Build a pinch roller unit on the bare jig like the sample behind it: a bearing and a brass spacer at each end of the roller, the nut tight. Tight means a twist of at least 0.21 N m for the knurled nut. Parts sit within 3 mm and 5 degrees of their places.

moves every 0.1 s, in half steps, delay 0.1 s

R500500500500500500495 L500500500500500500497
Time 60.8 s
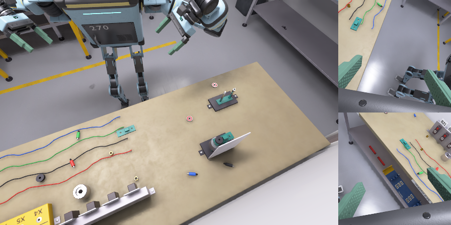C562 R373625397567563461490456411110e277615461 L496626404430568478455481587110e563644461

R506500492502502500500 L501504496500498500500
R515502478502506501482 L506510490500494498491
R528506456504512501500 L511518479500488498500
R542506436506518501500e535558366 L517524467500482498500
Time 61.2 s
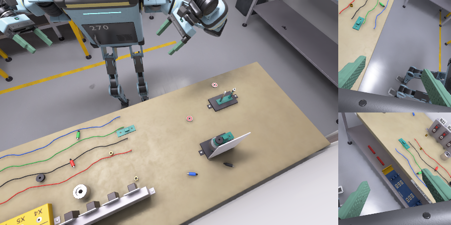C562 R376626392565565460486458410092e279622448 L497628402431568475451482585098e563644463

R554508425508522500487 L522532455499476496487
R560512417510524500500 L529538441499470494500
R563518413510526500487 L537544431498464492487
R564524408510528500500 L540544426498462492500
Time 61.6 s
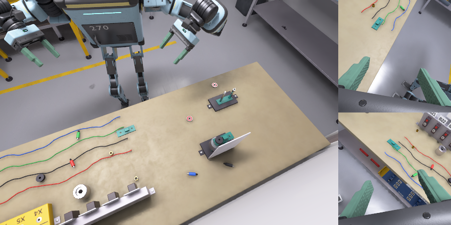C562 R389629375558568454471465411066e294631419 L503636390441571461433485573072e564645465

R564526410510528500486 L542542426501460494487
R563530411510528498500 L542540426501460494500
R563534413510528498494 L542542426500460492500
R561538413510528498500e577508446 L540546428500460492500
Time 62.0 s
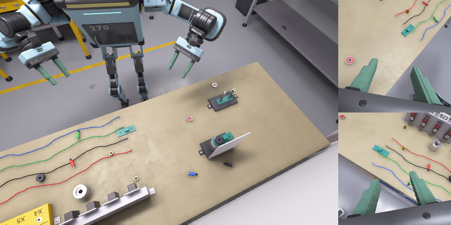C562 R401634358550571450455472415047e307634405 L511645376457574448416488553059e563646463

R559540413509528496500 L541548430502460493500
R559546413509528496500 L540554435502460493500
R558550416509528494500 L537558440502460493500
R556554418509526494500 L534564444502460493500
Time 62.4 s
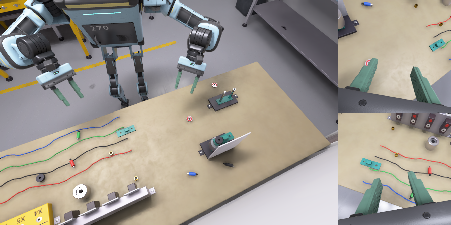C562 R416645337540574446435481426047e329637393 L521658360480577440403493523059e559651456

R555560421509526494500 L531570451504460493500
R553566423508528492500 L527576458504462493500
R550572428508528492500 L522576466505462495500
R547578431508526492500 L519570475505466497500
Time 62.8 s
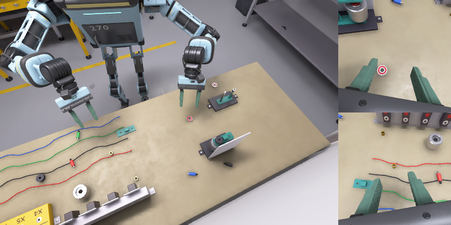C562 R428659321533576444421490439047e347641389 L527673351501580440400498495059e554657450

R542582436508526492500 L513558485503474497500
R538588443506526492500 L508540490501482498500
R530584454504524493500 L505522495501488498500
R519564467502518493500
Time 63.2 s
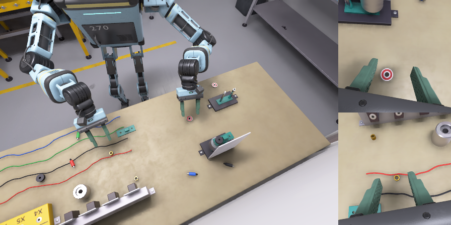C562 R436675310527578443412497453047e360645388 L529682349511581442402499481059e551661448

R509542479501512496500 L500502500
R502522491501506498500
hold
hold
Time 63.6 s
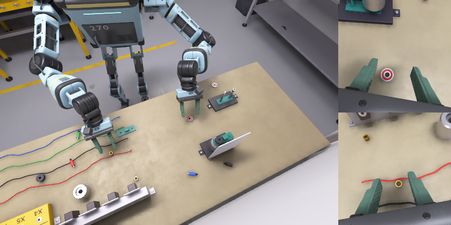C562 R438682306525578443408500460047e368647389 L529683349512581443402500480059e550662448

R498524499498500499490 L503526503500500500491
R498546499498500499485 L508552506500500500487
R498558499500500500500 L508564508
R500552498500500500496 L507556504498500500496
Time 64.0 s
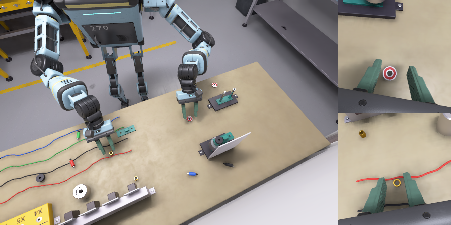C562 R437690306526577442408500460032e368651391 L530692350512581443402500480046e551664451

R500538500 L503540503
R500522500 L500522500500500500500
L500508500
hold
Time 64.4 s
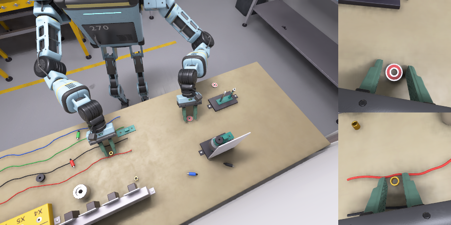C562 R437696306525577442408500460028e369653392 L531698350512581442402500480042e550666453

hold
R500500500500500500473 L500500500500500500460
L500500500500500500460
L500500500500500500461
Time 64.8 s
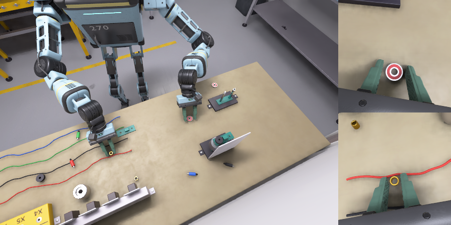C562 R437696306526577442408500460016e369653392 L531698350512581442402500480032e550666453

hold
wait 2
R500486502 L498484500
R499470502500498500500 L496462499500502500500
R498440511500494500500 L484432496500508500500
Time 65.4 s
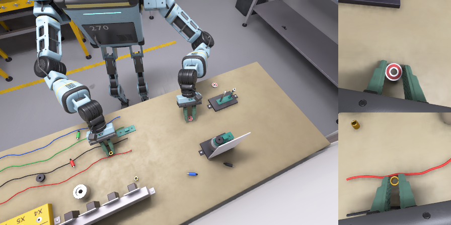C562 R437695306526577442408500460015e368653391 L530697350512581442402500480029e550666453

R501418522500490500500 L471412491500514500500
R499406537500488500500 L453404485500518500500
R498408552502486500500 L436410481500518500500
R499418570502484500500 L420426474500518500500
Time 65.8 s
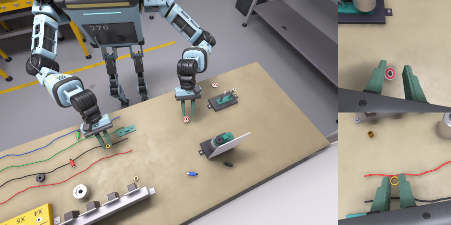C562 R437679310529577443411500454015e362648389 L525680348506581441401500489026e550661447

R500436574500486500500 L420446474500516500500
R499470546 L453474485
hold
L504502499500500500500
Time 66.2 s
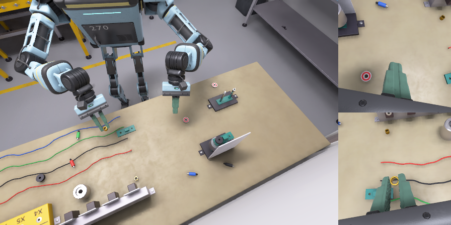C562 R437665324534577446416500446015e354645389 L510667344501581441400500499000e544658435

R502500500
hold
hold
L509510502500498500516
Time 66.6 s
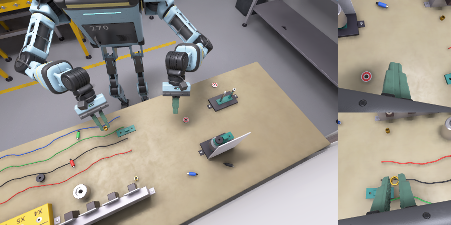C562 R437665323534577446416500446015e354645389 L510668343500581441400500499000e544658435

L522522505500494500540
L542538512500488500540
L560552516500482500540
L560568516500480500529
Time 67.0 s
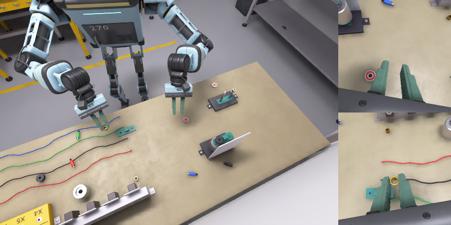C562 R437665323534577446416500446015e354645389 L515672345503581441400500494029e546659439

L548574513500482500500
L529558507500488500500
L514538505500492500500
L505518503
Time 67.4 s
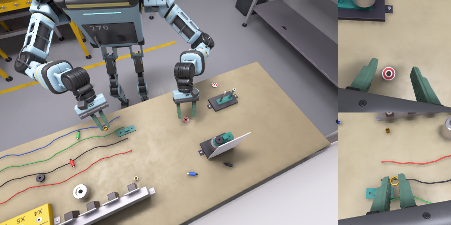C562 R437665323534577446416500446015e354645389 L525686348510581442402500482058e549663447

L500506500500498500500
hold
hold
L500514502500500500492
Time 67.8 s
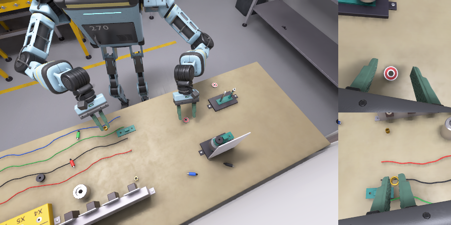C562 R437665323534577446416500446015e354645389 L526689348512581442402500480058e549664448

L500530502500500500488
L502538501
L500534500500500500496
L500526500
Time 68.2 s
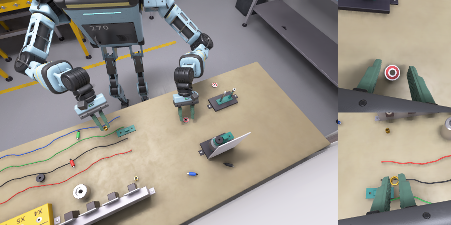C562 R437665323534577446416500446015e354645389 L526694348512581442402500480046e548666449

L500516500
L500508500
hold
hold
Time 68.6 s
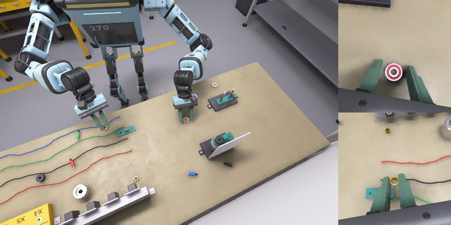C562 R437665323534577446416500446015e354645389 L526698348512581442402500480042e548667450

L500500500500500500460
L500500500500500500460
L500500500500500500462
hold
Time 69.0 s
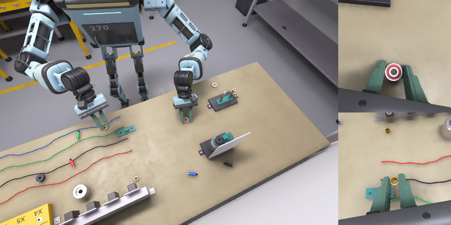C562 R437665323534577446416500446015e354645389 L526698348512581442402500480029e548667450

hold
hold
R499498513500498500500 L500486500
R499494531500496500500 L498468500500502500500
R498486558500492500500 L489440498500506500500
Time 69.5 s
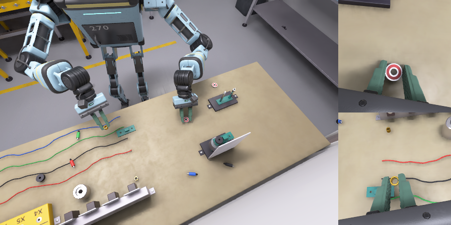C562 R437665327535577447416500445015e353646389 L526695348512581442402500480028e548666449

R497482581500490502500 L478420495500512500500
R498486593500488502500 L462406489500516500500
R500494591502488500500 L446408482500516500500
R498502568502490500500 L428418476500516498500
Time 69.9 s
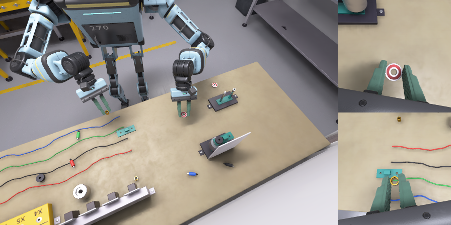C562 R437662345539577450421500439015e346648390 L518676346506581441400500490028e547660441

R498506542 L413434472502516500500
R498504519 L402454468500516500500
L397472466500518500500
R500500502500498500500 L399488467500516500500
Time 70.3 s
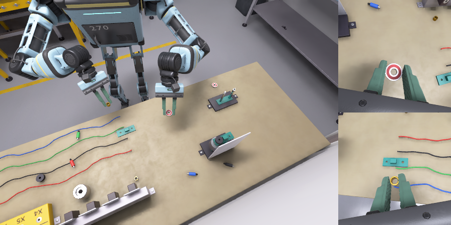C562 R437663351540577451422500437015e345649391 L500666340500581441400500501028e540657430

R500500500 L410498470500514500500
L433506479498510500500
L460506487498506500500
L484504496
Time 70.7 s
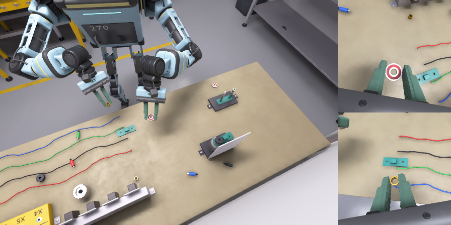C562 R436663351540577451423500436015e345649391 L483666334494581442401501510028e529656420

L496500499
hold
hold
B501501502
B502505507
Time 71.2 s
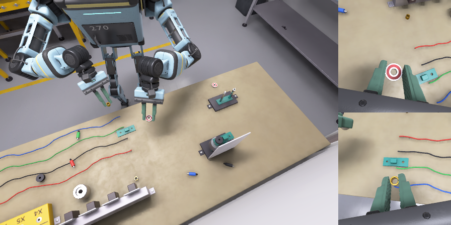C562 R437663351540577451423500436015e345649391 L482666334494581441401500511028e528657420

B505510514
B508515521
B510520528
B511525534
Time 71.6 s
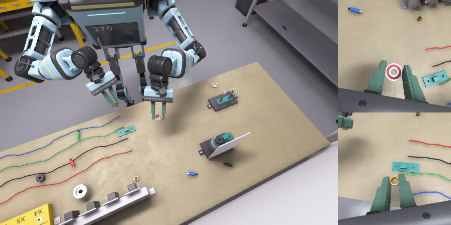C562 R448663350543577453426500433015e353649387 L495666335497581441400501506028e534657422

B513529539
B515532543
B516534547
B516536550
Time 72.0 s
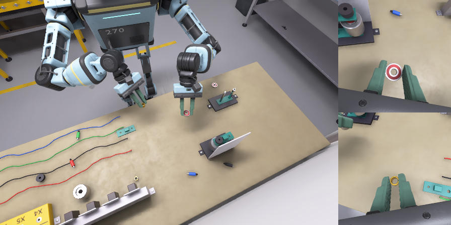C562 R479663350548577459435500424015e378649376 L527666341504581441400500494028e554657432

B517538552
B517538551
B517537551
B516535549
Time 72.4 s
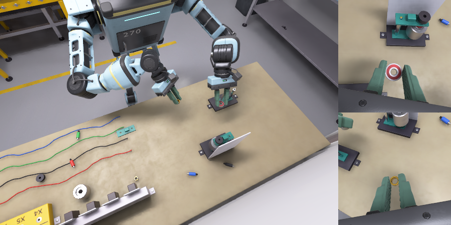C562 R518663356554577467448500415015e413649366 L566666355513581442402500478028e579657448

B515533546
B514531542
B513527538
B511523532
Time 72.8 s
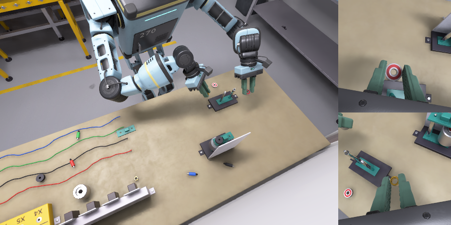C562 R550663366558577474460500409015e446649361 L598666371521581445406500465028e599657466

B509518526
B507514519
B504509512
hold
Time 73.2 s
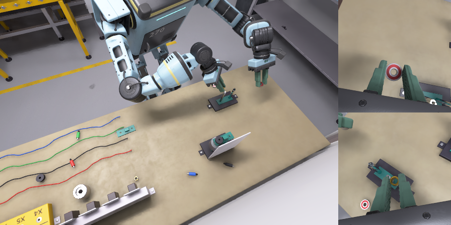C562 R568663373560577479466500406015e468649361 L615666382525581446409500458028e610657479

hold
L496498499
R500500500
hold
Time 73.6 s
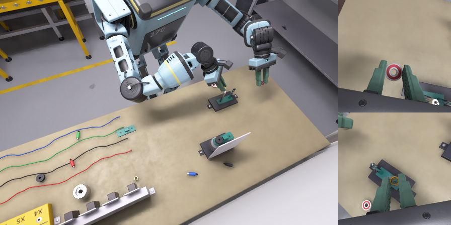C562 R567663373560577479467500406015e467649361 L615666382525581447409501458028e610657479

hold
hold
hold
R514512505
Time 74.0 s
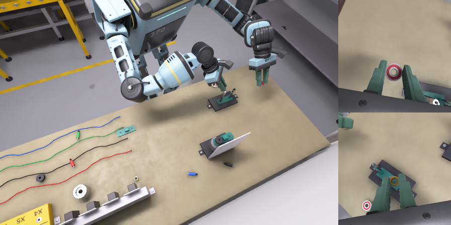C562 R567663373560577479467500406015e468649361 L615666382525581447409500458028e610657479

R525522510
R525528510
R516524508
R507520502
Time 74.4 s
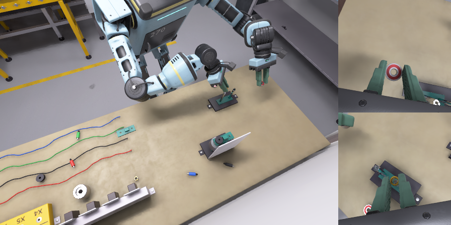C562 R572667375559578479467500406015e471651363 L615666382525581447409500458028e610657479

R502516500
R500516500
R500520502
R500522500
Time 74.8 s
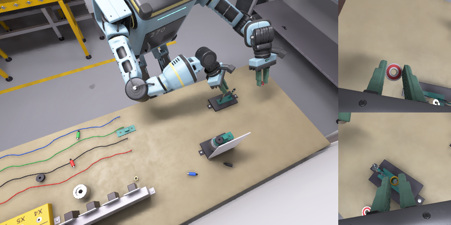C562 R572671375560577479467500406015e471653363 L615666382525581447409500458028e610657479

R500520500
R500512500
hold
hold
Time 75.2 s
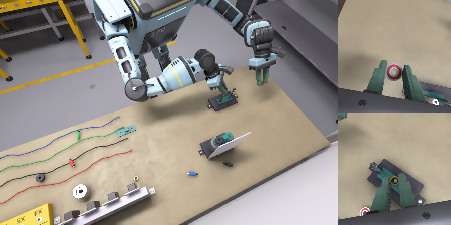C562 R572673375561577478467500406015e470654364 L615666382525581446409500458028e610657479

hold
R500504500
R500496500
hold
R500494500
hold
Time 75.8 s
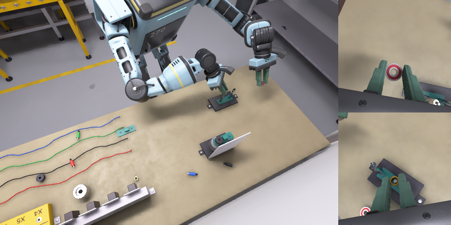C562 R572673375560578479467500406015e470654364 L615666382525581447409500458028e610657479

hold
R498500500
R498502499500500502500
R498508499
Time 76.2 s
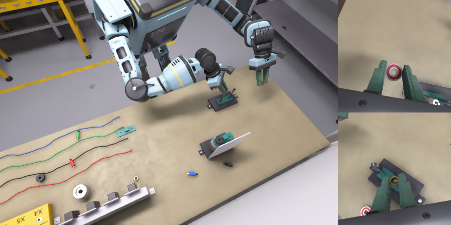C562 R572672375560577479467500406015e470654364 L615666382525581447409500458028e610657479

R500514498
R500512500
hold
hold
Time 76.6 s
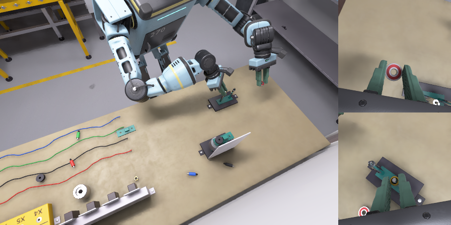C562 R572674375559578479467500406015e470655364 L615666382525581447409500458028e610657479

R500510500
R500522500
R500540500
R500552500
R500556500
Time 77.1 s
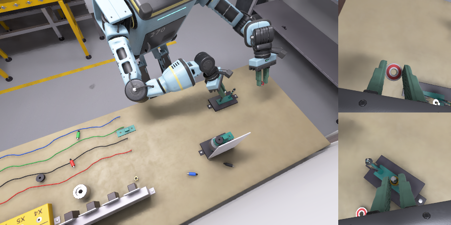C562 R572681375559578479466500406015e469658365 L615666382525581447409500458028e610657479

R500554500
R500544500
R500530500500500500515
R500516500502500500510
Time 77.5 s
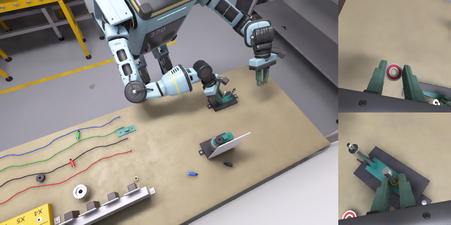C562 R572690375559578479467500406015e467662367 L615666382525581447409500458028e610657479

hold
hold
R500498502
hold
hold
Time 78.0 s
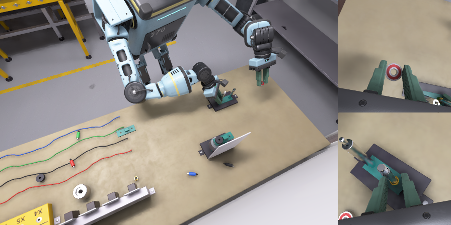C562 R572692375559578479467501406025e467663367 L615666382525581447409500458028e610657479

R500500500
hold
R500498500
R500486500
R500466500
R500438500
R496414499 L498500499
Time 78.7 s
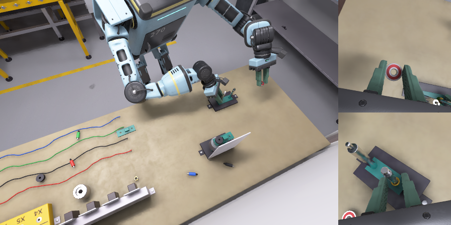C562 R572689375559578479467501406025e467662366 L615666382525581447409500458028e610657479

R481404497498504500500 L487500497500504500500
R461410491498510500506e490454476 L469500493500510500500
R434426481500516500500 L440500484500518500500
R412444468500518500513 L416502475500526500500
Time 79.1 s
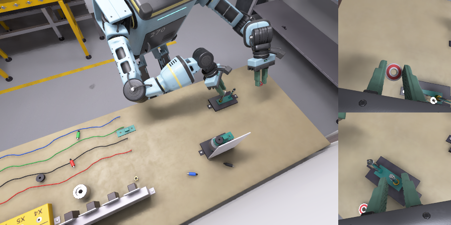C562 R568670374559578477463500407026e468653362 L612666382523581446408500461028e610657478

R401464456500520500500 L398502469500532500500
R401474450500520500506 L390502469500534500500
R412484452500518502500 L394504472500534500500
R426490458500516502500 L407508475500530500500
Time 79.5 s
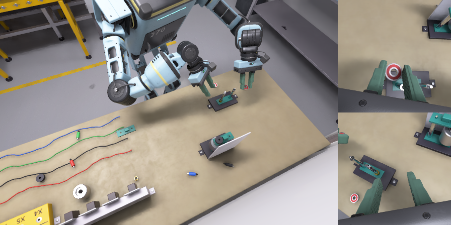C562 R545659365555577468449500414045e449649356 L588667375509581442401500486028e604659470

R447496468500512502500 L434510483500522500500
R464498478500508500500 L458508490500514502500
R481498490500504500500 L483504496
R495500497500502500503 L496502499
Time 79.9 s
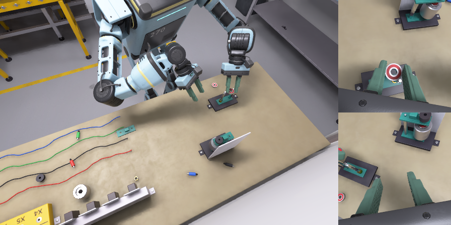C562 R535658359552577464443500418045e440648356 L575668371500581441400500500028e601659467

hold
hold
R500500500
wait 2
R488500493500502500500 L492504510500500498500
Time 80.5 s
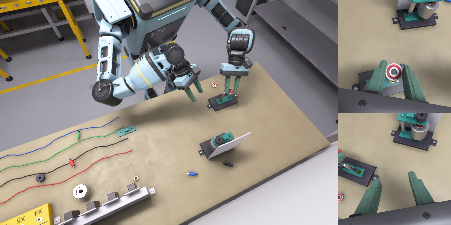C562 R535658359552578463442500418048e441648356 L575668371500581441400500500028e601659467

R471498482500506500507 L484510518
R452498471500510500500 L484512518
R437498460500514500508 L489512513
R419498448500518500500e415480506 L495512505
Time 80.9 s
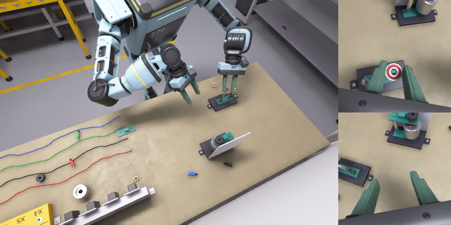C562 R529658355550578461439500421055e435648356 L573670374500581441400500500028e601661468

R407500440502518501508 L498512500
R404502435502520500500 L500516500
R406504436500520500506 L500518500
R416506442500518502500 L500522500
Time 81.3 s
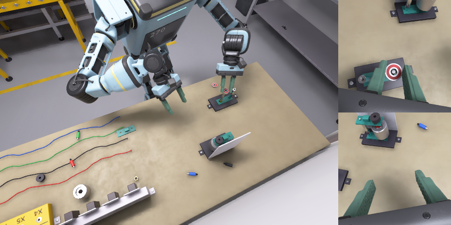C562 R510658343544578456429501430071e415644359 L572673375500581441400500500028e601663469

R430506451500516502500 L500520500
R450504463500512500500 L500512500
R467502475500508500500
R483502488
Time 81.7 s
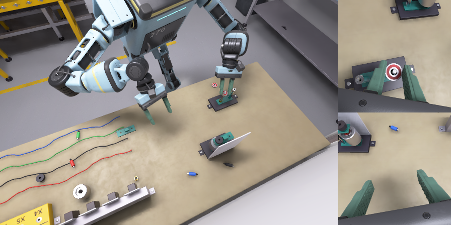C562 R494659332539578451421501439077e400639364 L572677375500581441400500500028e601665471

R493500498498502500503
hold
R500500502500500500500
hold
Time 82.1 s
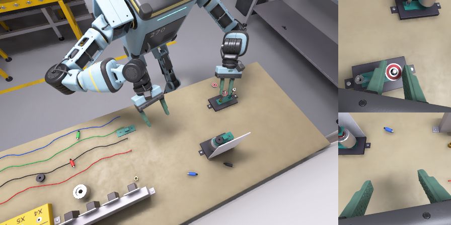C562 R492659331538578449420500440080e398638365 L572677375500581441400500500028e601665471

hold
R489502490500502500500 L500510502
R474504479500506500503 L500520502
R455506468500510500500 L502536500
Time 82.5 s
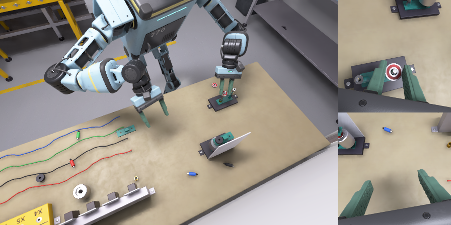C562 R490659329537578449419500441081e397638366 L572678375500581441400500500028e600665471

R440506457500514500500 L502544500
R425508444500516500500 L502548500
R414512435500518500500 L502544500
R409516430500520500500 L502534500
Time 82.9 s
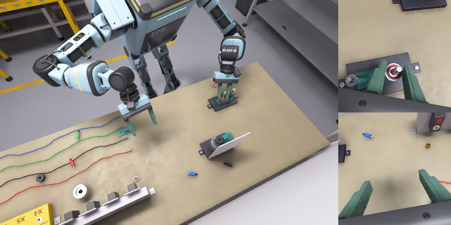C562 R474661317530578445412500452083e386630373 L572689375500581441400500500028e599670474

R409516430500522500500 L502522500500500500514
R408518428500522500500 L502510500500500500511
R412518427500520500500
R412520427500520500500
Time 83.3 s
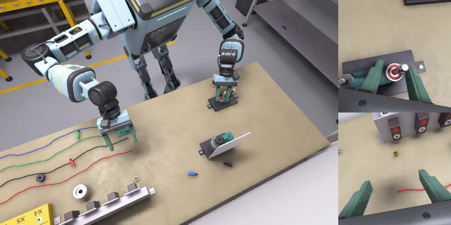C562 R456664303523578441406501465083e380625378 L572692375500581441400500500039e599671475

R412522427500522502500
R414522426500522502500
R417524423498520500500
R419526421498520500500
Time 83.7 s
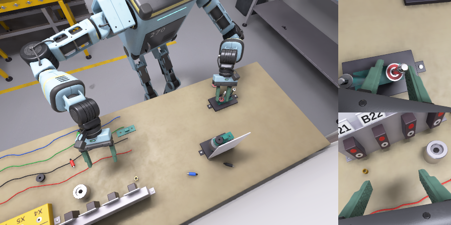C562 R435670285512578439402500481083e380625378 L572692375500581441400500500039e599671475

R423528420500522500500
R432528422500520500500e532534472
R441528426498518500500e538530468
R461520444498514500500e533526475
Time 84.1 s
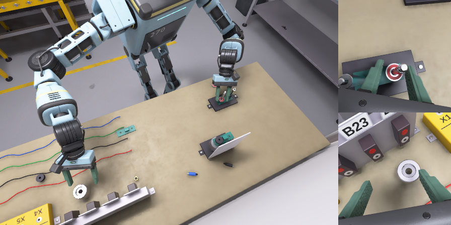C562 R421675270504578438400501494083e384630375 L572691375500581441400500500039e599671475

R479516466499508502500e526522481
R492506483499504502500
hold
hold
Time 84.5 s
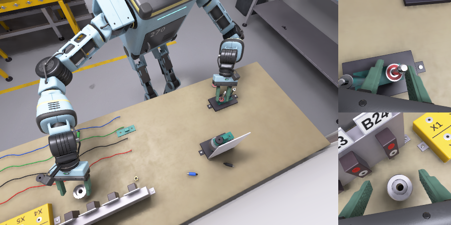C562 R416678264500578437400500500083e390634371 L572691375500581441400500500039e599671475

hold
L500482500
L500462500
L498430500
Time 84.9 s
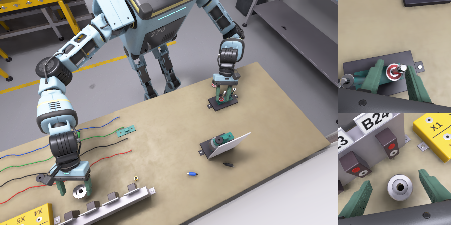C562 R416678264500578437400500500083e390635370 L572688375500581441400500500039e599669474

L498412509
L497422538500494500500
R500500500 L496454569500488500514
L495498590500484500500e514524548
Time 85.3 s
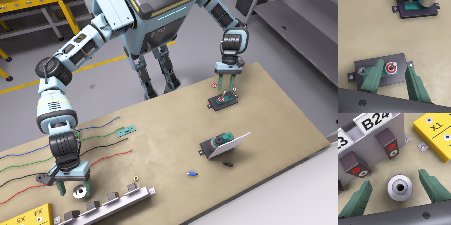C562 R416678264500578437400500500083e390635370 L571672382503581441400500496040e603664474

L495534598502482500518
L495562590502482500500
L497572573500484500500
L497564548500488500500
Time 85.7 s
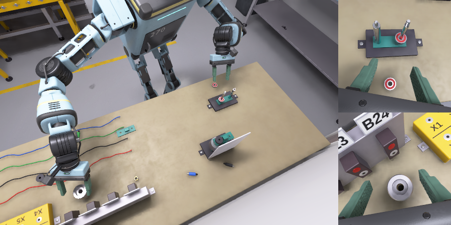C562 R416678264500578437400500500083e390635370 L570683401510581442401501483058e604673489

L498544525500492500500
L498524511
L500508502502498500500
hold
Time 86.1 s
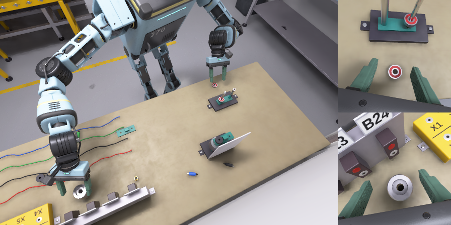C562 R416678264500578437400500500083e390635370 L570689405513581442402501480058e603676494

L500500500
hold
hold
R496518501500500498492 L497514497500500500492
R495536503500500498487 L492528494499500502488
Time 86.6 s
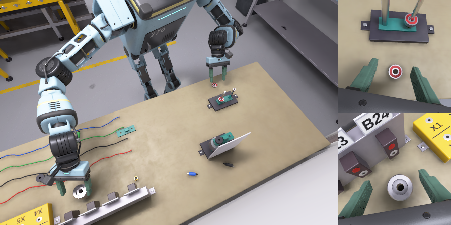C562 R416678264500578437400500500083e390635370 L570689405513581443402501479056e603676494

R493544504 L490532494
R495542503500500500496 L495530495500500500496
R499532502 L497524497
R500520502 L500516498
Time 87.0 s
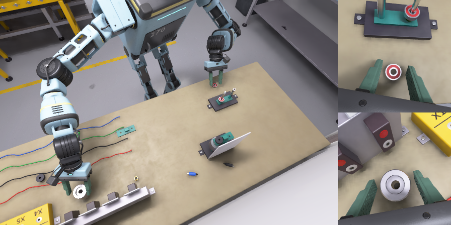C562 R415687264500578437400501500066e389636371 L569696404512581443402500479042e601679495

L500508500
hold
R500500500
R500500500500500500460 L500500500500500500460
R500500500500500500460 L500500500500500500460
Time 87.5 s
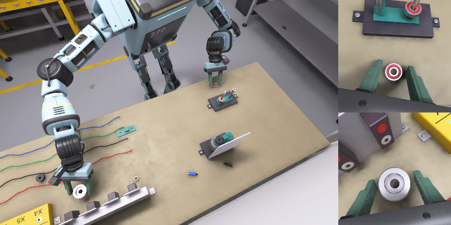C562 R415689265500578437400501500066e389637371 L569697404512581442402500479042e601679496

R500500500500500500460 L500500500500500500460
R500500500500500500490 L500500500500500500471
R500500500500500500490
R500500500500500500490
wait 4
R500490500 L500486500
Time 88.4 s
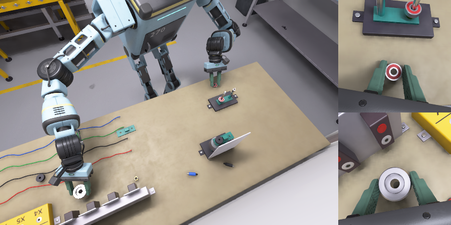C562 R415689265500578437400501500053e389637371 L569697404512581442402500479028e601679496

R502478501 L502468500
R517456510500494500500 L508442498500496500500
R537440526500488500500 L516418496500492500500
R559432541498484499500 L527402491500490502500e527446450
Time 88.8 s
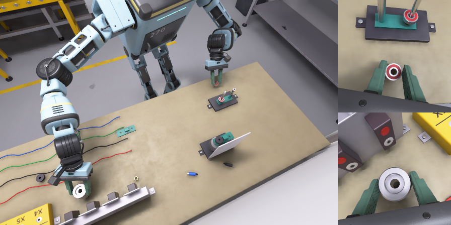C562 R417685265501578438400500498053e389636372 L569690403513581443402500478028e602677493

R577436553498480499500 L537398485500488500500e546412454
R585444560500478500500 L551402479500488500500e547406464
R589452563500478500500 L562410475500488500500e530424472
R594462564500478500500 L572424468500488500500
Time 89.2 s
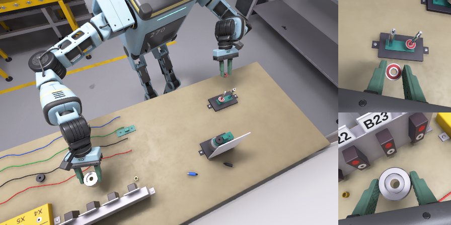C562 R432673276510578438401500484053e384630374 L577669400518581444405500470028e610661483

R594464564500478498500 L584434463500488500500
R596470565500478498500 L593452459500488500500
R597474567500478498500 L598466455498488500500
R599478568500478498500 L594482456498490500500
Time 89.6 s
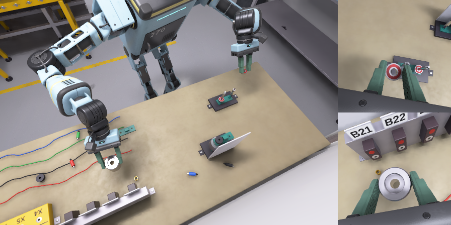C562 R452666289520578441405500469053e385630374 L595655392522581446408500462028e613651479

R599478566498478499500 L585496461498490499500
R597480567498478500500e535518475 L563504472500492498500
R597484567500478500500e537522474 L539504484
R597486567500478498500e545524473 L517502494500498498500
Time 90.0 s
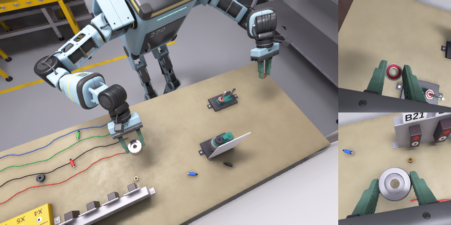C562 R473663304529578445411500454053e390634370 L613653383526581448411500455028e613646477

R595488569500478498500e554526470
R595488569500478498500e559528471 L500502500
R595490569500478500500e565528472
R597490567500478500500e571524472
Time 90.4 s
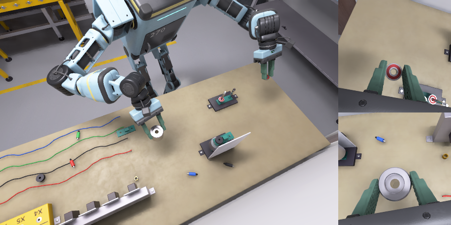C562 R496660320539578451421501438053e405641362 L615653382527581448411500454028e613646477

R595494569500478498500e576524475
R595494569500480498500e579522477
R595494569500478498500e586518481
R595494569500478498500e587514485
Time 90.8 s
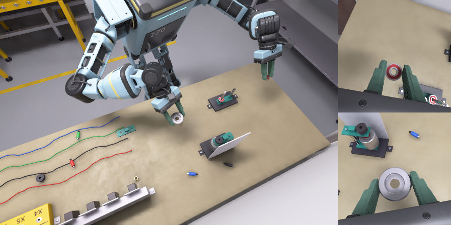C562 R517660335546578458432501427053e423646357 L615654382527581448411500454028e613646477

R593496570500478498500
R593498570500478500500
R593496568498478500500
R593496570500478498500
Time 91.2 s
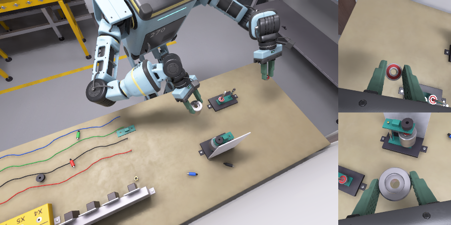C562 R535660348552578465443501418053e437648356 L615654382527581448411500454028e613646477

R591498570500478498500
R591498568500480500500
R589500569500480500500
R579500561500482498500
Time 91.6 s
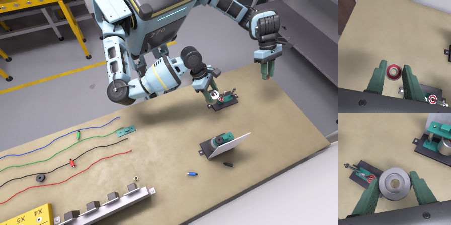C562 R558661364557578475459501409053e462649359 L615654382527581448411500454028e613646477

R563498548500484498500
R543498533500490498500
R526496521500494498500
R511496510
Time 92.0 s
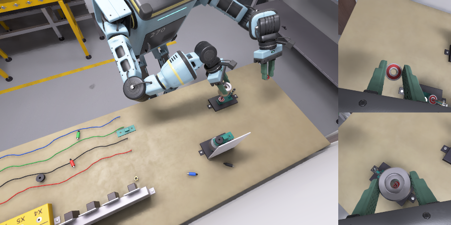C562 R570661373559578480468500405053e471649362 L615654382527581448411500454028e613646477

hold
hold
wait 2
R504500501
R507506504
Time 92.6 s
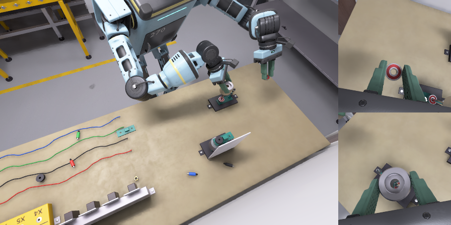C562 R572661374560578481469501405053e472649362 L615654382527581448411500454028e613646477

R505516505
R500526502
R500538498
R498548500
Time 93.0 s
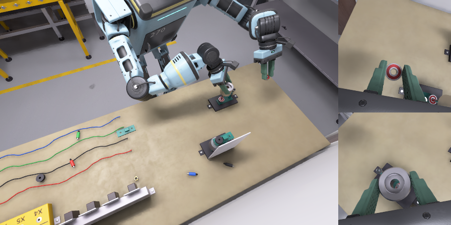C562 R573666375560578481469501405053e472652364 L615654382527581448411500454028e613646477

R499550502
R499546502
R498534500
R498522500
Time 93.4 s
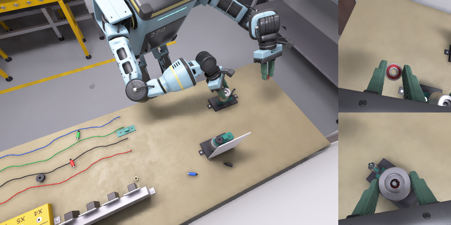C562 R573676375560578481469501405053e470657365 L615654382527581448411500454028e613646477

R498510500
R498506500
R500504500
R500504500
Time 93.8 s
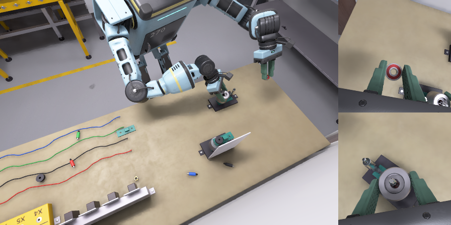C562 R573681375560578481469500405053e469659365 L615654382527581448411500454028e613646477

R499504502
R498504500
hold
R498500500
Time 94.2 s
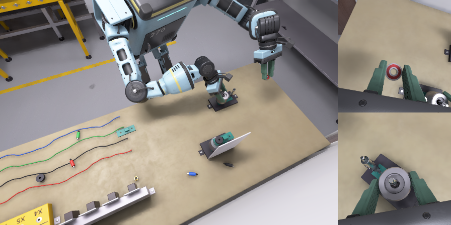C562 R573682375560578481469500405053e469660366 L615654382527581448411500454028e613646477

hold
hold
R500504500500500502514
R500504500500500502510
hold
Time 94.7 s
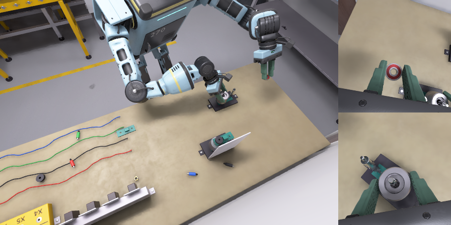C562 R573682375560578481469500405062e469660366 L615654382527581448411500454028e613646477

R500500500
hold
hold
R500482500
R496464501e504476491 L498500499
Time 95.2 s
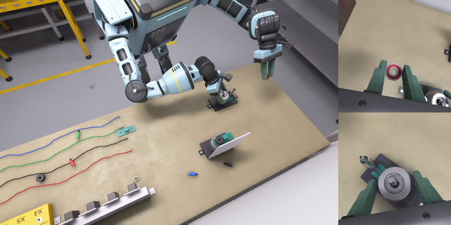C562 R573681375560578481469500405063e469659366 L615654382527581448411500454028e613646477

R481442498500504500500 L486504495500504500500
R461432491500508500497 L469510491500512500500
R432444475500516500500 L440520484500522500500
R408466461500522502500 L414528476500528500500
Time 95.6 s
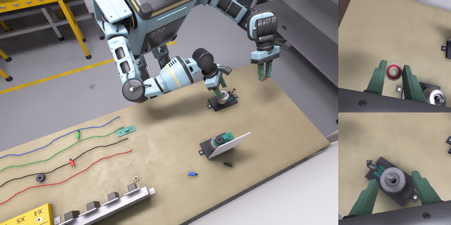C562 R565669372559578477463500407060e465653361 L608656380522581446407500462028e612648476

R399480449500524502500 L398534469500534500500
R401486442500522502495 L393536468500538500500
R414492443500520502500 L400538471498536500500
R430496451500518502500 L409538475500532500500
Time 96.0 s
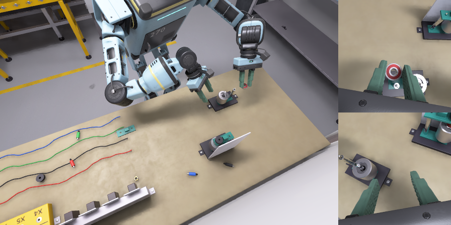C562 R546665362554578469450500414055e452652358 L589663375509581442401500484028e608652471

R450498463500514502500 L434532483500524500500
R467500475500508502500 L460520489500516500500
R485500487500504500500 L483510496
R495500497500502500500
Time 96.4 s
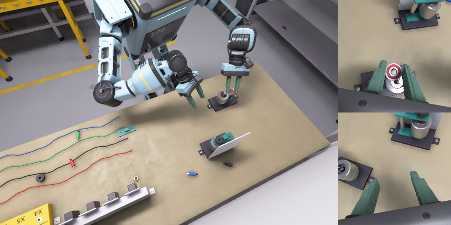C562 R536665355551579464442500418055e440651357 L576669371500581441400500500028e604656468

R500500500
hold
R500500498 L498500500
R489500490500502500500 L490502509
R474500479500506500496 L482506519
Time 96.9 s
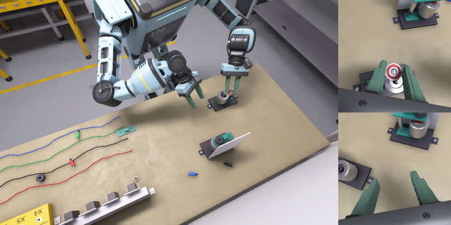C562 R535665354550579464441500419055e439651357 L575669372500581441400500500028e604656468

R457498467500512500500 L482506519
R442500455500516502497e442484500 L489506513
R425502438500520502500 L495508505
R414504426500522502500 L498512500
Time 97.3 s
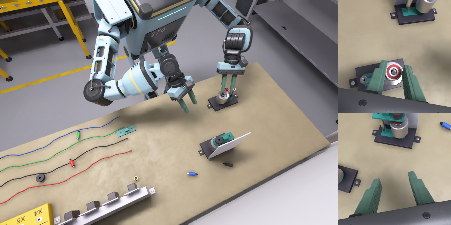C562 R525665347546579460434500425048e431650357 L572670375500581441400500500028e604657469

R411508423502522500500 L498518500
R413508422502524500500 L498520500
R415510422500524502500 L500520500
R419514421500524502497 L502518500
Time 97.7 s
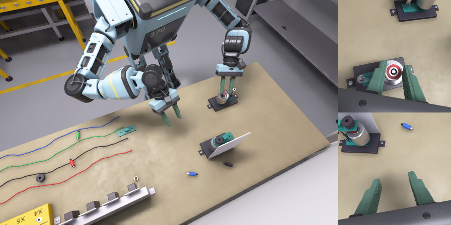C562 R506666330538580453422501437048e414646360 L572674375500581441400500500028e604659470

R418518417500524502497 L500512500
R420518417500524500500 L500506500
R422522416500524500500
R426526415500524502500e474486511
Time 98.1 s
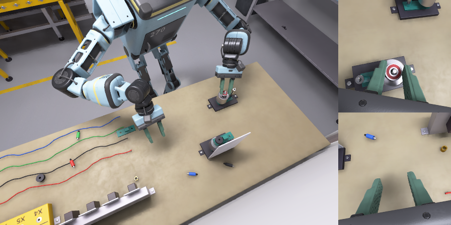C562 R489670312529580448412500452045e402643364 L572676375500581441400500500028e603660471

R430532414500524502500
R433536413500524500500
R442546415500522500500
R452550421500522500500
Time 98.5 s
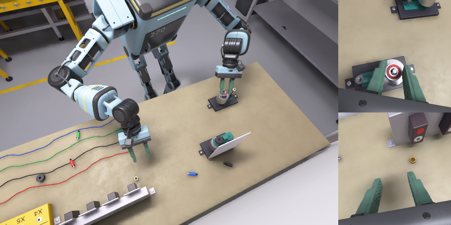C562 R473677293519581444405500469045e399641366 L572676375500581441400500500028e603660471

R469544442500516502500
R485530463500510502500
R496514483500506500500
hold
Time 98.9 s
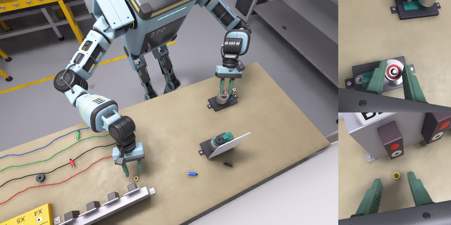C562 R467685282512581443402500479045e403645364 L572676375500581441400500500028e603660471

R502500501
hold
hold
hold
R500500500 L500508500
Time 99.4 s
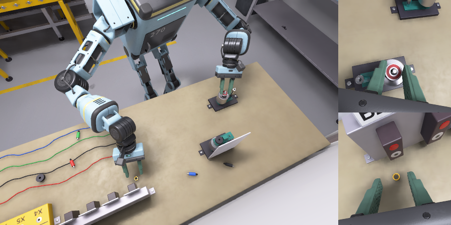C562 R467685282512581443402500479045e403645364 L572676375500581441400500500028e603660471

L502516500
L502518500
L502514500
hold
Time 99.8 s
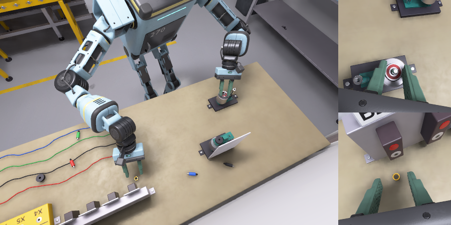C562 R467685282512581443402500479045e403645364 L572680375500581441400500501028e603662472

L502504500
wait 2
R501510494500500500492 L502502500500500500515
R503520489500500500487 L502502500500500500511
R504536483 L500500500
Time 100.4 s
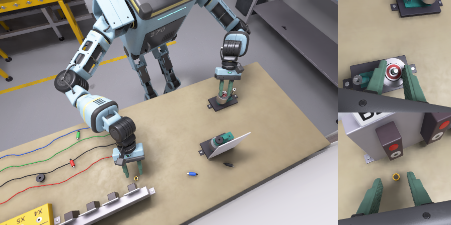C562 R467687281512581443402500479032e404646364 L572680375500581441400500500041e603662472

R503544481500500500496
R502536485
R502520491
R499508496
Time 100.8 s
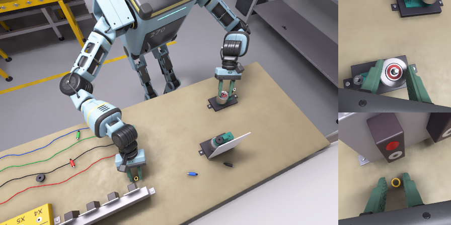C562 R468694278512581443402500479028e407649364 L572680375500581441400500500039e603662472

R500504500
hold
R500500500500500500472
R500500500
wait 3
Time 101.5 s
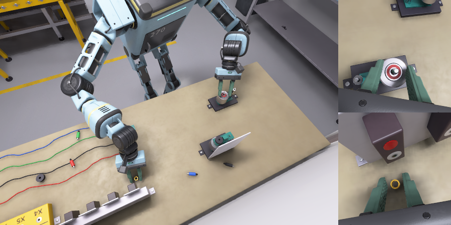C562 R468695277512581443402500479028e407649364 L572679375500581441400500501039e603662472

hold
hold
hold
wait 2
R498492509 L500484500
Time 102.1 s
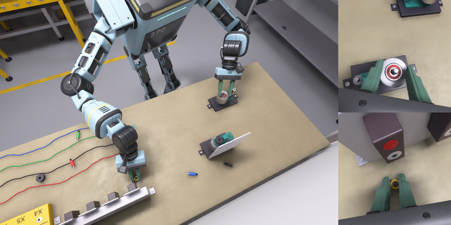C562 R468695277512581443402500479015e407649364 L572679375500581441400500501039e603662472

R499480521500498500500 L503466503500498500500
R510460531500494500500 L514440517500492500500
R524442537500488500500 L530428538502484501500
R547432548500482500500 L550440562502478501500
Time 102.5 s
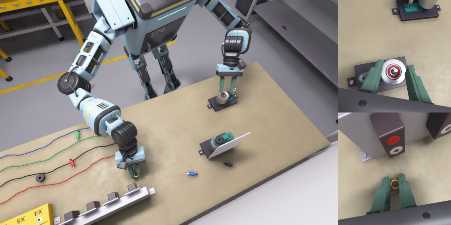C562 R469691281513581443403500477015e404648364 L573672376501581441400500498039e605659471

R566434558500478500500 L567462578504474501500
R578444565500476500500e512484489 L573482587504472501500
R581454569502476500500e521490487 L573496589502474501500
R583462570502476500500 L576506591502474500500
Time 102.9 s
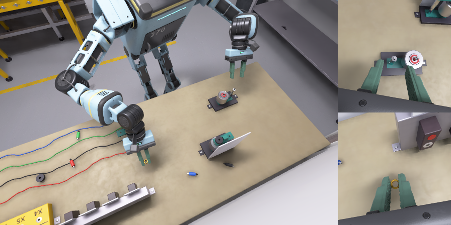C562 R482677293522581445407500463015e405644363 L586663392511582444402499480039e612655481

R586468574500476500500 L576510591504472499500
R586474576500476500500 L571516588504474501500
R586480576500476500500 L565516581504476501500
R588484575500476500500 L550512562502482501500
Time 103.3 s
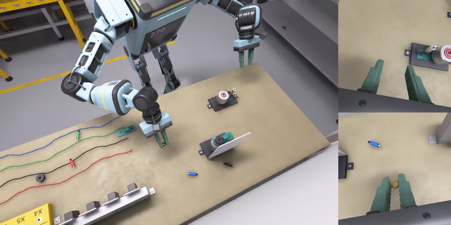C562 R502669311532581451417500445015e415646359 L604665414523583449409500459039e618654506

R588488575500476500500 L532508539502488501500
R586490576500476500500 L514506517
R586492576502476500500
R586492576501476498500e568504492 L500500500
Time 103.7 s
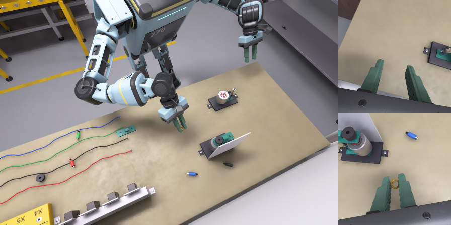C562 R519667326539581456426500432015e425648357 L610666421526584452412500452039e619654512

R587494578500476498500
R587498580500476500500
R587500580500476500500
R587500578500476500500
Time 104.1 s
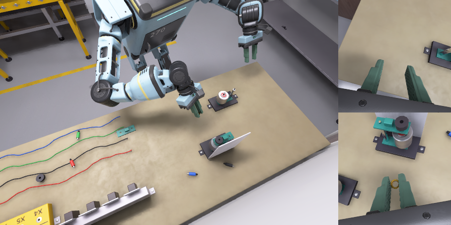C562 R538666343547581465440500420015e441650356 L610666421526584452412500452039e619654512

R585502578500476500500
R585502578500476498500
R583502579500476498500
R576504574500478500500
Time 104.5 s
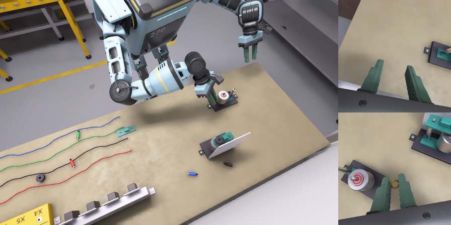C562 R557666359552581473455500411015e459651359 L610666421526584452412500452039e619654512

R565504562500482500500
R545502542502488500500
R529502526501492498500
R514500513500496498500
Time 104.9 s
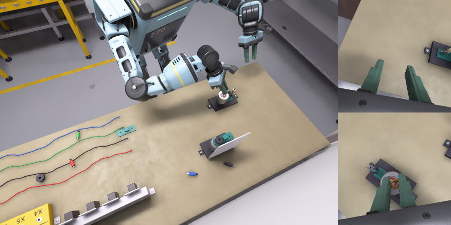C562 R571667373555581481467500406015e472651363 L610666421526584452412500452039e619654512

R503500503500498500500
hold
hold
R502506500
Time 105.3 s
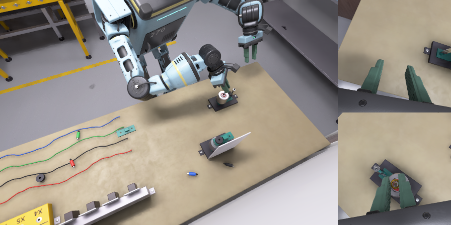C562 R573667374556581482469501405015e474651364 L610666421526584452412500452039e619654512

R502512501498500500500
R502514501
R500512502
R500516502
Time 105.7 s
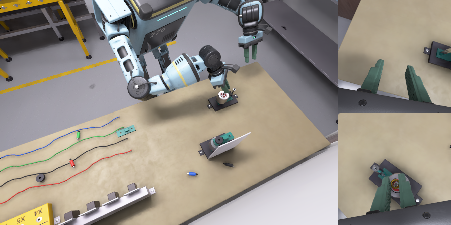C562 R573669375556581482469500405015e474652364 L610666421526584452412500452039e619654512

R500520500
R500520500
R500520500
hold
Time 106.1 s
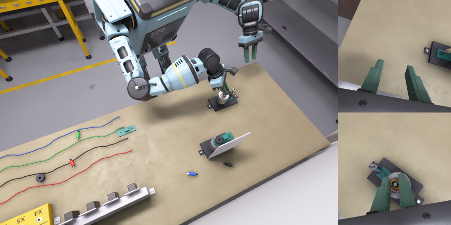C562 R573673375556581482469500405015e473654365 L610666421526584452412500452039e619654512

R500504500
hold
hold
R500504500
R500510500
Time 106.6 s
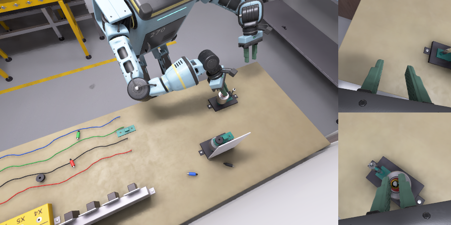C562 R573675375556581482469500405015e473654365 L610666421526584452412500452039e619654512

R500512500
R500510500500500500515
R500506500500500500510
hold
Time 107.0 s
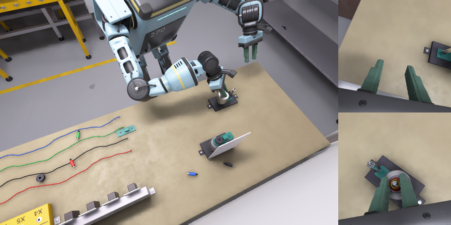C562 R573677375556581482469500405026e472655365 L610666421526584452412500452039e619654512

hold
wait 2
R500490500
R498476499500502500500
R482458492500506500500
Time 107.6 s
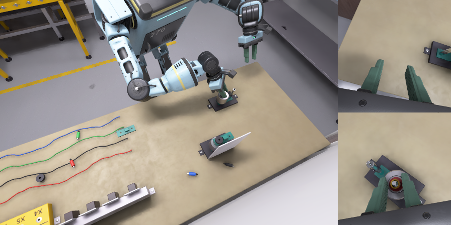C562 R573676375556581482469500405025e472655365 L610666421526584452412500452039e619654512

R459448485500510500509
R430452474500514502500
R407464465500518502515
R393476460500522502500e417488473
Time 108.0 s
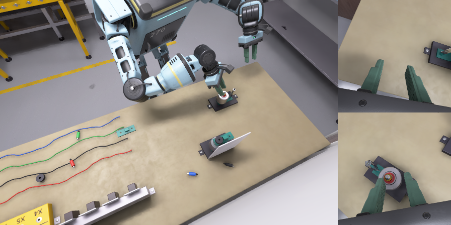C562 R565666372554581478463500407034e468651362 L610666421526584452412500452039e619654512

R390486461502522501513e408490477
R390494461502520501500
R390500461500520502513
R390504461500522502500
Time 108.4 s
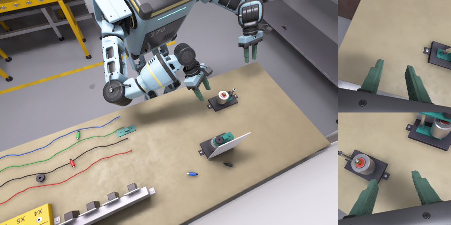C562 R541662363550581470449500414060e448650357 L610666421526584452412500452039e619654512

R392508463503522503511
R392510461503520503500
R390512461500520502500
R390514463500522502500
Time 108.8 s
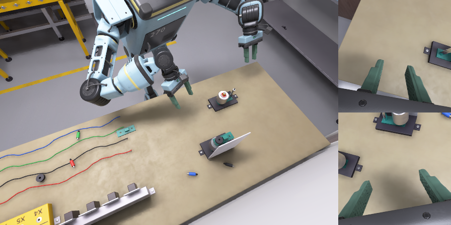C562 R518664355544582464436500423084e425648357 L610666421526584452412500452039e619654512

R390516463500522502500
R392518463500520502500
R392520463502520501500
R392524463502522501500
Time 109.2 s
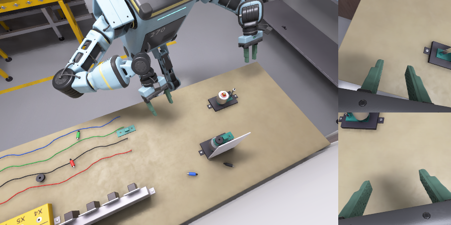C562 R494667347537583457425500434084e400642365 L610666421526584452412500452039e619654512

R392526463500522502500
R394530464500520502500
R397534467502520500500
R408534471502518500500e462428555
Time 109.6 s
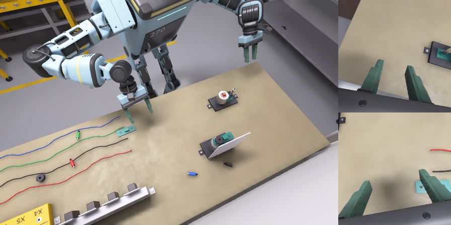C562 R470673339529583453415499447084e379623379 L610666421526584452412500452039e619654512

R424532475502516501500
R448526482500512500500
R469520489
R486508495500502502500
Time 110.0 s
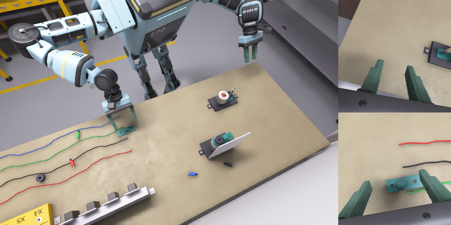C562 R454679334524584451410500457084e373611388 L610666421526584452412500452039e619654512

R496502499
hold
hold
R504514499500502498471
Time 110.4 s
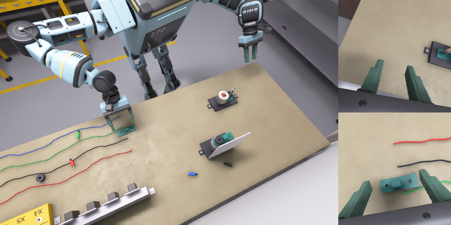C562 R452680333522584451409500458084e373611389 L610666421526584452412500452039e619654512

R506530499500502498460
R504554499500502500460
R502566500500500500464
R502550501
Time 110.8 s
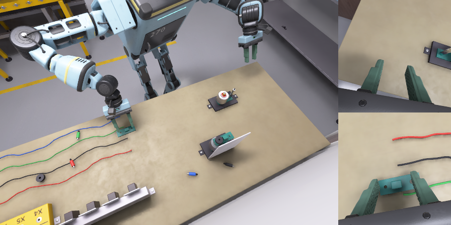C562 R453691333522584450409500459043e374616386 L610666421526584452412500452039e619654512

R500526502
hold
R500502500
hold
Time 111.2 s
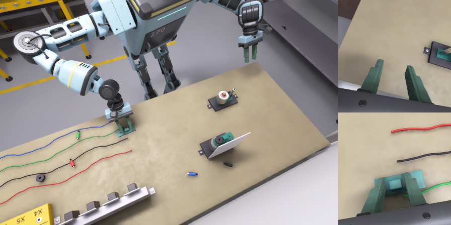C562 R453694333523584450409500459034e375617385 L610666421526584452412500452039e619654512

R500500500500502500466
R500500500
hold
hold
hold
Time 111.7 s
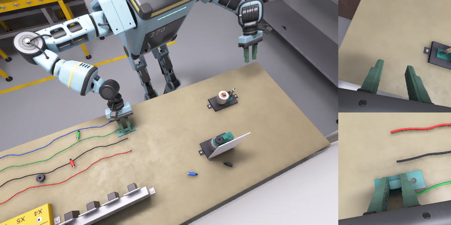C562 R453694333522584450409500460021e375617385 L610666421526584452412500452039e619654512

hold
R500488500
R504476499
R519458493
R539446490
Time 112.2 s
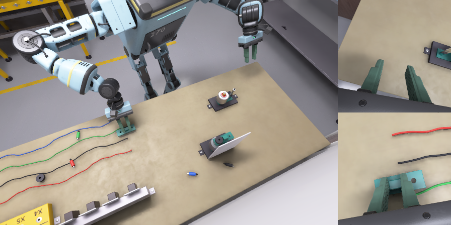C562 R454691333522584450409500460021e375616385 L610666421526584452412500452039e619654512

R564438493
R584434498
R594438506
R598446513
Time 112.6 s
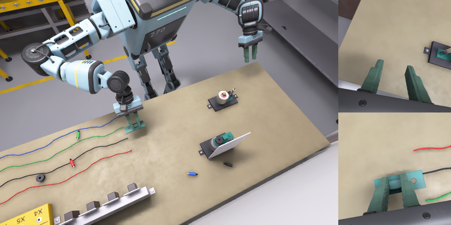C562 R469677332522584450409500459021e380625378 L610666421526584452412500452039e619654512

R600456521e601574434
R603462526498500500500e614560437
R604466530
R605472534
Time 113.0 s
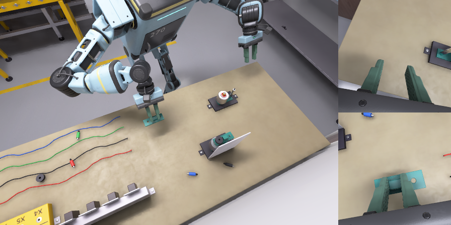C562 R493667338522584450409500459021e408644362 L610666421526584452412500452039e619654512

R606476538
R603482543e620494471
R604486545e609462473
R602488547e604446481
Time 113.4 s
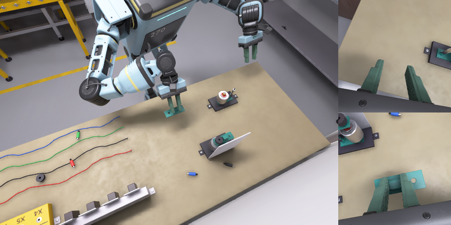C562 R516663346522584450408500460021e435643355 L610666421526584452412500452039e619654512

R601492549e602442489
R601494551e602438498
R600498554e603442508
R598500554e601462518
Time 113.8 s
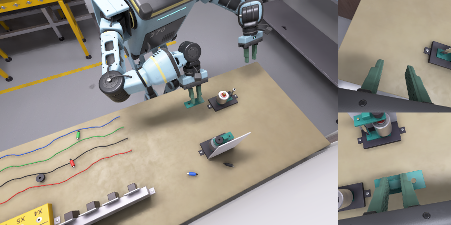C562 R538662357522584450408500460021e458631354 L610666421526584452412500452039e619654512

R596504557e602482529
R595508559e599476535
R593508562e599476544
R589510563e592492549
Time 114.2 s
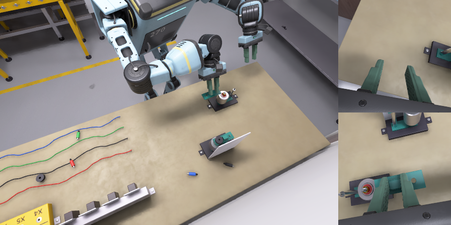C562 R557663368522584450408500460021e475627359 L610666421526584452412500452039e619653512

R576514560e580504548
R562514551
R542510535
R526506521
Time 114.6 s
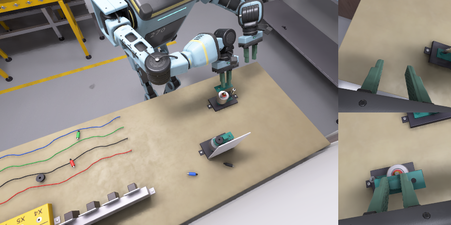C562 R573666381522584450408500460021e494626371 L610666421526584452412500452039e619654512

R510504508
hold
R500500500
hold
R504500499
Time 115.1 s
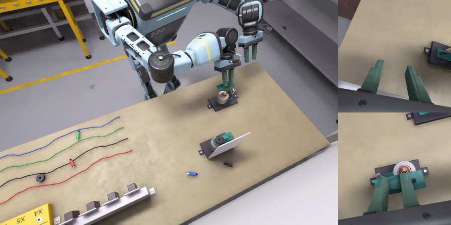C562 R575666382522584451409501460021e495626372 L610666421526584452412500452039e619654512

R516502488498502500500
R525504477
R525504477
R517504484
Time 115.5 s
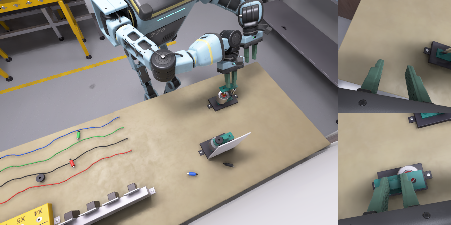C562 R579667378521584450408500461021e497626374 L610666421526584452412500452039e619654512

R508506492
R501508498
R500508500
R500506500
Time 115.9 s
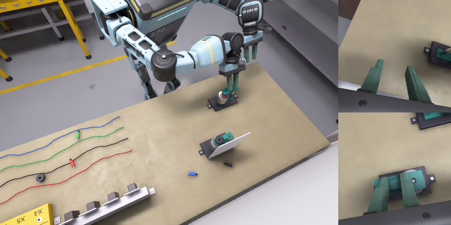C562 R580669377522584450408500460021e498627374 L610666421526584452412500452039e619654512

R500506500
R500508500
R500508500
R500510500
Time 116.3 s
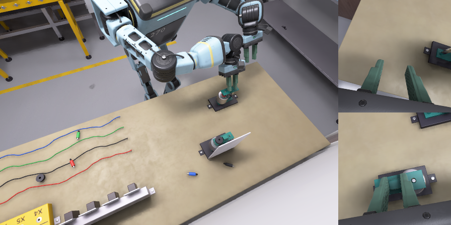C562 R580670377522584450408500460021e498628374 L610666421526584452412500452039e619654512

R500510500
R500510500
R500506500
hold
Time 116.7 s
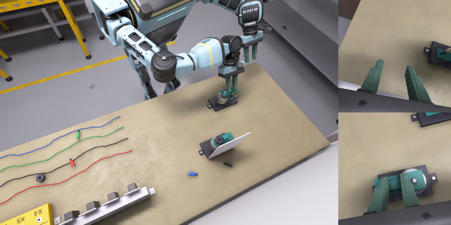C562 R580672377522584450408500460021e498629374 L610666421526584452412500452039e619654512

hold
R500504500500500502515
R500504500500500502507
hold
hold
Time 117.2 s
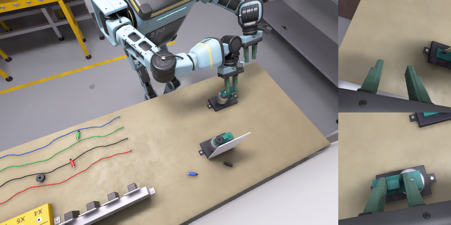C562 R579672377521584449408500461030e497629374 L609666421526584452412500452039e619654512

hold
hold
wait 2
R504490501
R498476499500500498500
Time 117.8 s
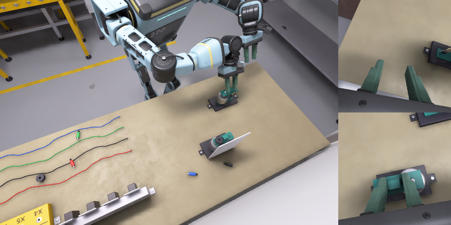C562 R579672377521584450408499461028e498629374 L610666421526584452412500452039e619654512

R470468485500502498500
R432474467500504498504
R409480454500506498500
R399484451500506500504
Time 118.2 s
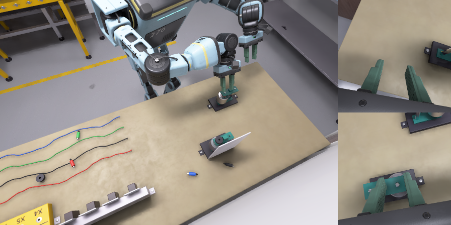C562 R570666372521583449407500462032e492627369 L610666421526584452412500452039e619654512

R397490451498506500500
R395494451498506500503
R395496450498506500500e398496461
R395498450500506500504e393494468
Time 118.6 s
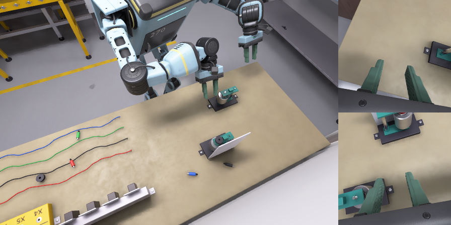C562 R548664362520582447406501466039e472627358 L610666421526584452412500452039e619654512

R395498450500506500500
R395500451499506502504
R395502450499508502500
R397502451500506500504
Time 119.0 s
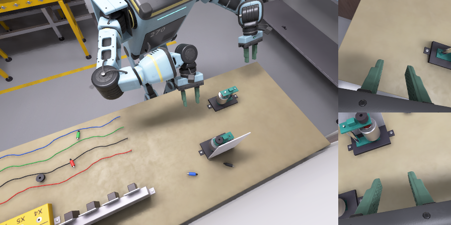C562 R525664351517582445405500470047e448626352 L610666421526584452412500452039e619653512

R397504451500506500500
R397504451498506500503e387494517
R397504451498506500500e385490526
R397504451498506500504
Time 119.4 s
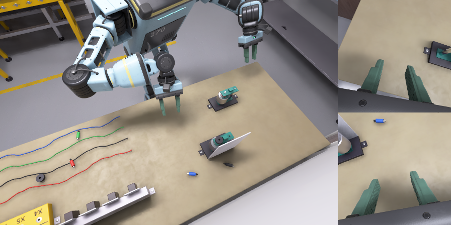C562 R500665339515581444403500475054e416626356 L610666421526584452412500452039e619654512

R397504451500506500500
R397506451500506500500
R397508451498506500500
R397508451498506500500
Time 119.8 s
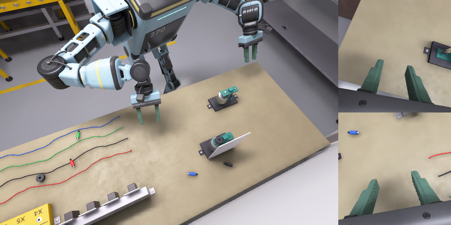C562 R477666329512581442402500479058e394625366 L610666421526584452412500452039e619654512

R397508451498506500500
R397508451498506500503
R397510451500506500500
R397510451500506498500
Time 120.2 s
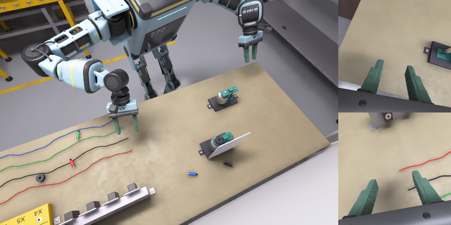C562 R458667319510580441401500483061e382624376 L610666421526584452412500452039e619654512

R397510451498506499500
R397512451498506500500e464496546
R400514452498506500500e471500542
R399512451498506500500e476498537
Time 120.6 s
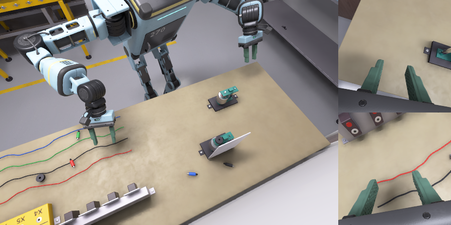C562 R435670309508580440401500487061e372621388 L610666421526584452412500452039e619654512

R397514451500506500500
R397514451498506500500
R397516451498506500500
R398518453498506500500
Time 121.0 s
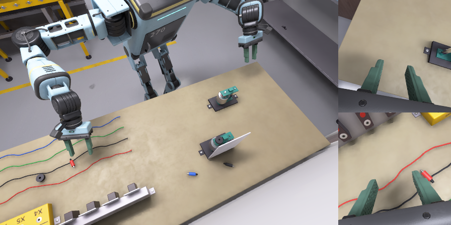C562 R410673297505579439400500492061e368620395 L610666421526584452412500452039e619654512

R400520452498506500500
R400522452498506500500e504508491
R400524452498506500500e507514486
R402524452498506499500
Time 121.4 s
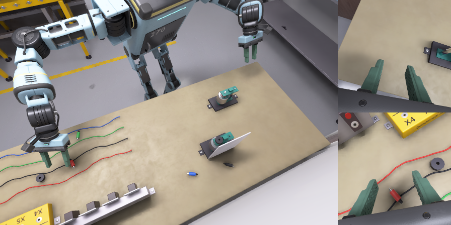C562 R388678286502578438400500496061e368621394 L610666421526584452412500452039e619653512

R409528456
R418530460498504500500
R441524471498504500500
R467516481
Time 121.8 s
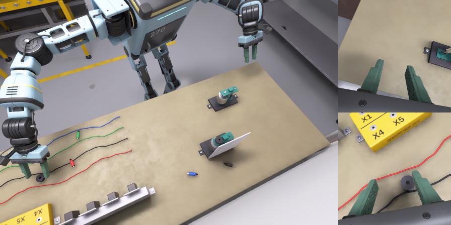C562 R370684278501577437400500499061e372623388 L610666421526584452412500452039e619653512

R486508493500502502500
hold
hold
R500500500
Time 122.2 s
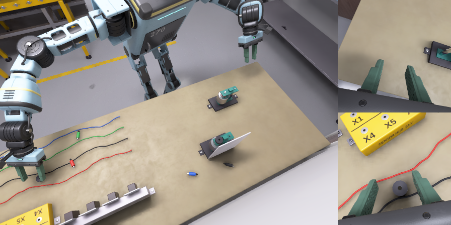C562 R369685277500578437400500500061e373624386 L610666421526584452412500452039e619653512

R500502500500500500491
R499514502500500498500
R495526505500500498487
R496532507
R497532505500500500483
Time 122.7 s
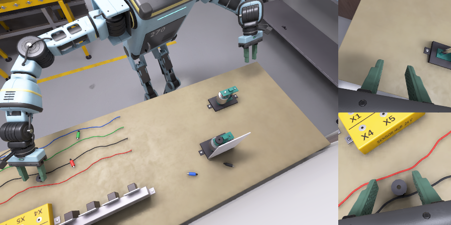C562 R368688278500577437400500500059e373624386 L610666421526584452412500452039e619653512

R499524502
R500516502
R500508502
R500504500
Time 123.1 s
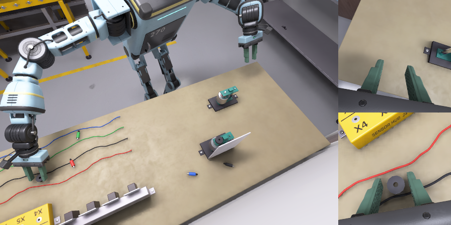C562 R368693278500577437400500500044e374624385 L610666421526584452412500452039e619653512

hold
R500500500500500500460
R500500500500500500460
R500500500500500500460
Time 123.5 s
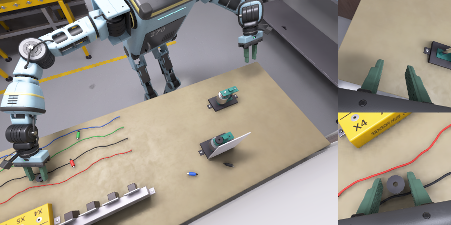C562 R368693278500577437400500500036e374624385 L610666421526584452412500452039e619653512

R500500500500500500469
hold
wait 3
R500488500
R504476501
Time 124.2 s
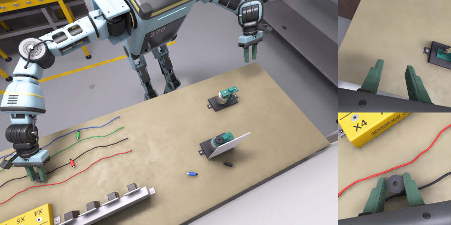C562 R368693278500577437400500500030e374624385 L610666421526584452412500452039e619653512

R523462511500494500500
R548450519500490500500
R569444530500486500500
R588446538502482500500e477492539
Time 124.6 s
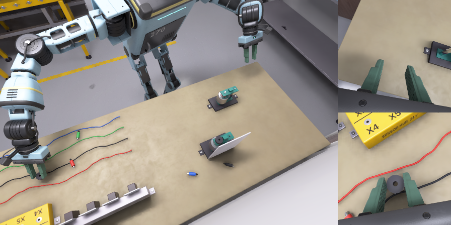C562 R375684281503577437400500495030e370621392 L610666421526584452412500452039e619653512

R595452543502482500500e481494533
R599460542500482498500e486496526
R604468545500482500500e490496519
R606468544500482500500e493496514
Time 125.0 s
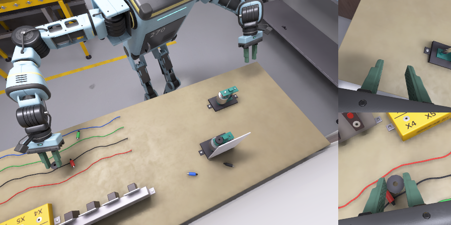C562 R395674290511577438402500482030e366620398 L610666421526584452412500452039e619654512

R606472544502482500500e499498502
R606476546501480498500
R606480546500480498500
R604484547500482500500
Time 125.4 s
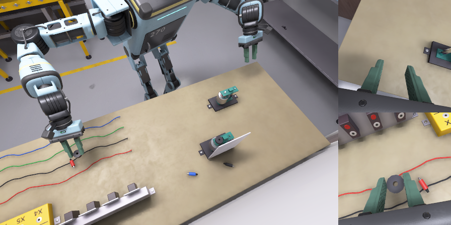C562 R416669299519577440404500470030e366620398 L610666421526584452412500452039e619653512

R604482545500482500500
R606484546502482500500
R606488548502482500500
R606488546500482500500
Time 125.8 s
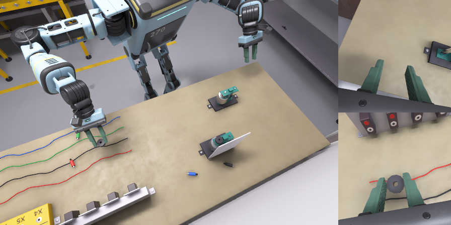C562 R438665309527577443409500458030e369620394 L610666421526584452412500452039e619653512

R606488546500482500500
R604490547500482500500
R606492548500482498500
R606492548500482498500
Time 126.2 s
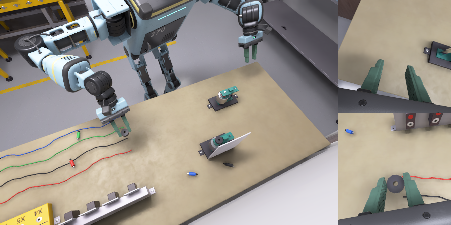C562 R464663320535578447417500445030e377622381 L610666421526584452412500452039e619653512

R606494546500482500500
R604496547500482500500e565508439
R605496549500482500500e570506442
R604494547500482500500
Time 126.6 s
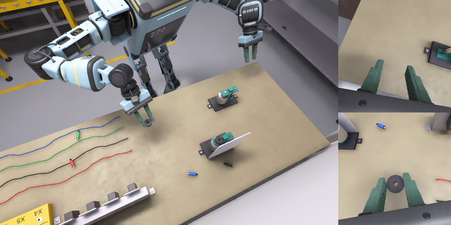C562 R485662329541578452424500435030e387624372 L610666421526584452412500452039e619654512

R605498549502482500500
R606498546500482500500
R606500548500482500500
R605502549500482498500e594504465
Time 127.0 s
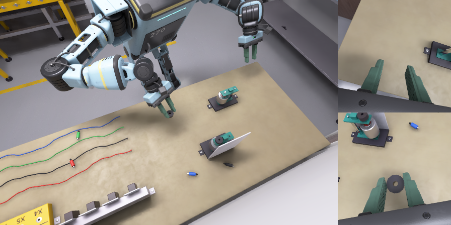C562 R508661340547578458433500426030e405626360 L610666421526584452412500452039e619654512

R605502549500482498500e598500472
R605502549500482500500e601502477
R605506549500482500500e605506485
R605506549500482498500e601506492
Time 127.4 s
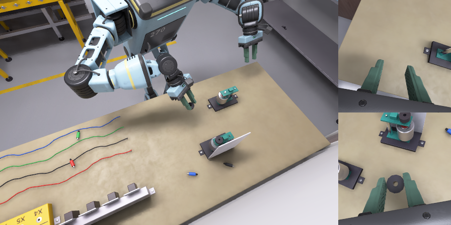C562 R531661350552578465444500417030e427627353 L610666421526584452412500452039e619653512

R605504549500482498500
R604506547500482500500
R605510549500482500500
R600510548500482498500e595504518
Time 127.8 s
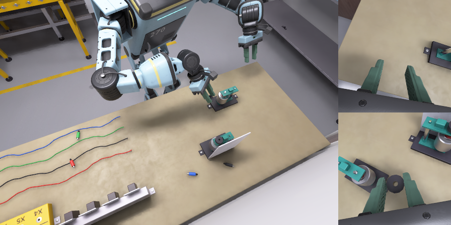C562 R554663360556578472455500410030e450628353 L610666421526584452412500452039e619654512

R591510542500484498500e581500519
R575508535500486500500
R551506525500490500500
R530504513500494498500
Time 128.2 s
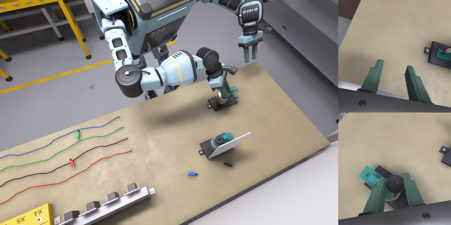C562 R575665371559578480468500405030e470629358 L610666421526584452412500452039e619654512

R514502505
hold
R500500500
hold
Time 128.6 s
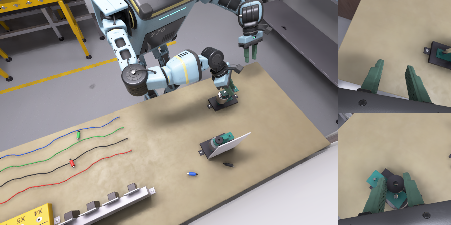C562 R578666372560577481469500405030e472630358 L610666421526584452412500452039e619654512

R498500500
R487500507
R477502514500500502500
R479504515
R486504512
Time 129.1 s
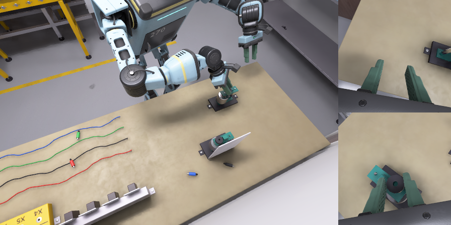C562 R575666374560578481469500405030e470630358 L610666421526584452412500452039e619654512

R493506506
R496508501
R500508500
R500508500
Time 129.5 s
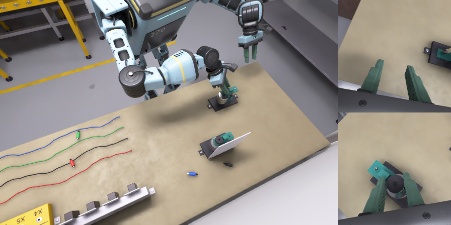C562 R573667375560578481469500405030e469631357 L610666421526584452412500452039e619654512

R500506500
R500506500
hold
hold
R500502498500518500500
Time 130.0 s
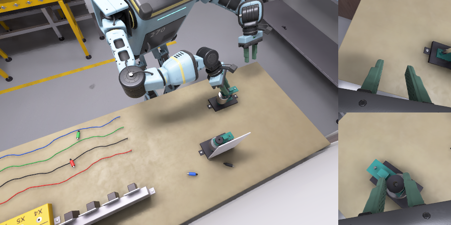C562 R573668375560578481469500405030e469631357 L610666421526584452412500452039e619654512

R500502498500536500500
R499502496498548500500
R499500496500554500500
R497500497500552500500e549492523
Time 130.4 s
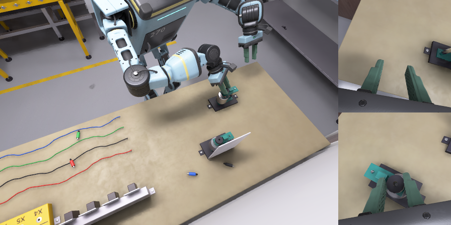C562 R573669375554578468449500414030e474632359 L610666421526584452412500452039e619654512

R498500499500544500500
R498500499500528500500
R500500500500514500514
R500500500500506500510
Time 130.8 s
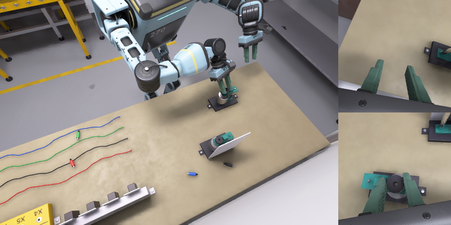C562 R573669374541578453425500434030e483631364 L610666421526584452412500452039e619654512

hold
hold
R500500500501498504500
R499498502513490519500
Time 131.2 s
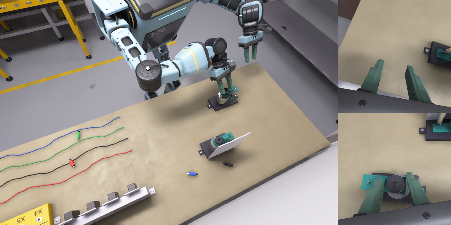C562 R573669374540578452423500436040e483631364 L610666421526584452412500452039e619654512

R499496502526478537500
R499498502531458552500
R497502505533440560500
R497504505531428552500e537466526
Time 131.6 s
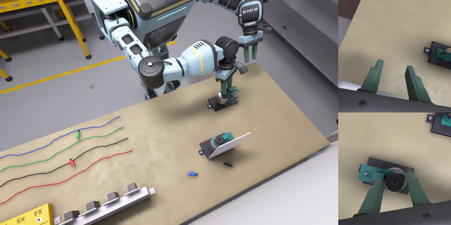C562 R572668375522594475441492420040e487627366 L610666421526584452412500452039e619654512

R497506505528422540500
R496506501522416532500
R498506500513406518500
R500502500503398505500
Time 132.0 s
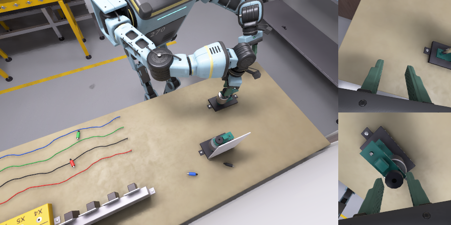C562 R572670375500600500499500400040e495623372 L610666421526584452412500452039e619653512

R500500500500394500500
R500500500500394500500
R500500500500396500500
R500500500500394500500
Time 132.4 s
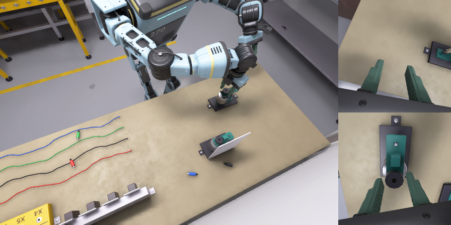C562 R572670375500600500577500436040e495622372 L610666421526584452412500452039e619653512

R500500500500394500500
R500500500500394502500
R500500500502394501500
R500500500502394500500
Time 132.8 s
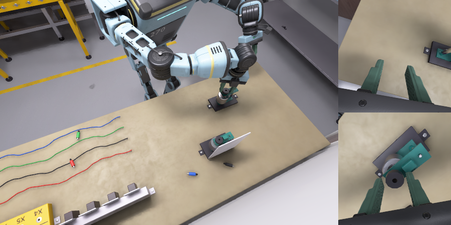C562 R572670375500600500600500500040e495622372 L610666421526584452412500452039e619653512

R500500500500396500500
R500500500500394500500
R500500500500394502500
R500500500500408502500
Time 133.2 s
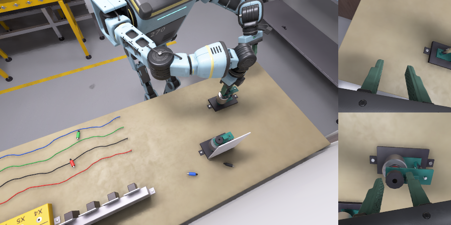C562 R572670375501600500570500571040e495622372 L610666421526584452412500452039e619653512

R500500500500446500500
R500500500
hold
hold
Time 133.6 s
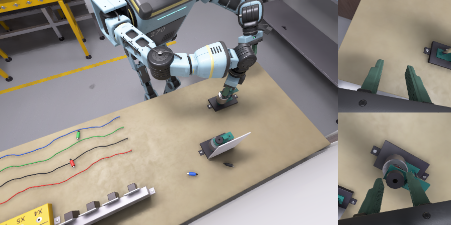C562 R572670375501600500543500590040e495621372 L610666421526584452412500452039e619653512

hold
R502502500500500502460
hold
R500502500
R500502500
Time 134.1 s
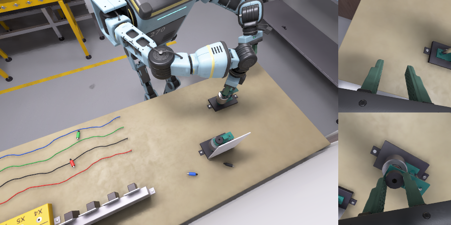C562 R572670375500600500543500590031e496621373 L610666421526584452412500452039e619653512

R500502500500508500500
R500502500500548500500
R500502500500590500500
R500502500500610500500
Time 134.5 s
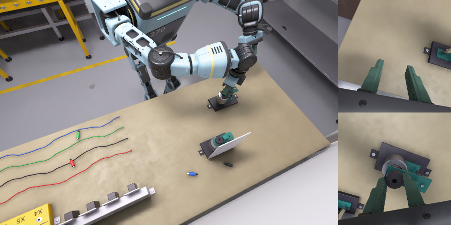C562 R572670375500600500571500570031e496622373 L610666421526584452412500452039e619653512

R500502500500612498500
R500502500498612499500
R500502500498614500500
R500502500500614500500
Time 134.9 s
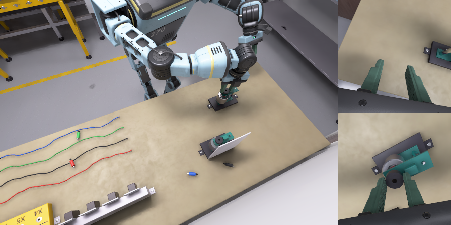C562 R572670375500600500600500494031e496622373 L610666421526584452412500452039e619653512

R502502500500612498500
R502502500500612498500
R502502500498614499500
R502502500498614499500
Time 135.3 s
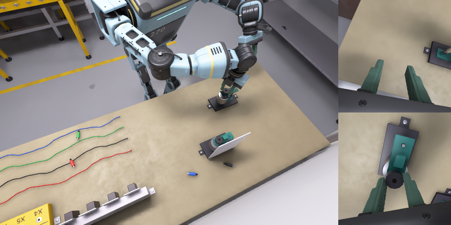C562 R572670375500600501570500428031e495622372 L610666421526584452412500452039e619653512

R502502500498612499500
R502502500498614499500
R502502500498614499500
R502502500498612499500
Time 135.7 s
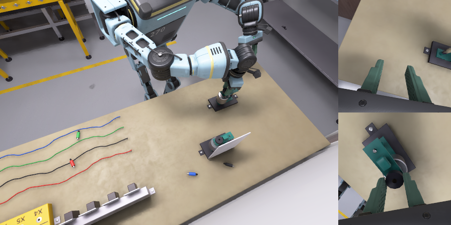C562 R572670376500600501482501402031e495623372 L610666421526584452412500452039e619653512

R502502500498612500500
R502502500498614500500
R502502500498612500500
R501502498498614500500
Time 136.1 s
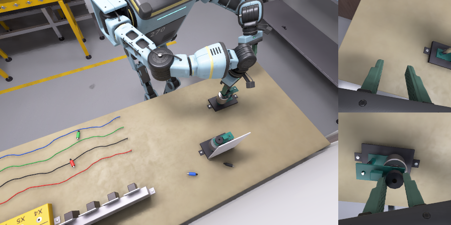C562 R572670376500600501420501440031e495623372 L610666421526584452412500452039e619653512

R501502498498614500500
R501502498498614500500
R501502498498612500500
R501502498498612500500
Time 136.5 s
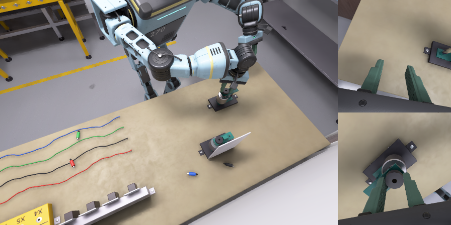C562 R572670376500600500404500530031e496624373 L610666421526584452412500452039e619653512

R501502498498614500500
R500502498498614500500
R500502498500606500500
R500502498500568500500
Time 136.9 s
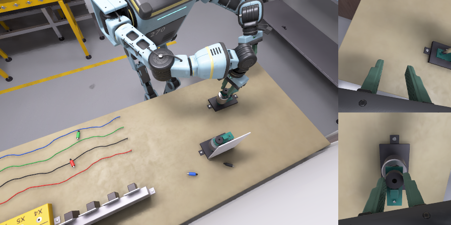C562 R572670376500600500457499590031e496625373 L610666421526584452412500452039e619653512

R500502500498528500515
R500502500500508500510
hold
hold
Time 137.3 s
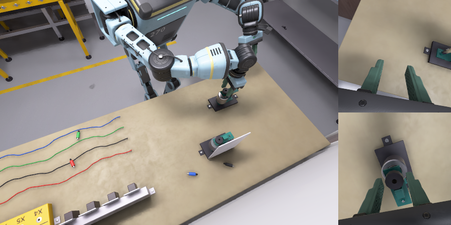C562 R572671376500600500469499595041e496625373 L610666421526584452412500452039e619653512

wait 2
R500498498500452500500
R500498498500404500500
R500498500500386500500
R500500502500386500500
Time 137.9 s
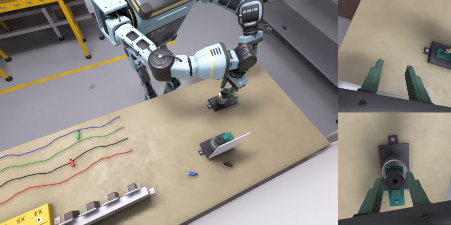C562 R572670375500600500431500572041e496624373 L610666421526584452412500452039e619653512

R500500500500386500500
R500500500500386500500
R500500500500386502500
R500500500500386502500
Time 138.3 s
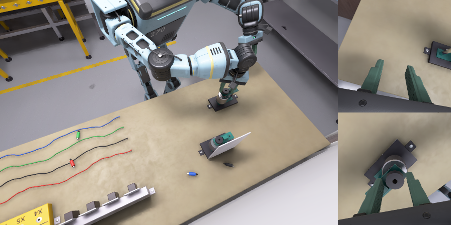C562 R572670375500600500400500506041e495624373 L610666421526584452412500452039e619653512

R500500500502384500500
R500500500502384500500
R500500500500386500500
R502500501500386500500
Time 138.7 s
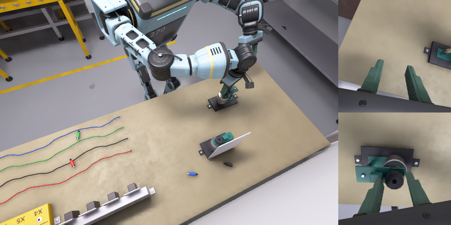C562 R572670375500600500439500421041e495623372 L610666421526584452412500452039e619653512

R500500500500386500500
R500500500500386502500
R500500500500386502500
R500500502502386500500
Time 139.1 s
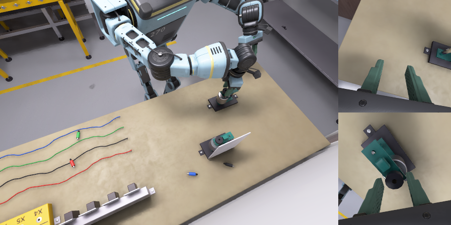C562 R572670375500600500509500400041e495622372 L610666421526584452412500452039e619653512

R500500500502386500500
R500500498500384502500
R500500500500386502500
R500500500502386500500
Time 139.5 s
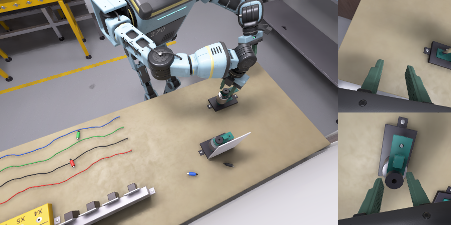C562 R572670375500600500581500442041e495622372 L610666421526584452412500452039e619653512

R500500500502386500500
R500500500500386500500
R500500500500384502500
R500500500500386502500
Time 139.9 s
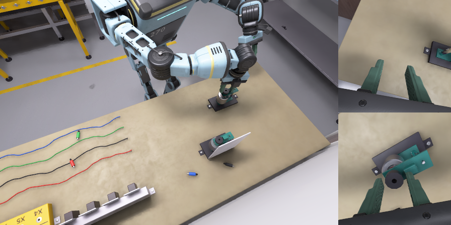C562 R572670375500600500597500523041e495622372 L610666421526584452412500452039e619653512

R500500500500386500500
R500500500500386500500
R500502500500388502500
R500502500500412502500
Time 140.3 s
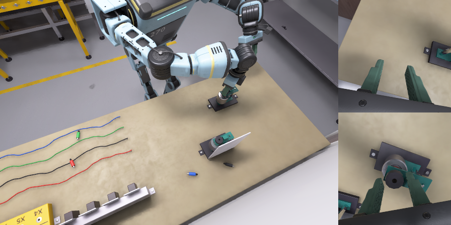C562 R572670375500600500547500589041e495621372 L610666421526584452412500452039e619653512

R500500500502450500460
R500498500502480500500
R500500500500494500500
hold
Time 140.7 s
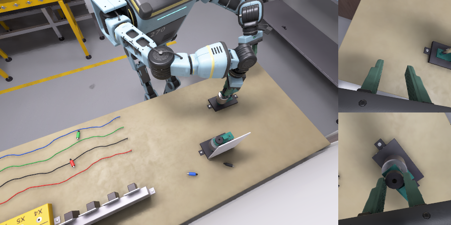C562 R572670375500600500504500600031e496621373 L610666421526584452412500452039e619653512

hold
hold
R500500500500548500500
R500500500500596500500
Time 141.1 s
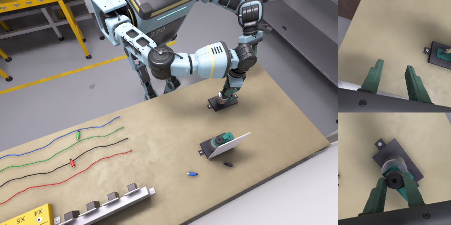C562 R572670375500600500508500600031e496621373 L610666421526584452412500452039e619653512

R500500500498614500500
R500500500498614500500
R500500500498614499500
R500500500498614499500
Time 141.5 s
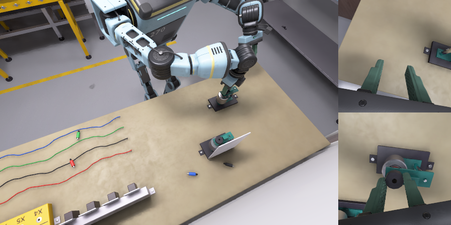C562 R572670375500600501579500561031e496622373 L610666421526584452412500452039e619653512

R500500500500614500500
R500500502500614500500
R500500502498616500500
R500500502498614500500
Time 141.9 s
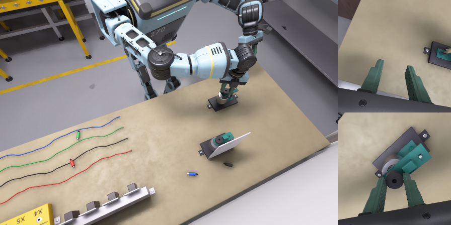C562 R572670375500600500595500469031e495622372 L610666421526584452412500452039e619653512

R502500501500614498500
R502500501500616498500
R502500500500614498500
R502500500500614498500
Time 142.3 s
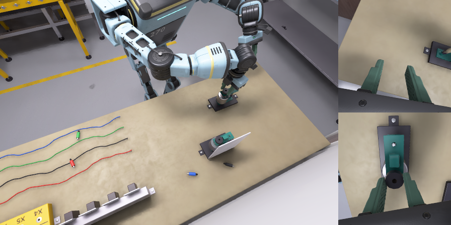C562 R572670375500600500548500413031e495622372 L610666421526584452412500452039e619653512

R502500500498614499500
R502500500498614499500
R502500500498614499500
R502500500498616499500
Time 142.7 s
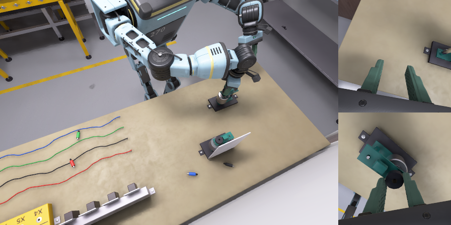C562 R572671376500600501466501406031e495623372 L610666421526584452412500452039e619653512

R502500500498616499500
R502500500498614500500
R501500498498614500500
R501500498498616500500
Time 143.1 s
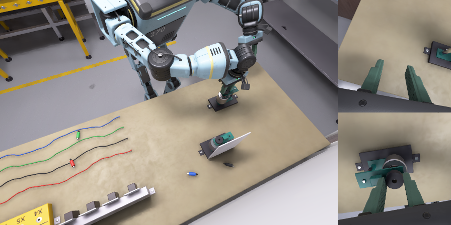C562 R572671376500600500403500474031e495623372 L610666421526584452412500452039e619653512

R501500498498616500500
R501500498498616500500
R501500498498614500500
R501500498498614500500
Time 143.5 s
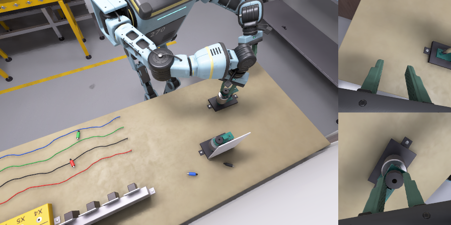C562 R572671376500600500417500556031e496624373 L610666421526584452412500452039e619653512

R500500498498614500500
R500500498500588500500
R500500498500550500515
R500500500500522500510
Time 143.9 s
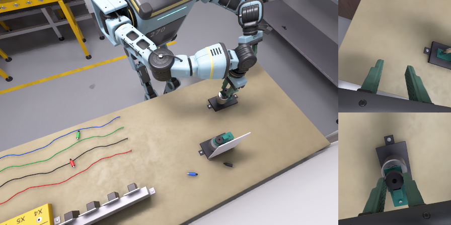C562 R572671375500600500466500594034e496624373 L610666421526584452412500452039e619653512

R500500500
hold
hold
hold
R500500500500452500500
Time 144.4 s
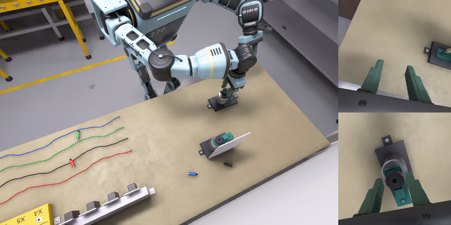C562 R572671375500600500469500595041e496624373 L610666421526584452412500452039e619653512

R500498500500406500500
R500498500500388500500
R500498500500386500500
R500500500500386500500
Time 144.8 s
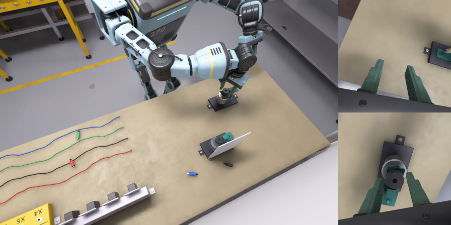C562 R572670375500600500417500556041e496624373 L610666421526584452412500452039e619653512

R500500500500386500500
R500500500500386502500
R500498500500386502500
R500498500502384500500
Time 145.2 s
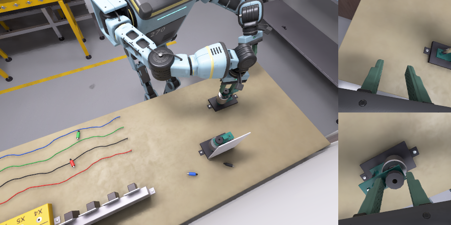C562 R572670375500600499407499464041e496623373 L610666421526584452412500452039e619653512

R500500500502386500500
R500502500500386500500
R502500500500386500500
R500500500500386500500
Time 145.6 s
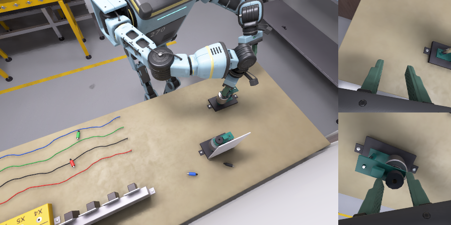C562 R572670375500600500457500410041e495623372 L610666421526584452412500452039e619653512

R500500500500386502500
R500500500502386501500
R500498500502384501500
R500500500500384500500
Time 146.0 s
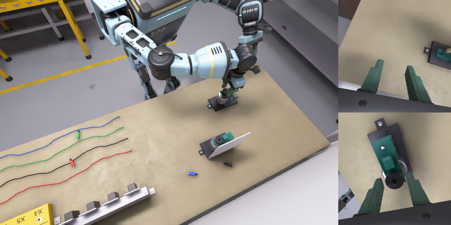C562 R572670375500600500539500408041e496622373 L610666421526584452412500452039e619653512

R500500500500386500500
R500500500502386500500
R500500500502386501500
R500500500500386502500
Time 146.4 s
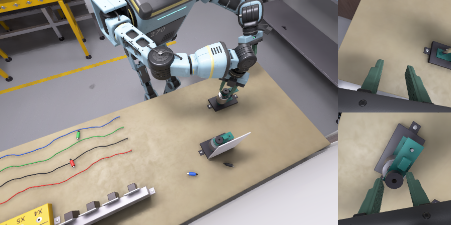C562 R572670375500600501598500480041e495622372 L610666421526584452412500452039e619653512

R500500500500386500500
R500500500502386500500
R500500500500386500500
R500500500500386500500
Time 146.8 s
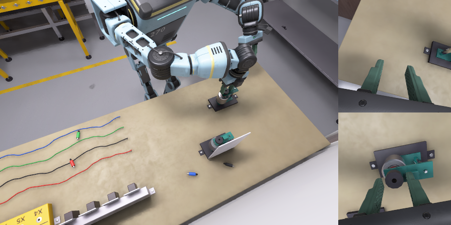C562 R572670375500600501585500552041e495622372 L610666421526584452412500452039e619653512

R500500500500386502500
R500500500500386502500
R500500500500414500500
R500500500500452500460
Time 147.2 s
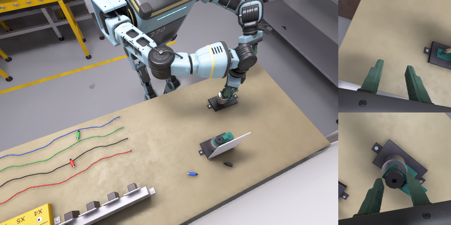C562 R572670376500600500519500598041e496621373 L610666421526584452412500452039e619653512

R500500500500480500500
R500500500
hold
R500500500500500500500
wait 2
R500500500500548500500
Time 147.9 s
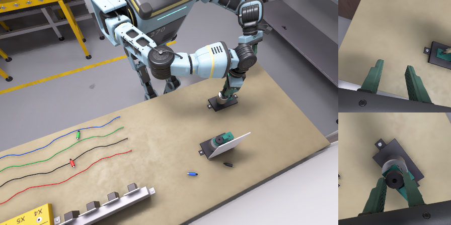C562 R572670375500600500505500600031e496621373 L610666421526584452412500452039e619653512

R500500500500596500500
R500500500500612500500
R500500500500612500500
R500500500500614498500
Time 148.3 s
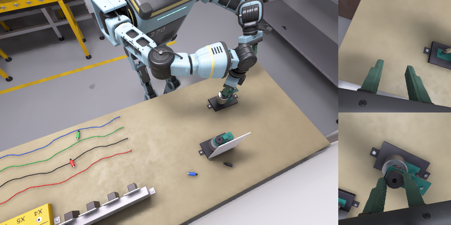C562 R572670375500600500565500576031e496621373 L610666421526584452412500452039e619653512

R500500500498616499500
R500500500498616500500
R500500500500614500500
R500500500500614500500
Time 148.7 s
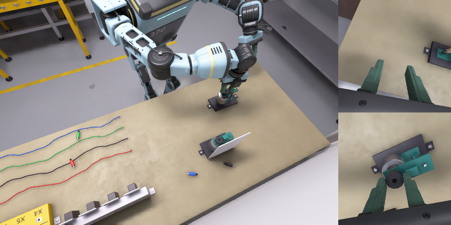C562 R572670375500600500600500500031e495622372 L610666421526584452412500452039e619653512

R502500500498614500500
R502500500498614500500
R502500500500614498500
R502500500500616498500
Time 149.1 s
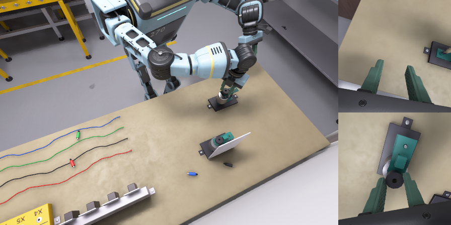C562 R572670375500600500574500433031e496622373 L610666421526584452412500452039e619653512

R502500500498616499500
R502500500498614499500
R502500500498614499500
R502500500498614499500
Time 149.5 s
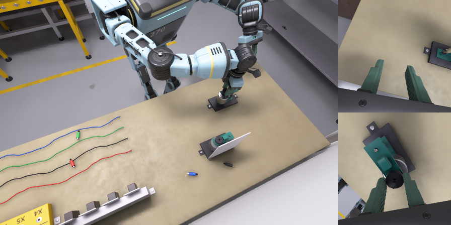C562 R572670376500600501486501401031e495623372 L610666421526584452412500452039e619653512

R502500500498614500500
R502500500498614500500
R502500500498616500500
R502500500496614501500
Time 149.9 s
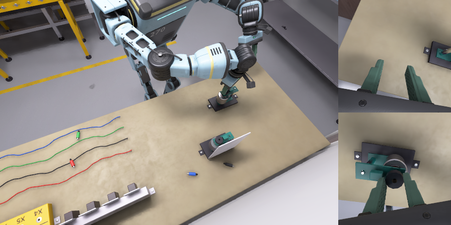C562 R572671376500600501422501437031e495623372 L610666421526584452412500452039e619653512

R501500498496614501500
R501500498498614500500
R501500498498616500500e500510502
R501500498498616500500
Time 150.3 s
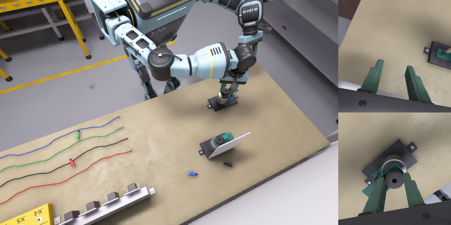C562 R572671376500600500401500517031e495623372 L610666421526584452412500452039e619653512

R501500498498614500500
R502500500498614500500
R500500500500586500500
R500500500500548498515
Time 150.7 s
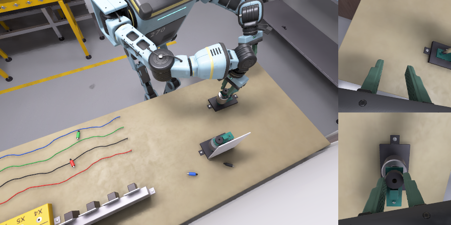C562 R572671376499600500448500586031e496625373 L610666421526584452412500452039e619654512

R500500500500520498510
R500500500500506500500
hold
hold
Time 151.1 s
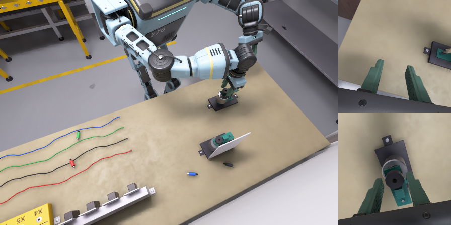C562 R572671376500600500469500595041e496625373 L610666421526584452412500452039e619654512

hold
R500498498500452500500
R500498498500404500500
R500500500500388500500
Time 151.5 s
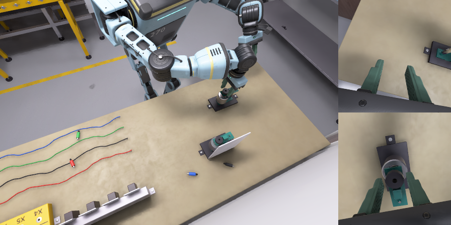C562 R572670375500600500447500585041e496625373 L610666421526584452412500452039e619654512

R500500500500386500500
R500500500500384502500
R500500500500386502500
R500500502502386500500
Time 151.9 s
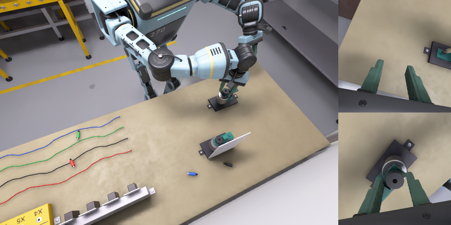C562 R572671375500600499401500516041e496624373 L610666421526584452412500452039e619654512

R500498500502386500500
R500498500500386500500
R500500500500386500500
R500500500500386500500
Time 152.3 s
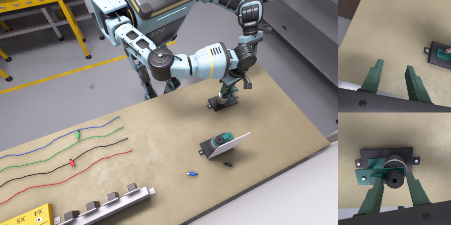C562 R572670375500600500431500428041e495623372 L610666421526584452412500452039e619654512

R500500500500386500500
R500500500500384502500
R500500500500384502500
R502500500502386500500
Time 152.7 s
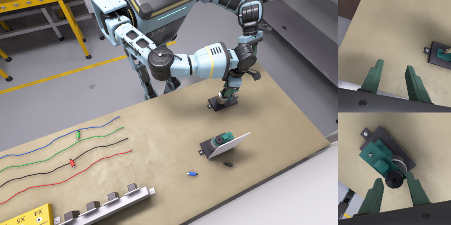C562 R572670375500600500509500400041e496623372 L610666421526584452412500452039e619654512

R500500500502386500500
R500500500500386500500
R500500500500384500500
R500500500500386502500
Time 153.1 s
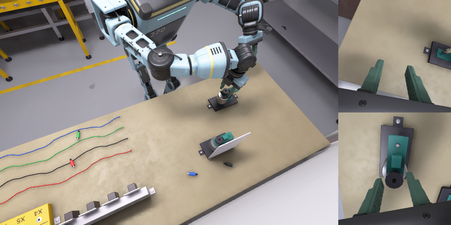C562 R572670375501600500574499433041e495622372 L610666421526584452412500452039e619654512

R500500500500386502500
R500500500500386502500
R500500500502386500500
R500500500502384500500
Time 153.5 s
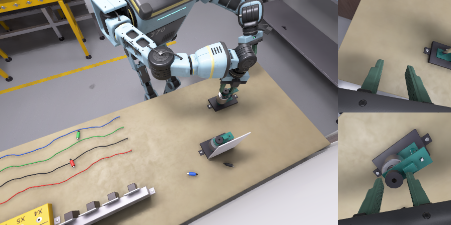C562 R572670375500600500599500512041e496622372 L610666421526584452412500452039e619654512

R500500500500386502500
R500500500500386502500
R500500500500386500500
R500500498500388500500
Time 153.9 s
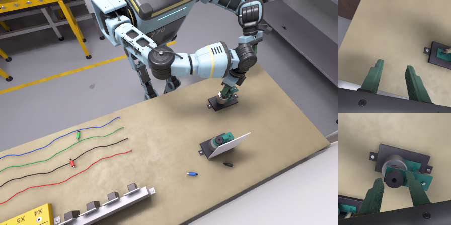C562 R572670375500600500546500589041e496622372 L610666421526584452412500452039e619654512

R500500500500414500500
R500500502500450502460
R500500500500478502500
R500500500
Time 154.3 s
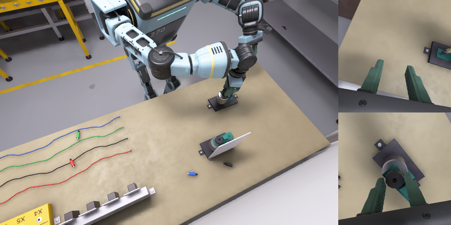C562 R572670375499600500505500600032e496621373 L610666421526584452412500452039e619654512

hold
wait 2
R500500500500548498500
R500500500500596498500
R500500500500614500500
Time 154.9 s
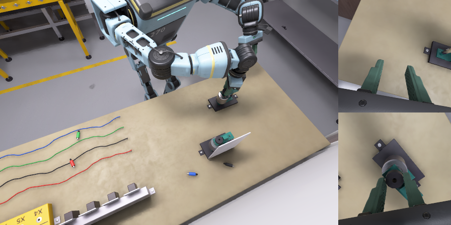C562 R572670375500600500528500596031e495622372 L610666421526584452412500452039e619654512

R500500500500614500500
R500500500498614500500
R500500500498614500500
R500500500498614500500
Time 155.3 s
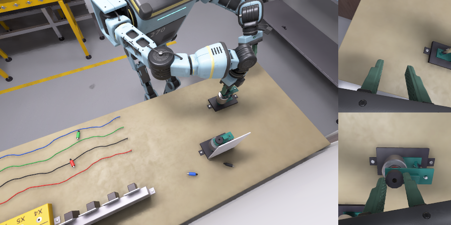C562 R572670375500600501591500542031e495622372 L610666421526584452412500452039e619654512

R500500500498614500500
R500500500498614500500
R502500500498614500500
R502500500500616498500
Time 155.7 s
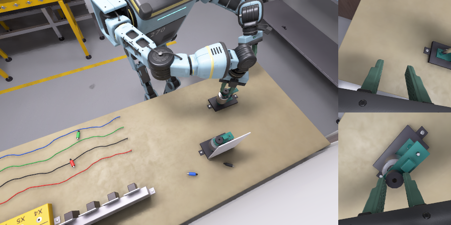C562 R572670375500600500592500460031e495622372 L610666421526584452412500452039e619654512

R502500500500616498500
R502500500498614499500
R502500500498614499500
R502500500498614499500
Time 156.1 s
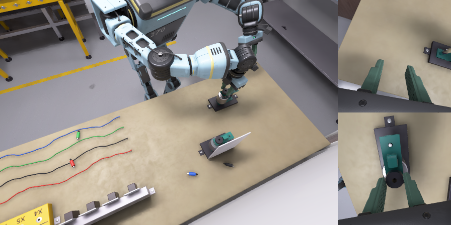C562 R572671375500600501539501408031e495622372 L610666421526584452412500452039e619654512

R502500500498614499500
R502500500498616499500
R502500500496616499500
R502500500496614501500
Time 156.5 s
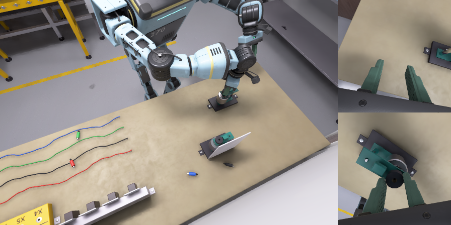C562 R572671376500600501456501410031e495623372 L610666421526584452412500452039e619654512

R501500498498614500500
R501500498498614500500
R501500498498614500500
R501500498498616500500
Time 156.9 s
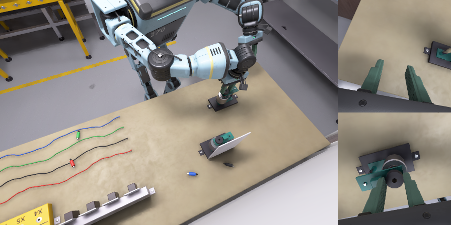C562 R572671376500600500401500485031e495624372 L610666421526584452412500452039e619654512

R501500498498616500500
R501500498498614500500
R501500498498614500500
R501500498498614500500
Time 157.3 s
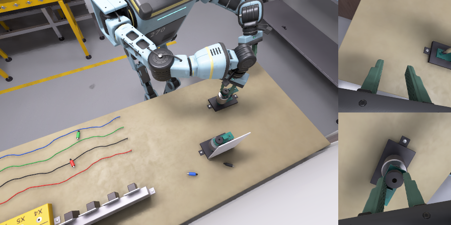C562 R572671376500600500417500556031e496624373 L610666421526584452412500452039e619654512

R500500498500588500500
R500500498500550500514
R500500500500522500509
R500500500
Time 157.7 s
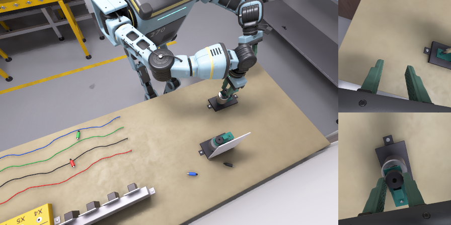C562 R572671375499600500468500595040e496625373 L610666421526584452412500452039e619654512

hold
hold
hold
R500500500500452500500
R500500500500404500500
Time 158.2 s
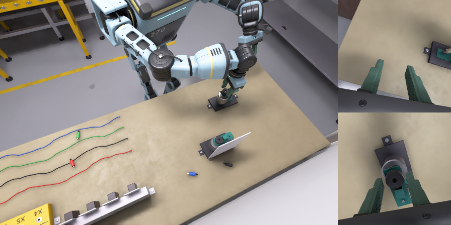C562 R572671375500600500465500594040e496625373 L610666421526584452412500452039e619654512

R500498500500388500500
R500498500500388500500
R500500500500386500500
R500500500500386500500
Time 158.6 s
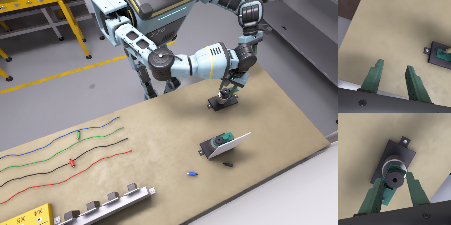C562 R572671375500600500404500527040e496624373 L610666421526584452412500452039e619654512

R500500500500386502500
R500500500500386502500
R500500500502386500500
R500500500502386500500
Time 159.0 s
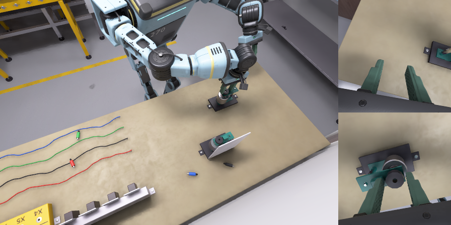C562 R572671375500600500416500445040e495623372 L610666421526584452412500452039e619654512

R500500500500386500500
R502500500500386500500
R500500500500386502500
R500502500500386502500
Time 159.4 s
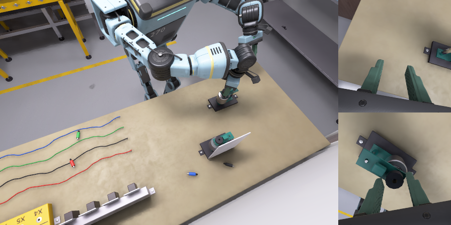C562 R572671375500600500487500401040e495623372 L610666421526584452412500452039e619654512

R500506500502386500500
R500512500502394500500
R500512500500434500500
R500506500500476500460
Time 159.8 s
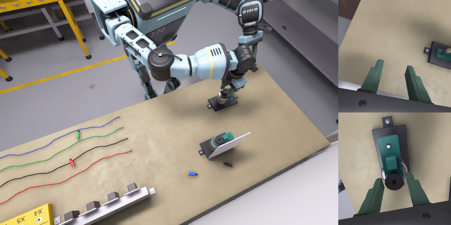C562 R572672375500600500552500415040e495623372 L610666421526584452412500452039e619654512

R500502500
hold
hold
R500500500500506500500
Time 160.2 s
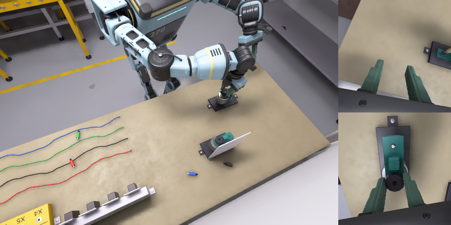C562 R572673376500600500556500417031e495623372 L610666421526584452412500452039e619654512

R500500500500536500500
R500500500500566500500
R500500500500580500500
R500500500498580500500
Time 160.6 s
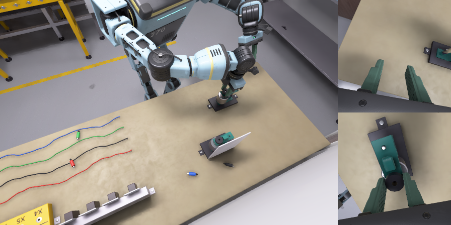C562 R572673375500600500526500403031e495624372 L610666421526584452412500452039e619654512

R500500500498566500500
R500500500498550500500
R500500500498530500500
hold
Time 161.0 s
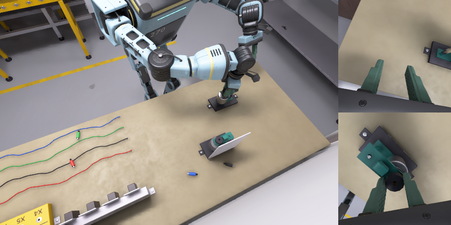C562 R572673375500600500483500401031e495624372 L610666421526584452412500452039e619654512

hold
R500500500500504500514
R500500500500504500511
hold
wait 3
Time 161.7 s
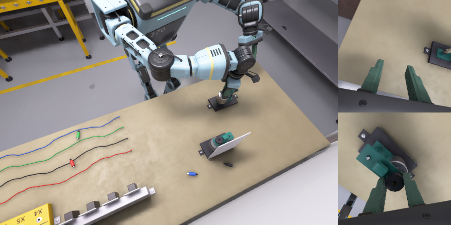C562 R572673375500600500482500402031e495624372 L610666421526584452412500452039e619654512

hold
hold
R500498500
R500490500
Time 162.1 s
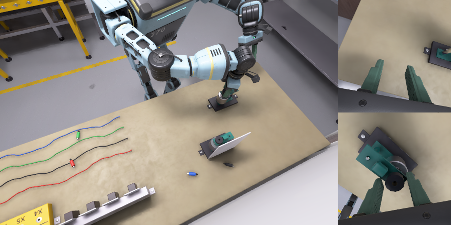C562 R572673375500600500480500402042e495624372 L610666421526584452412500452039e619654512

R500476500500500498500
R500456500496500493500
R500440500492500485512
R494424501490500476500
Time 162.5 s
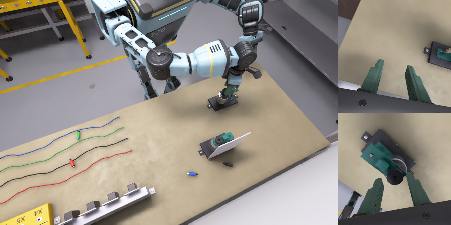C562 R572664375506600497480498402049e493619370 L610666421526584452412500452039e619654512

R487418505487498470522
R479428507487500470500
R472448513489500474500
R474472512493500481500
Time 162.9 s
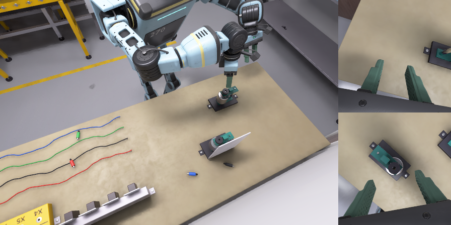C562 R568649377527595488480493402071e481614363 L610666421526584452412500452039e619654512

R482490509496500491500
R491498504499500496500
hold
hold
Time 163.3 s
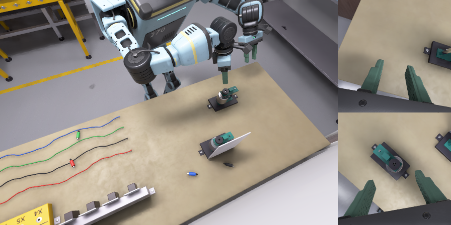C562 R565647379532594486479492402071e478614361 L610666421526584452412500452039e619654512

hold
hold
hold
hold
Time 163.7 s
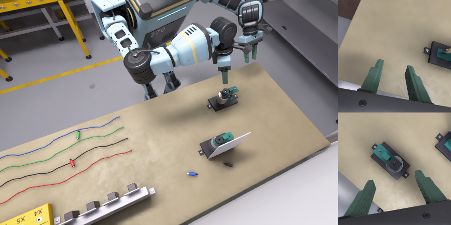C562 R565647379531594486479492402071e478614361 L610666421526584452412500452039e619654512

hold
hold
hold
hold
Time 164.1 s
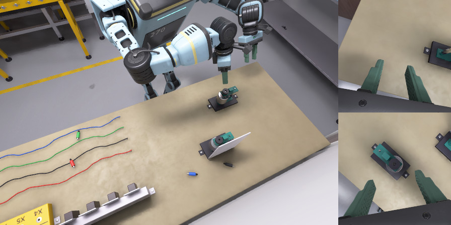C562 R565647379531594486479492402071e478614361 L610666421526584452412500452039e619654512

done
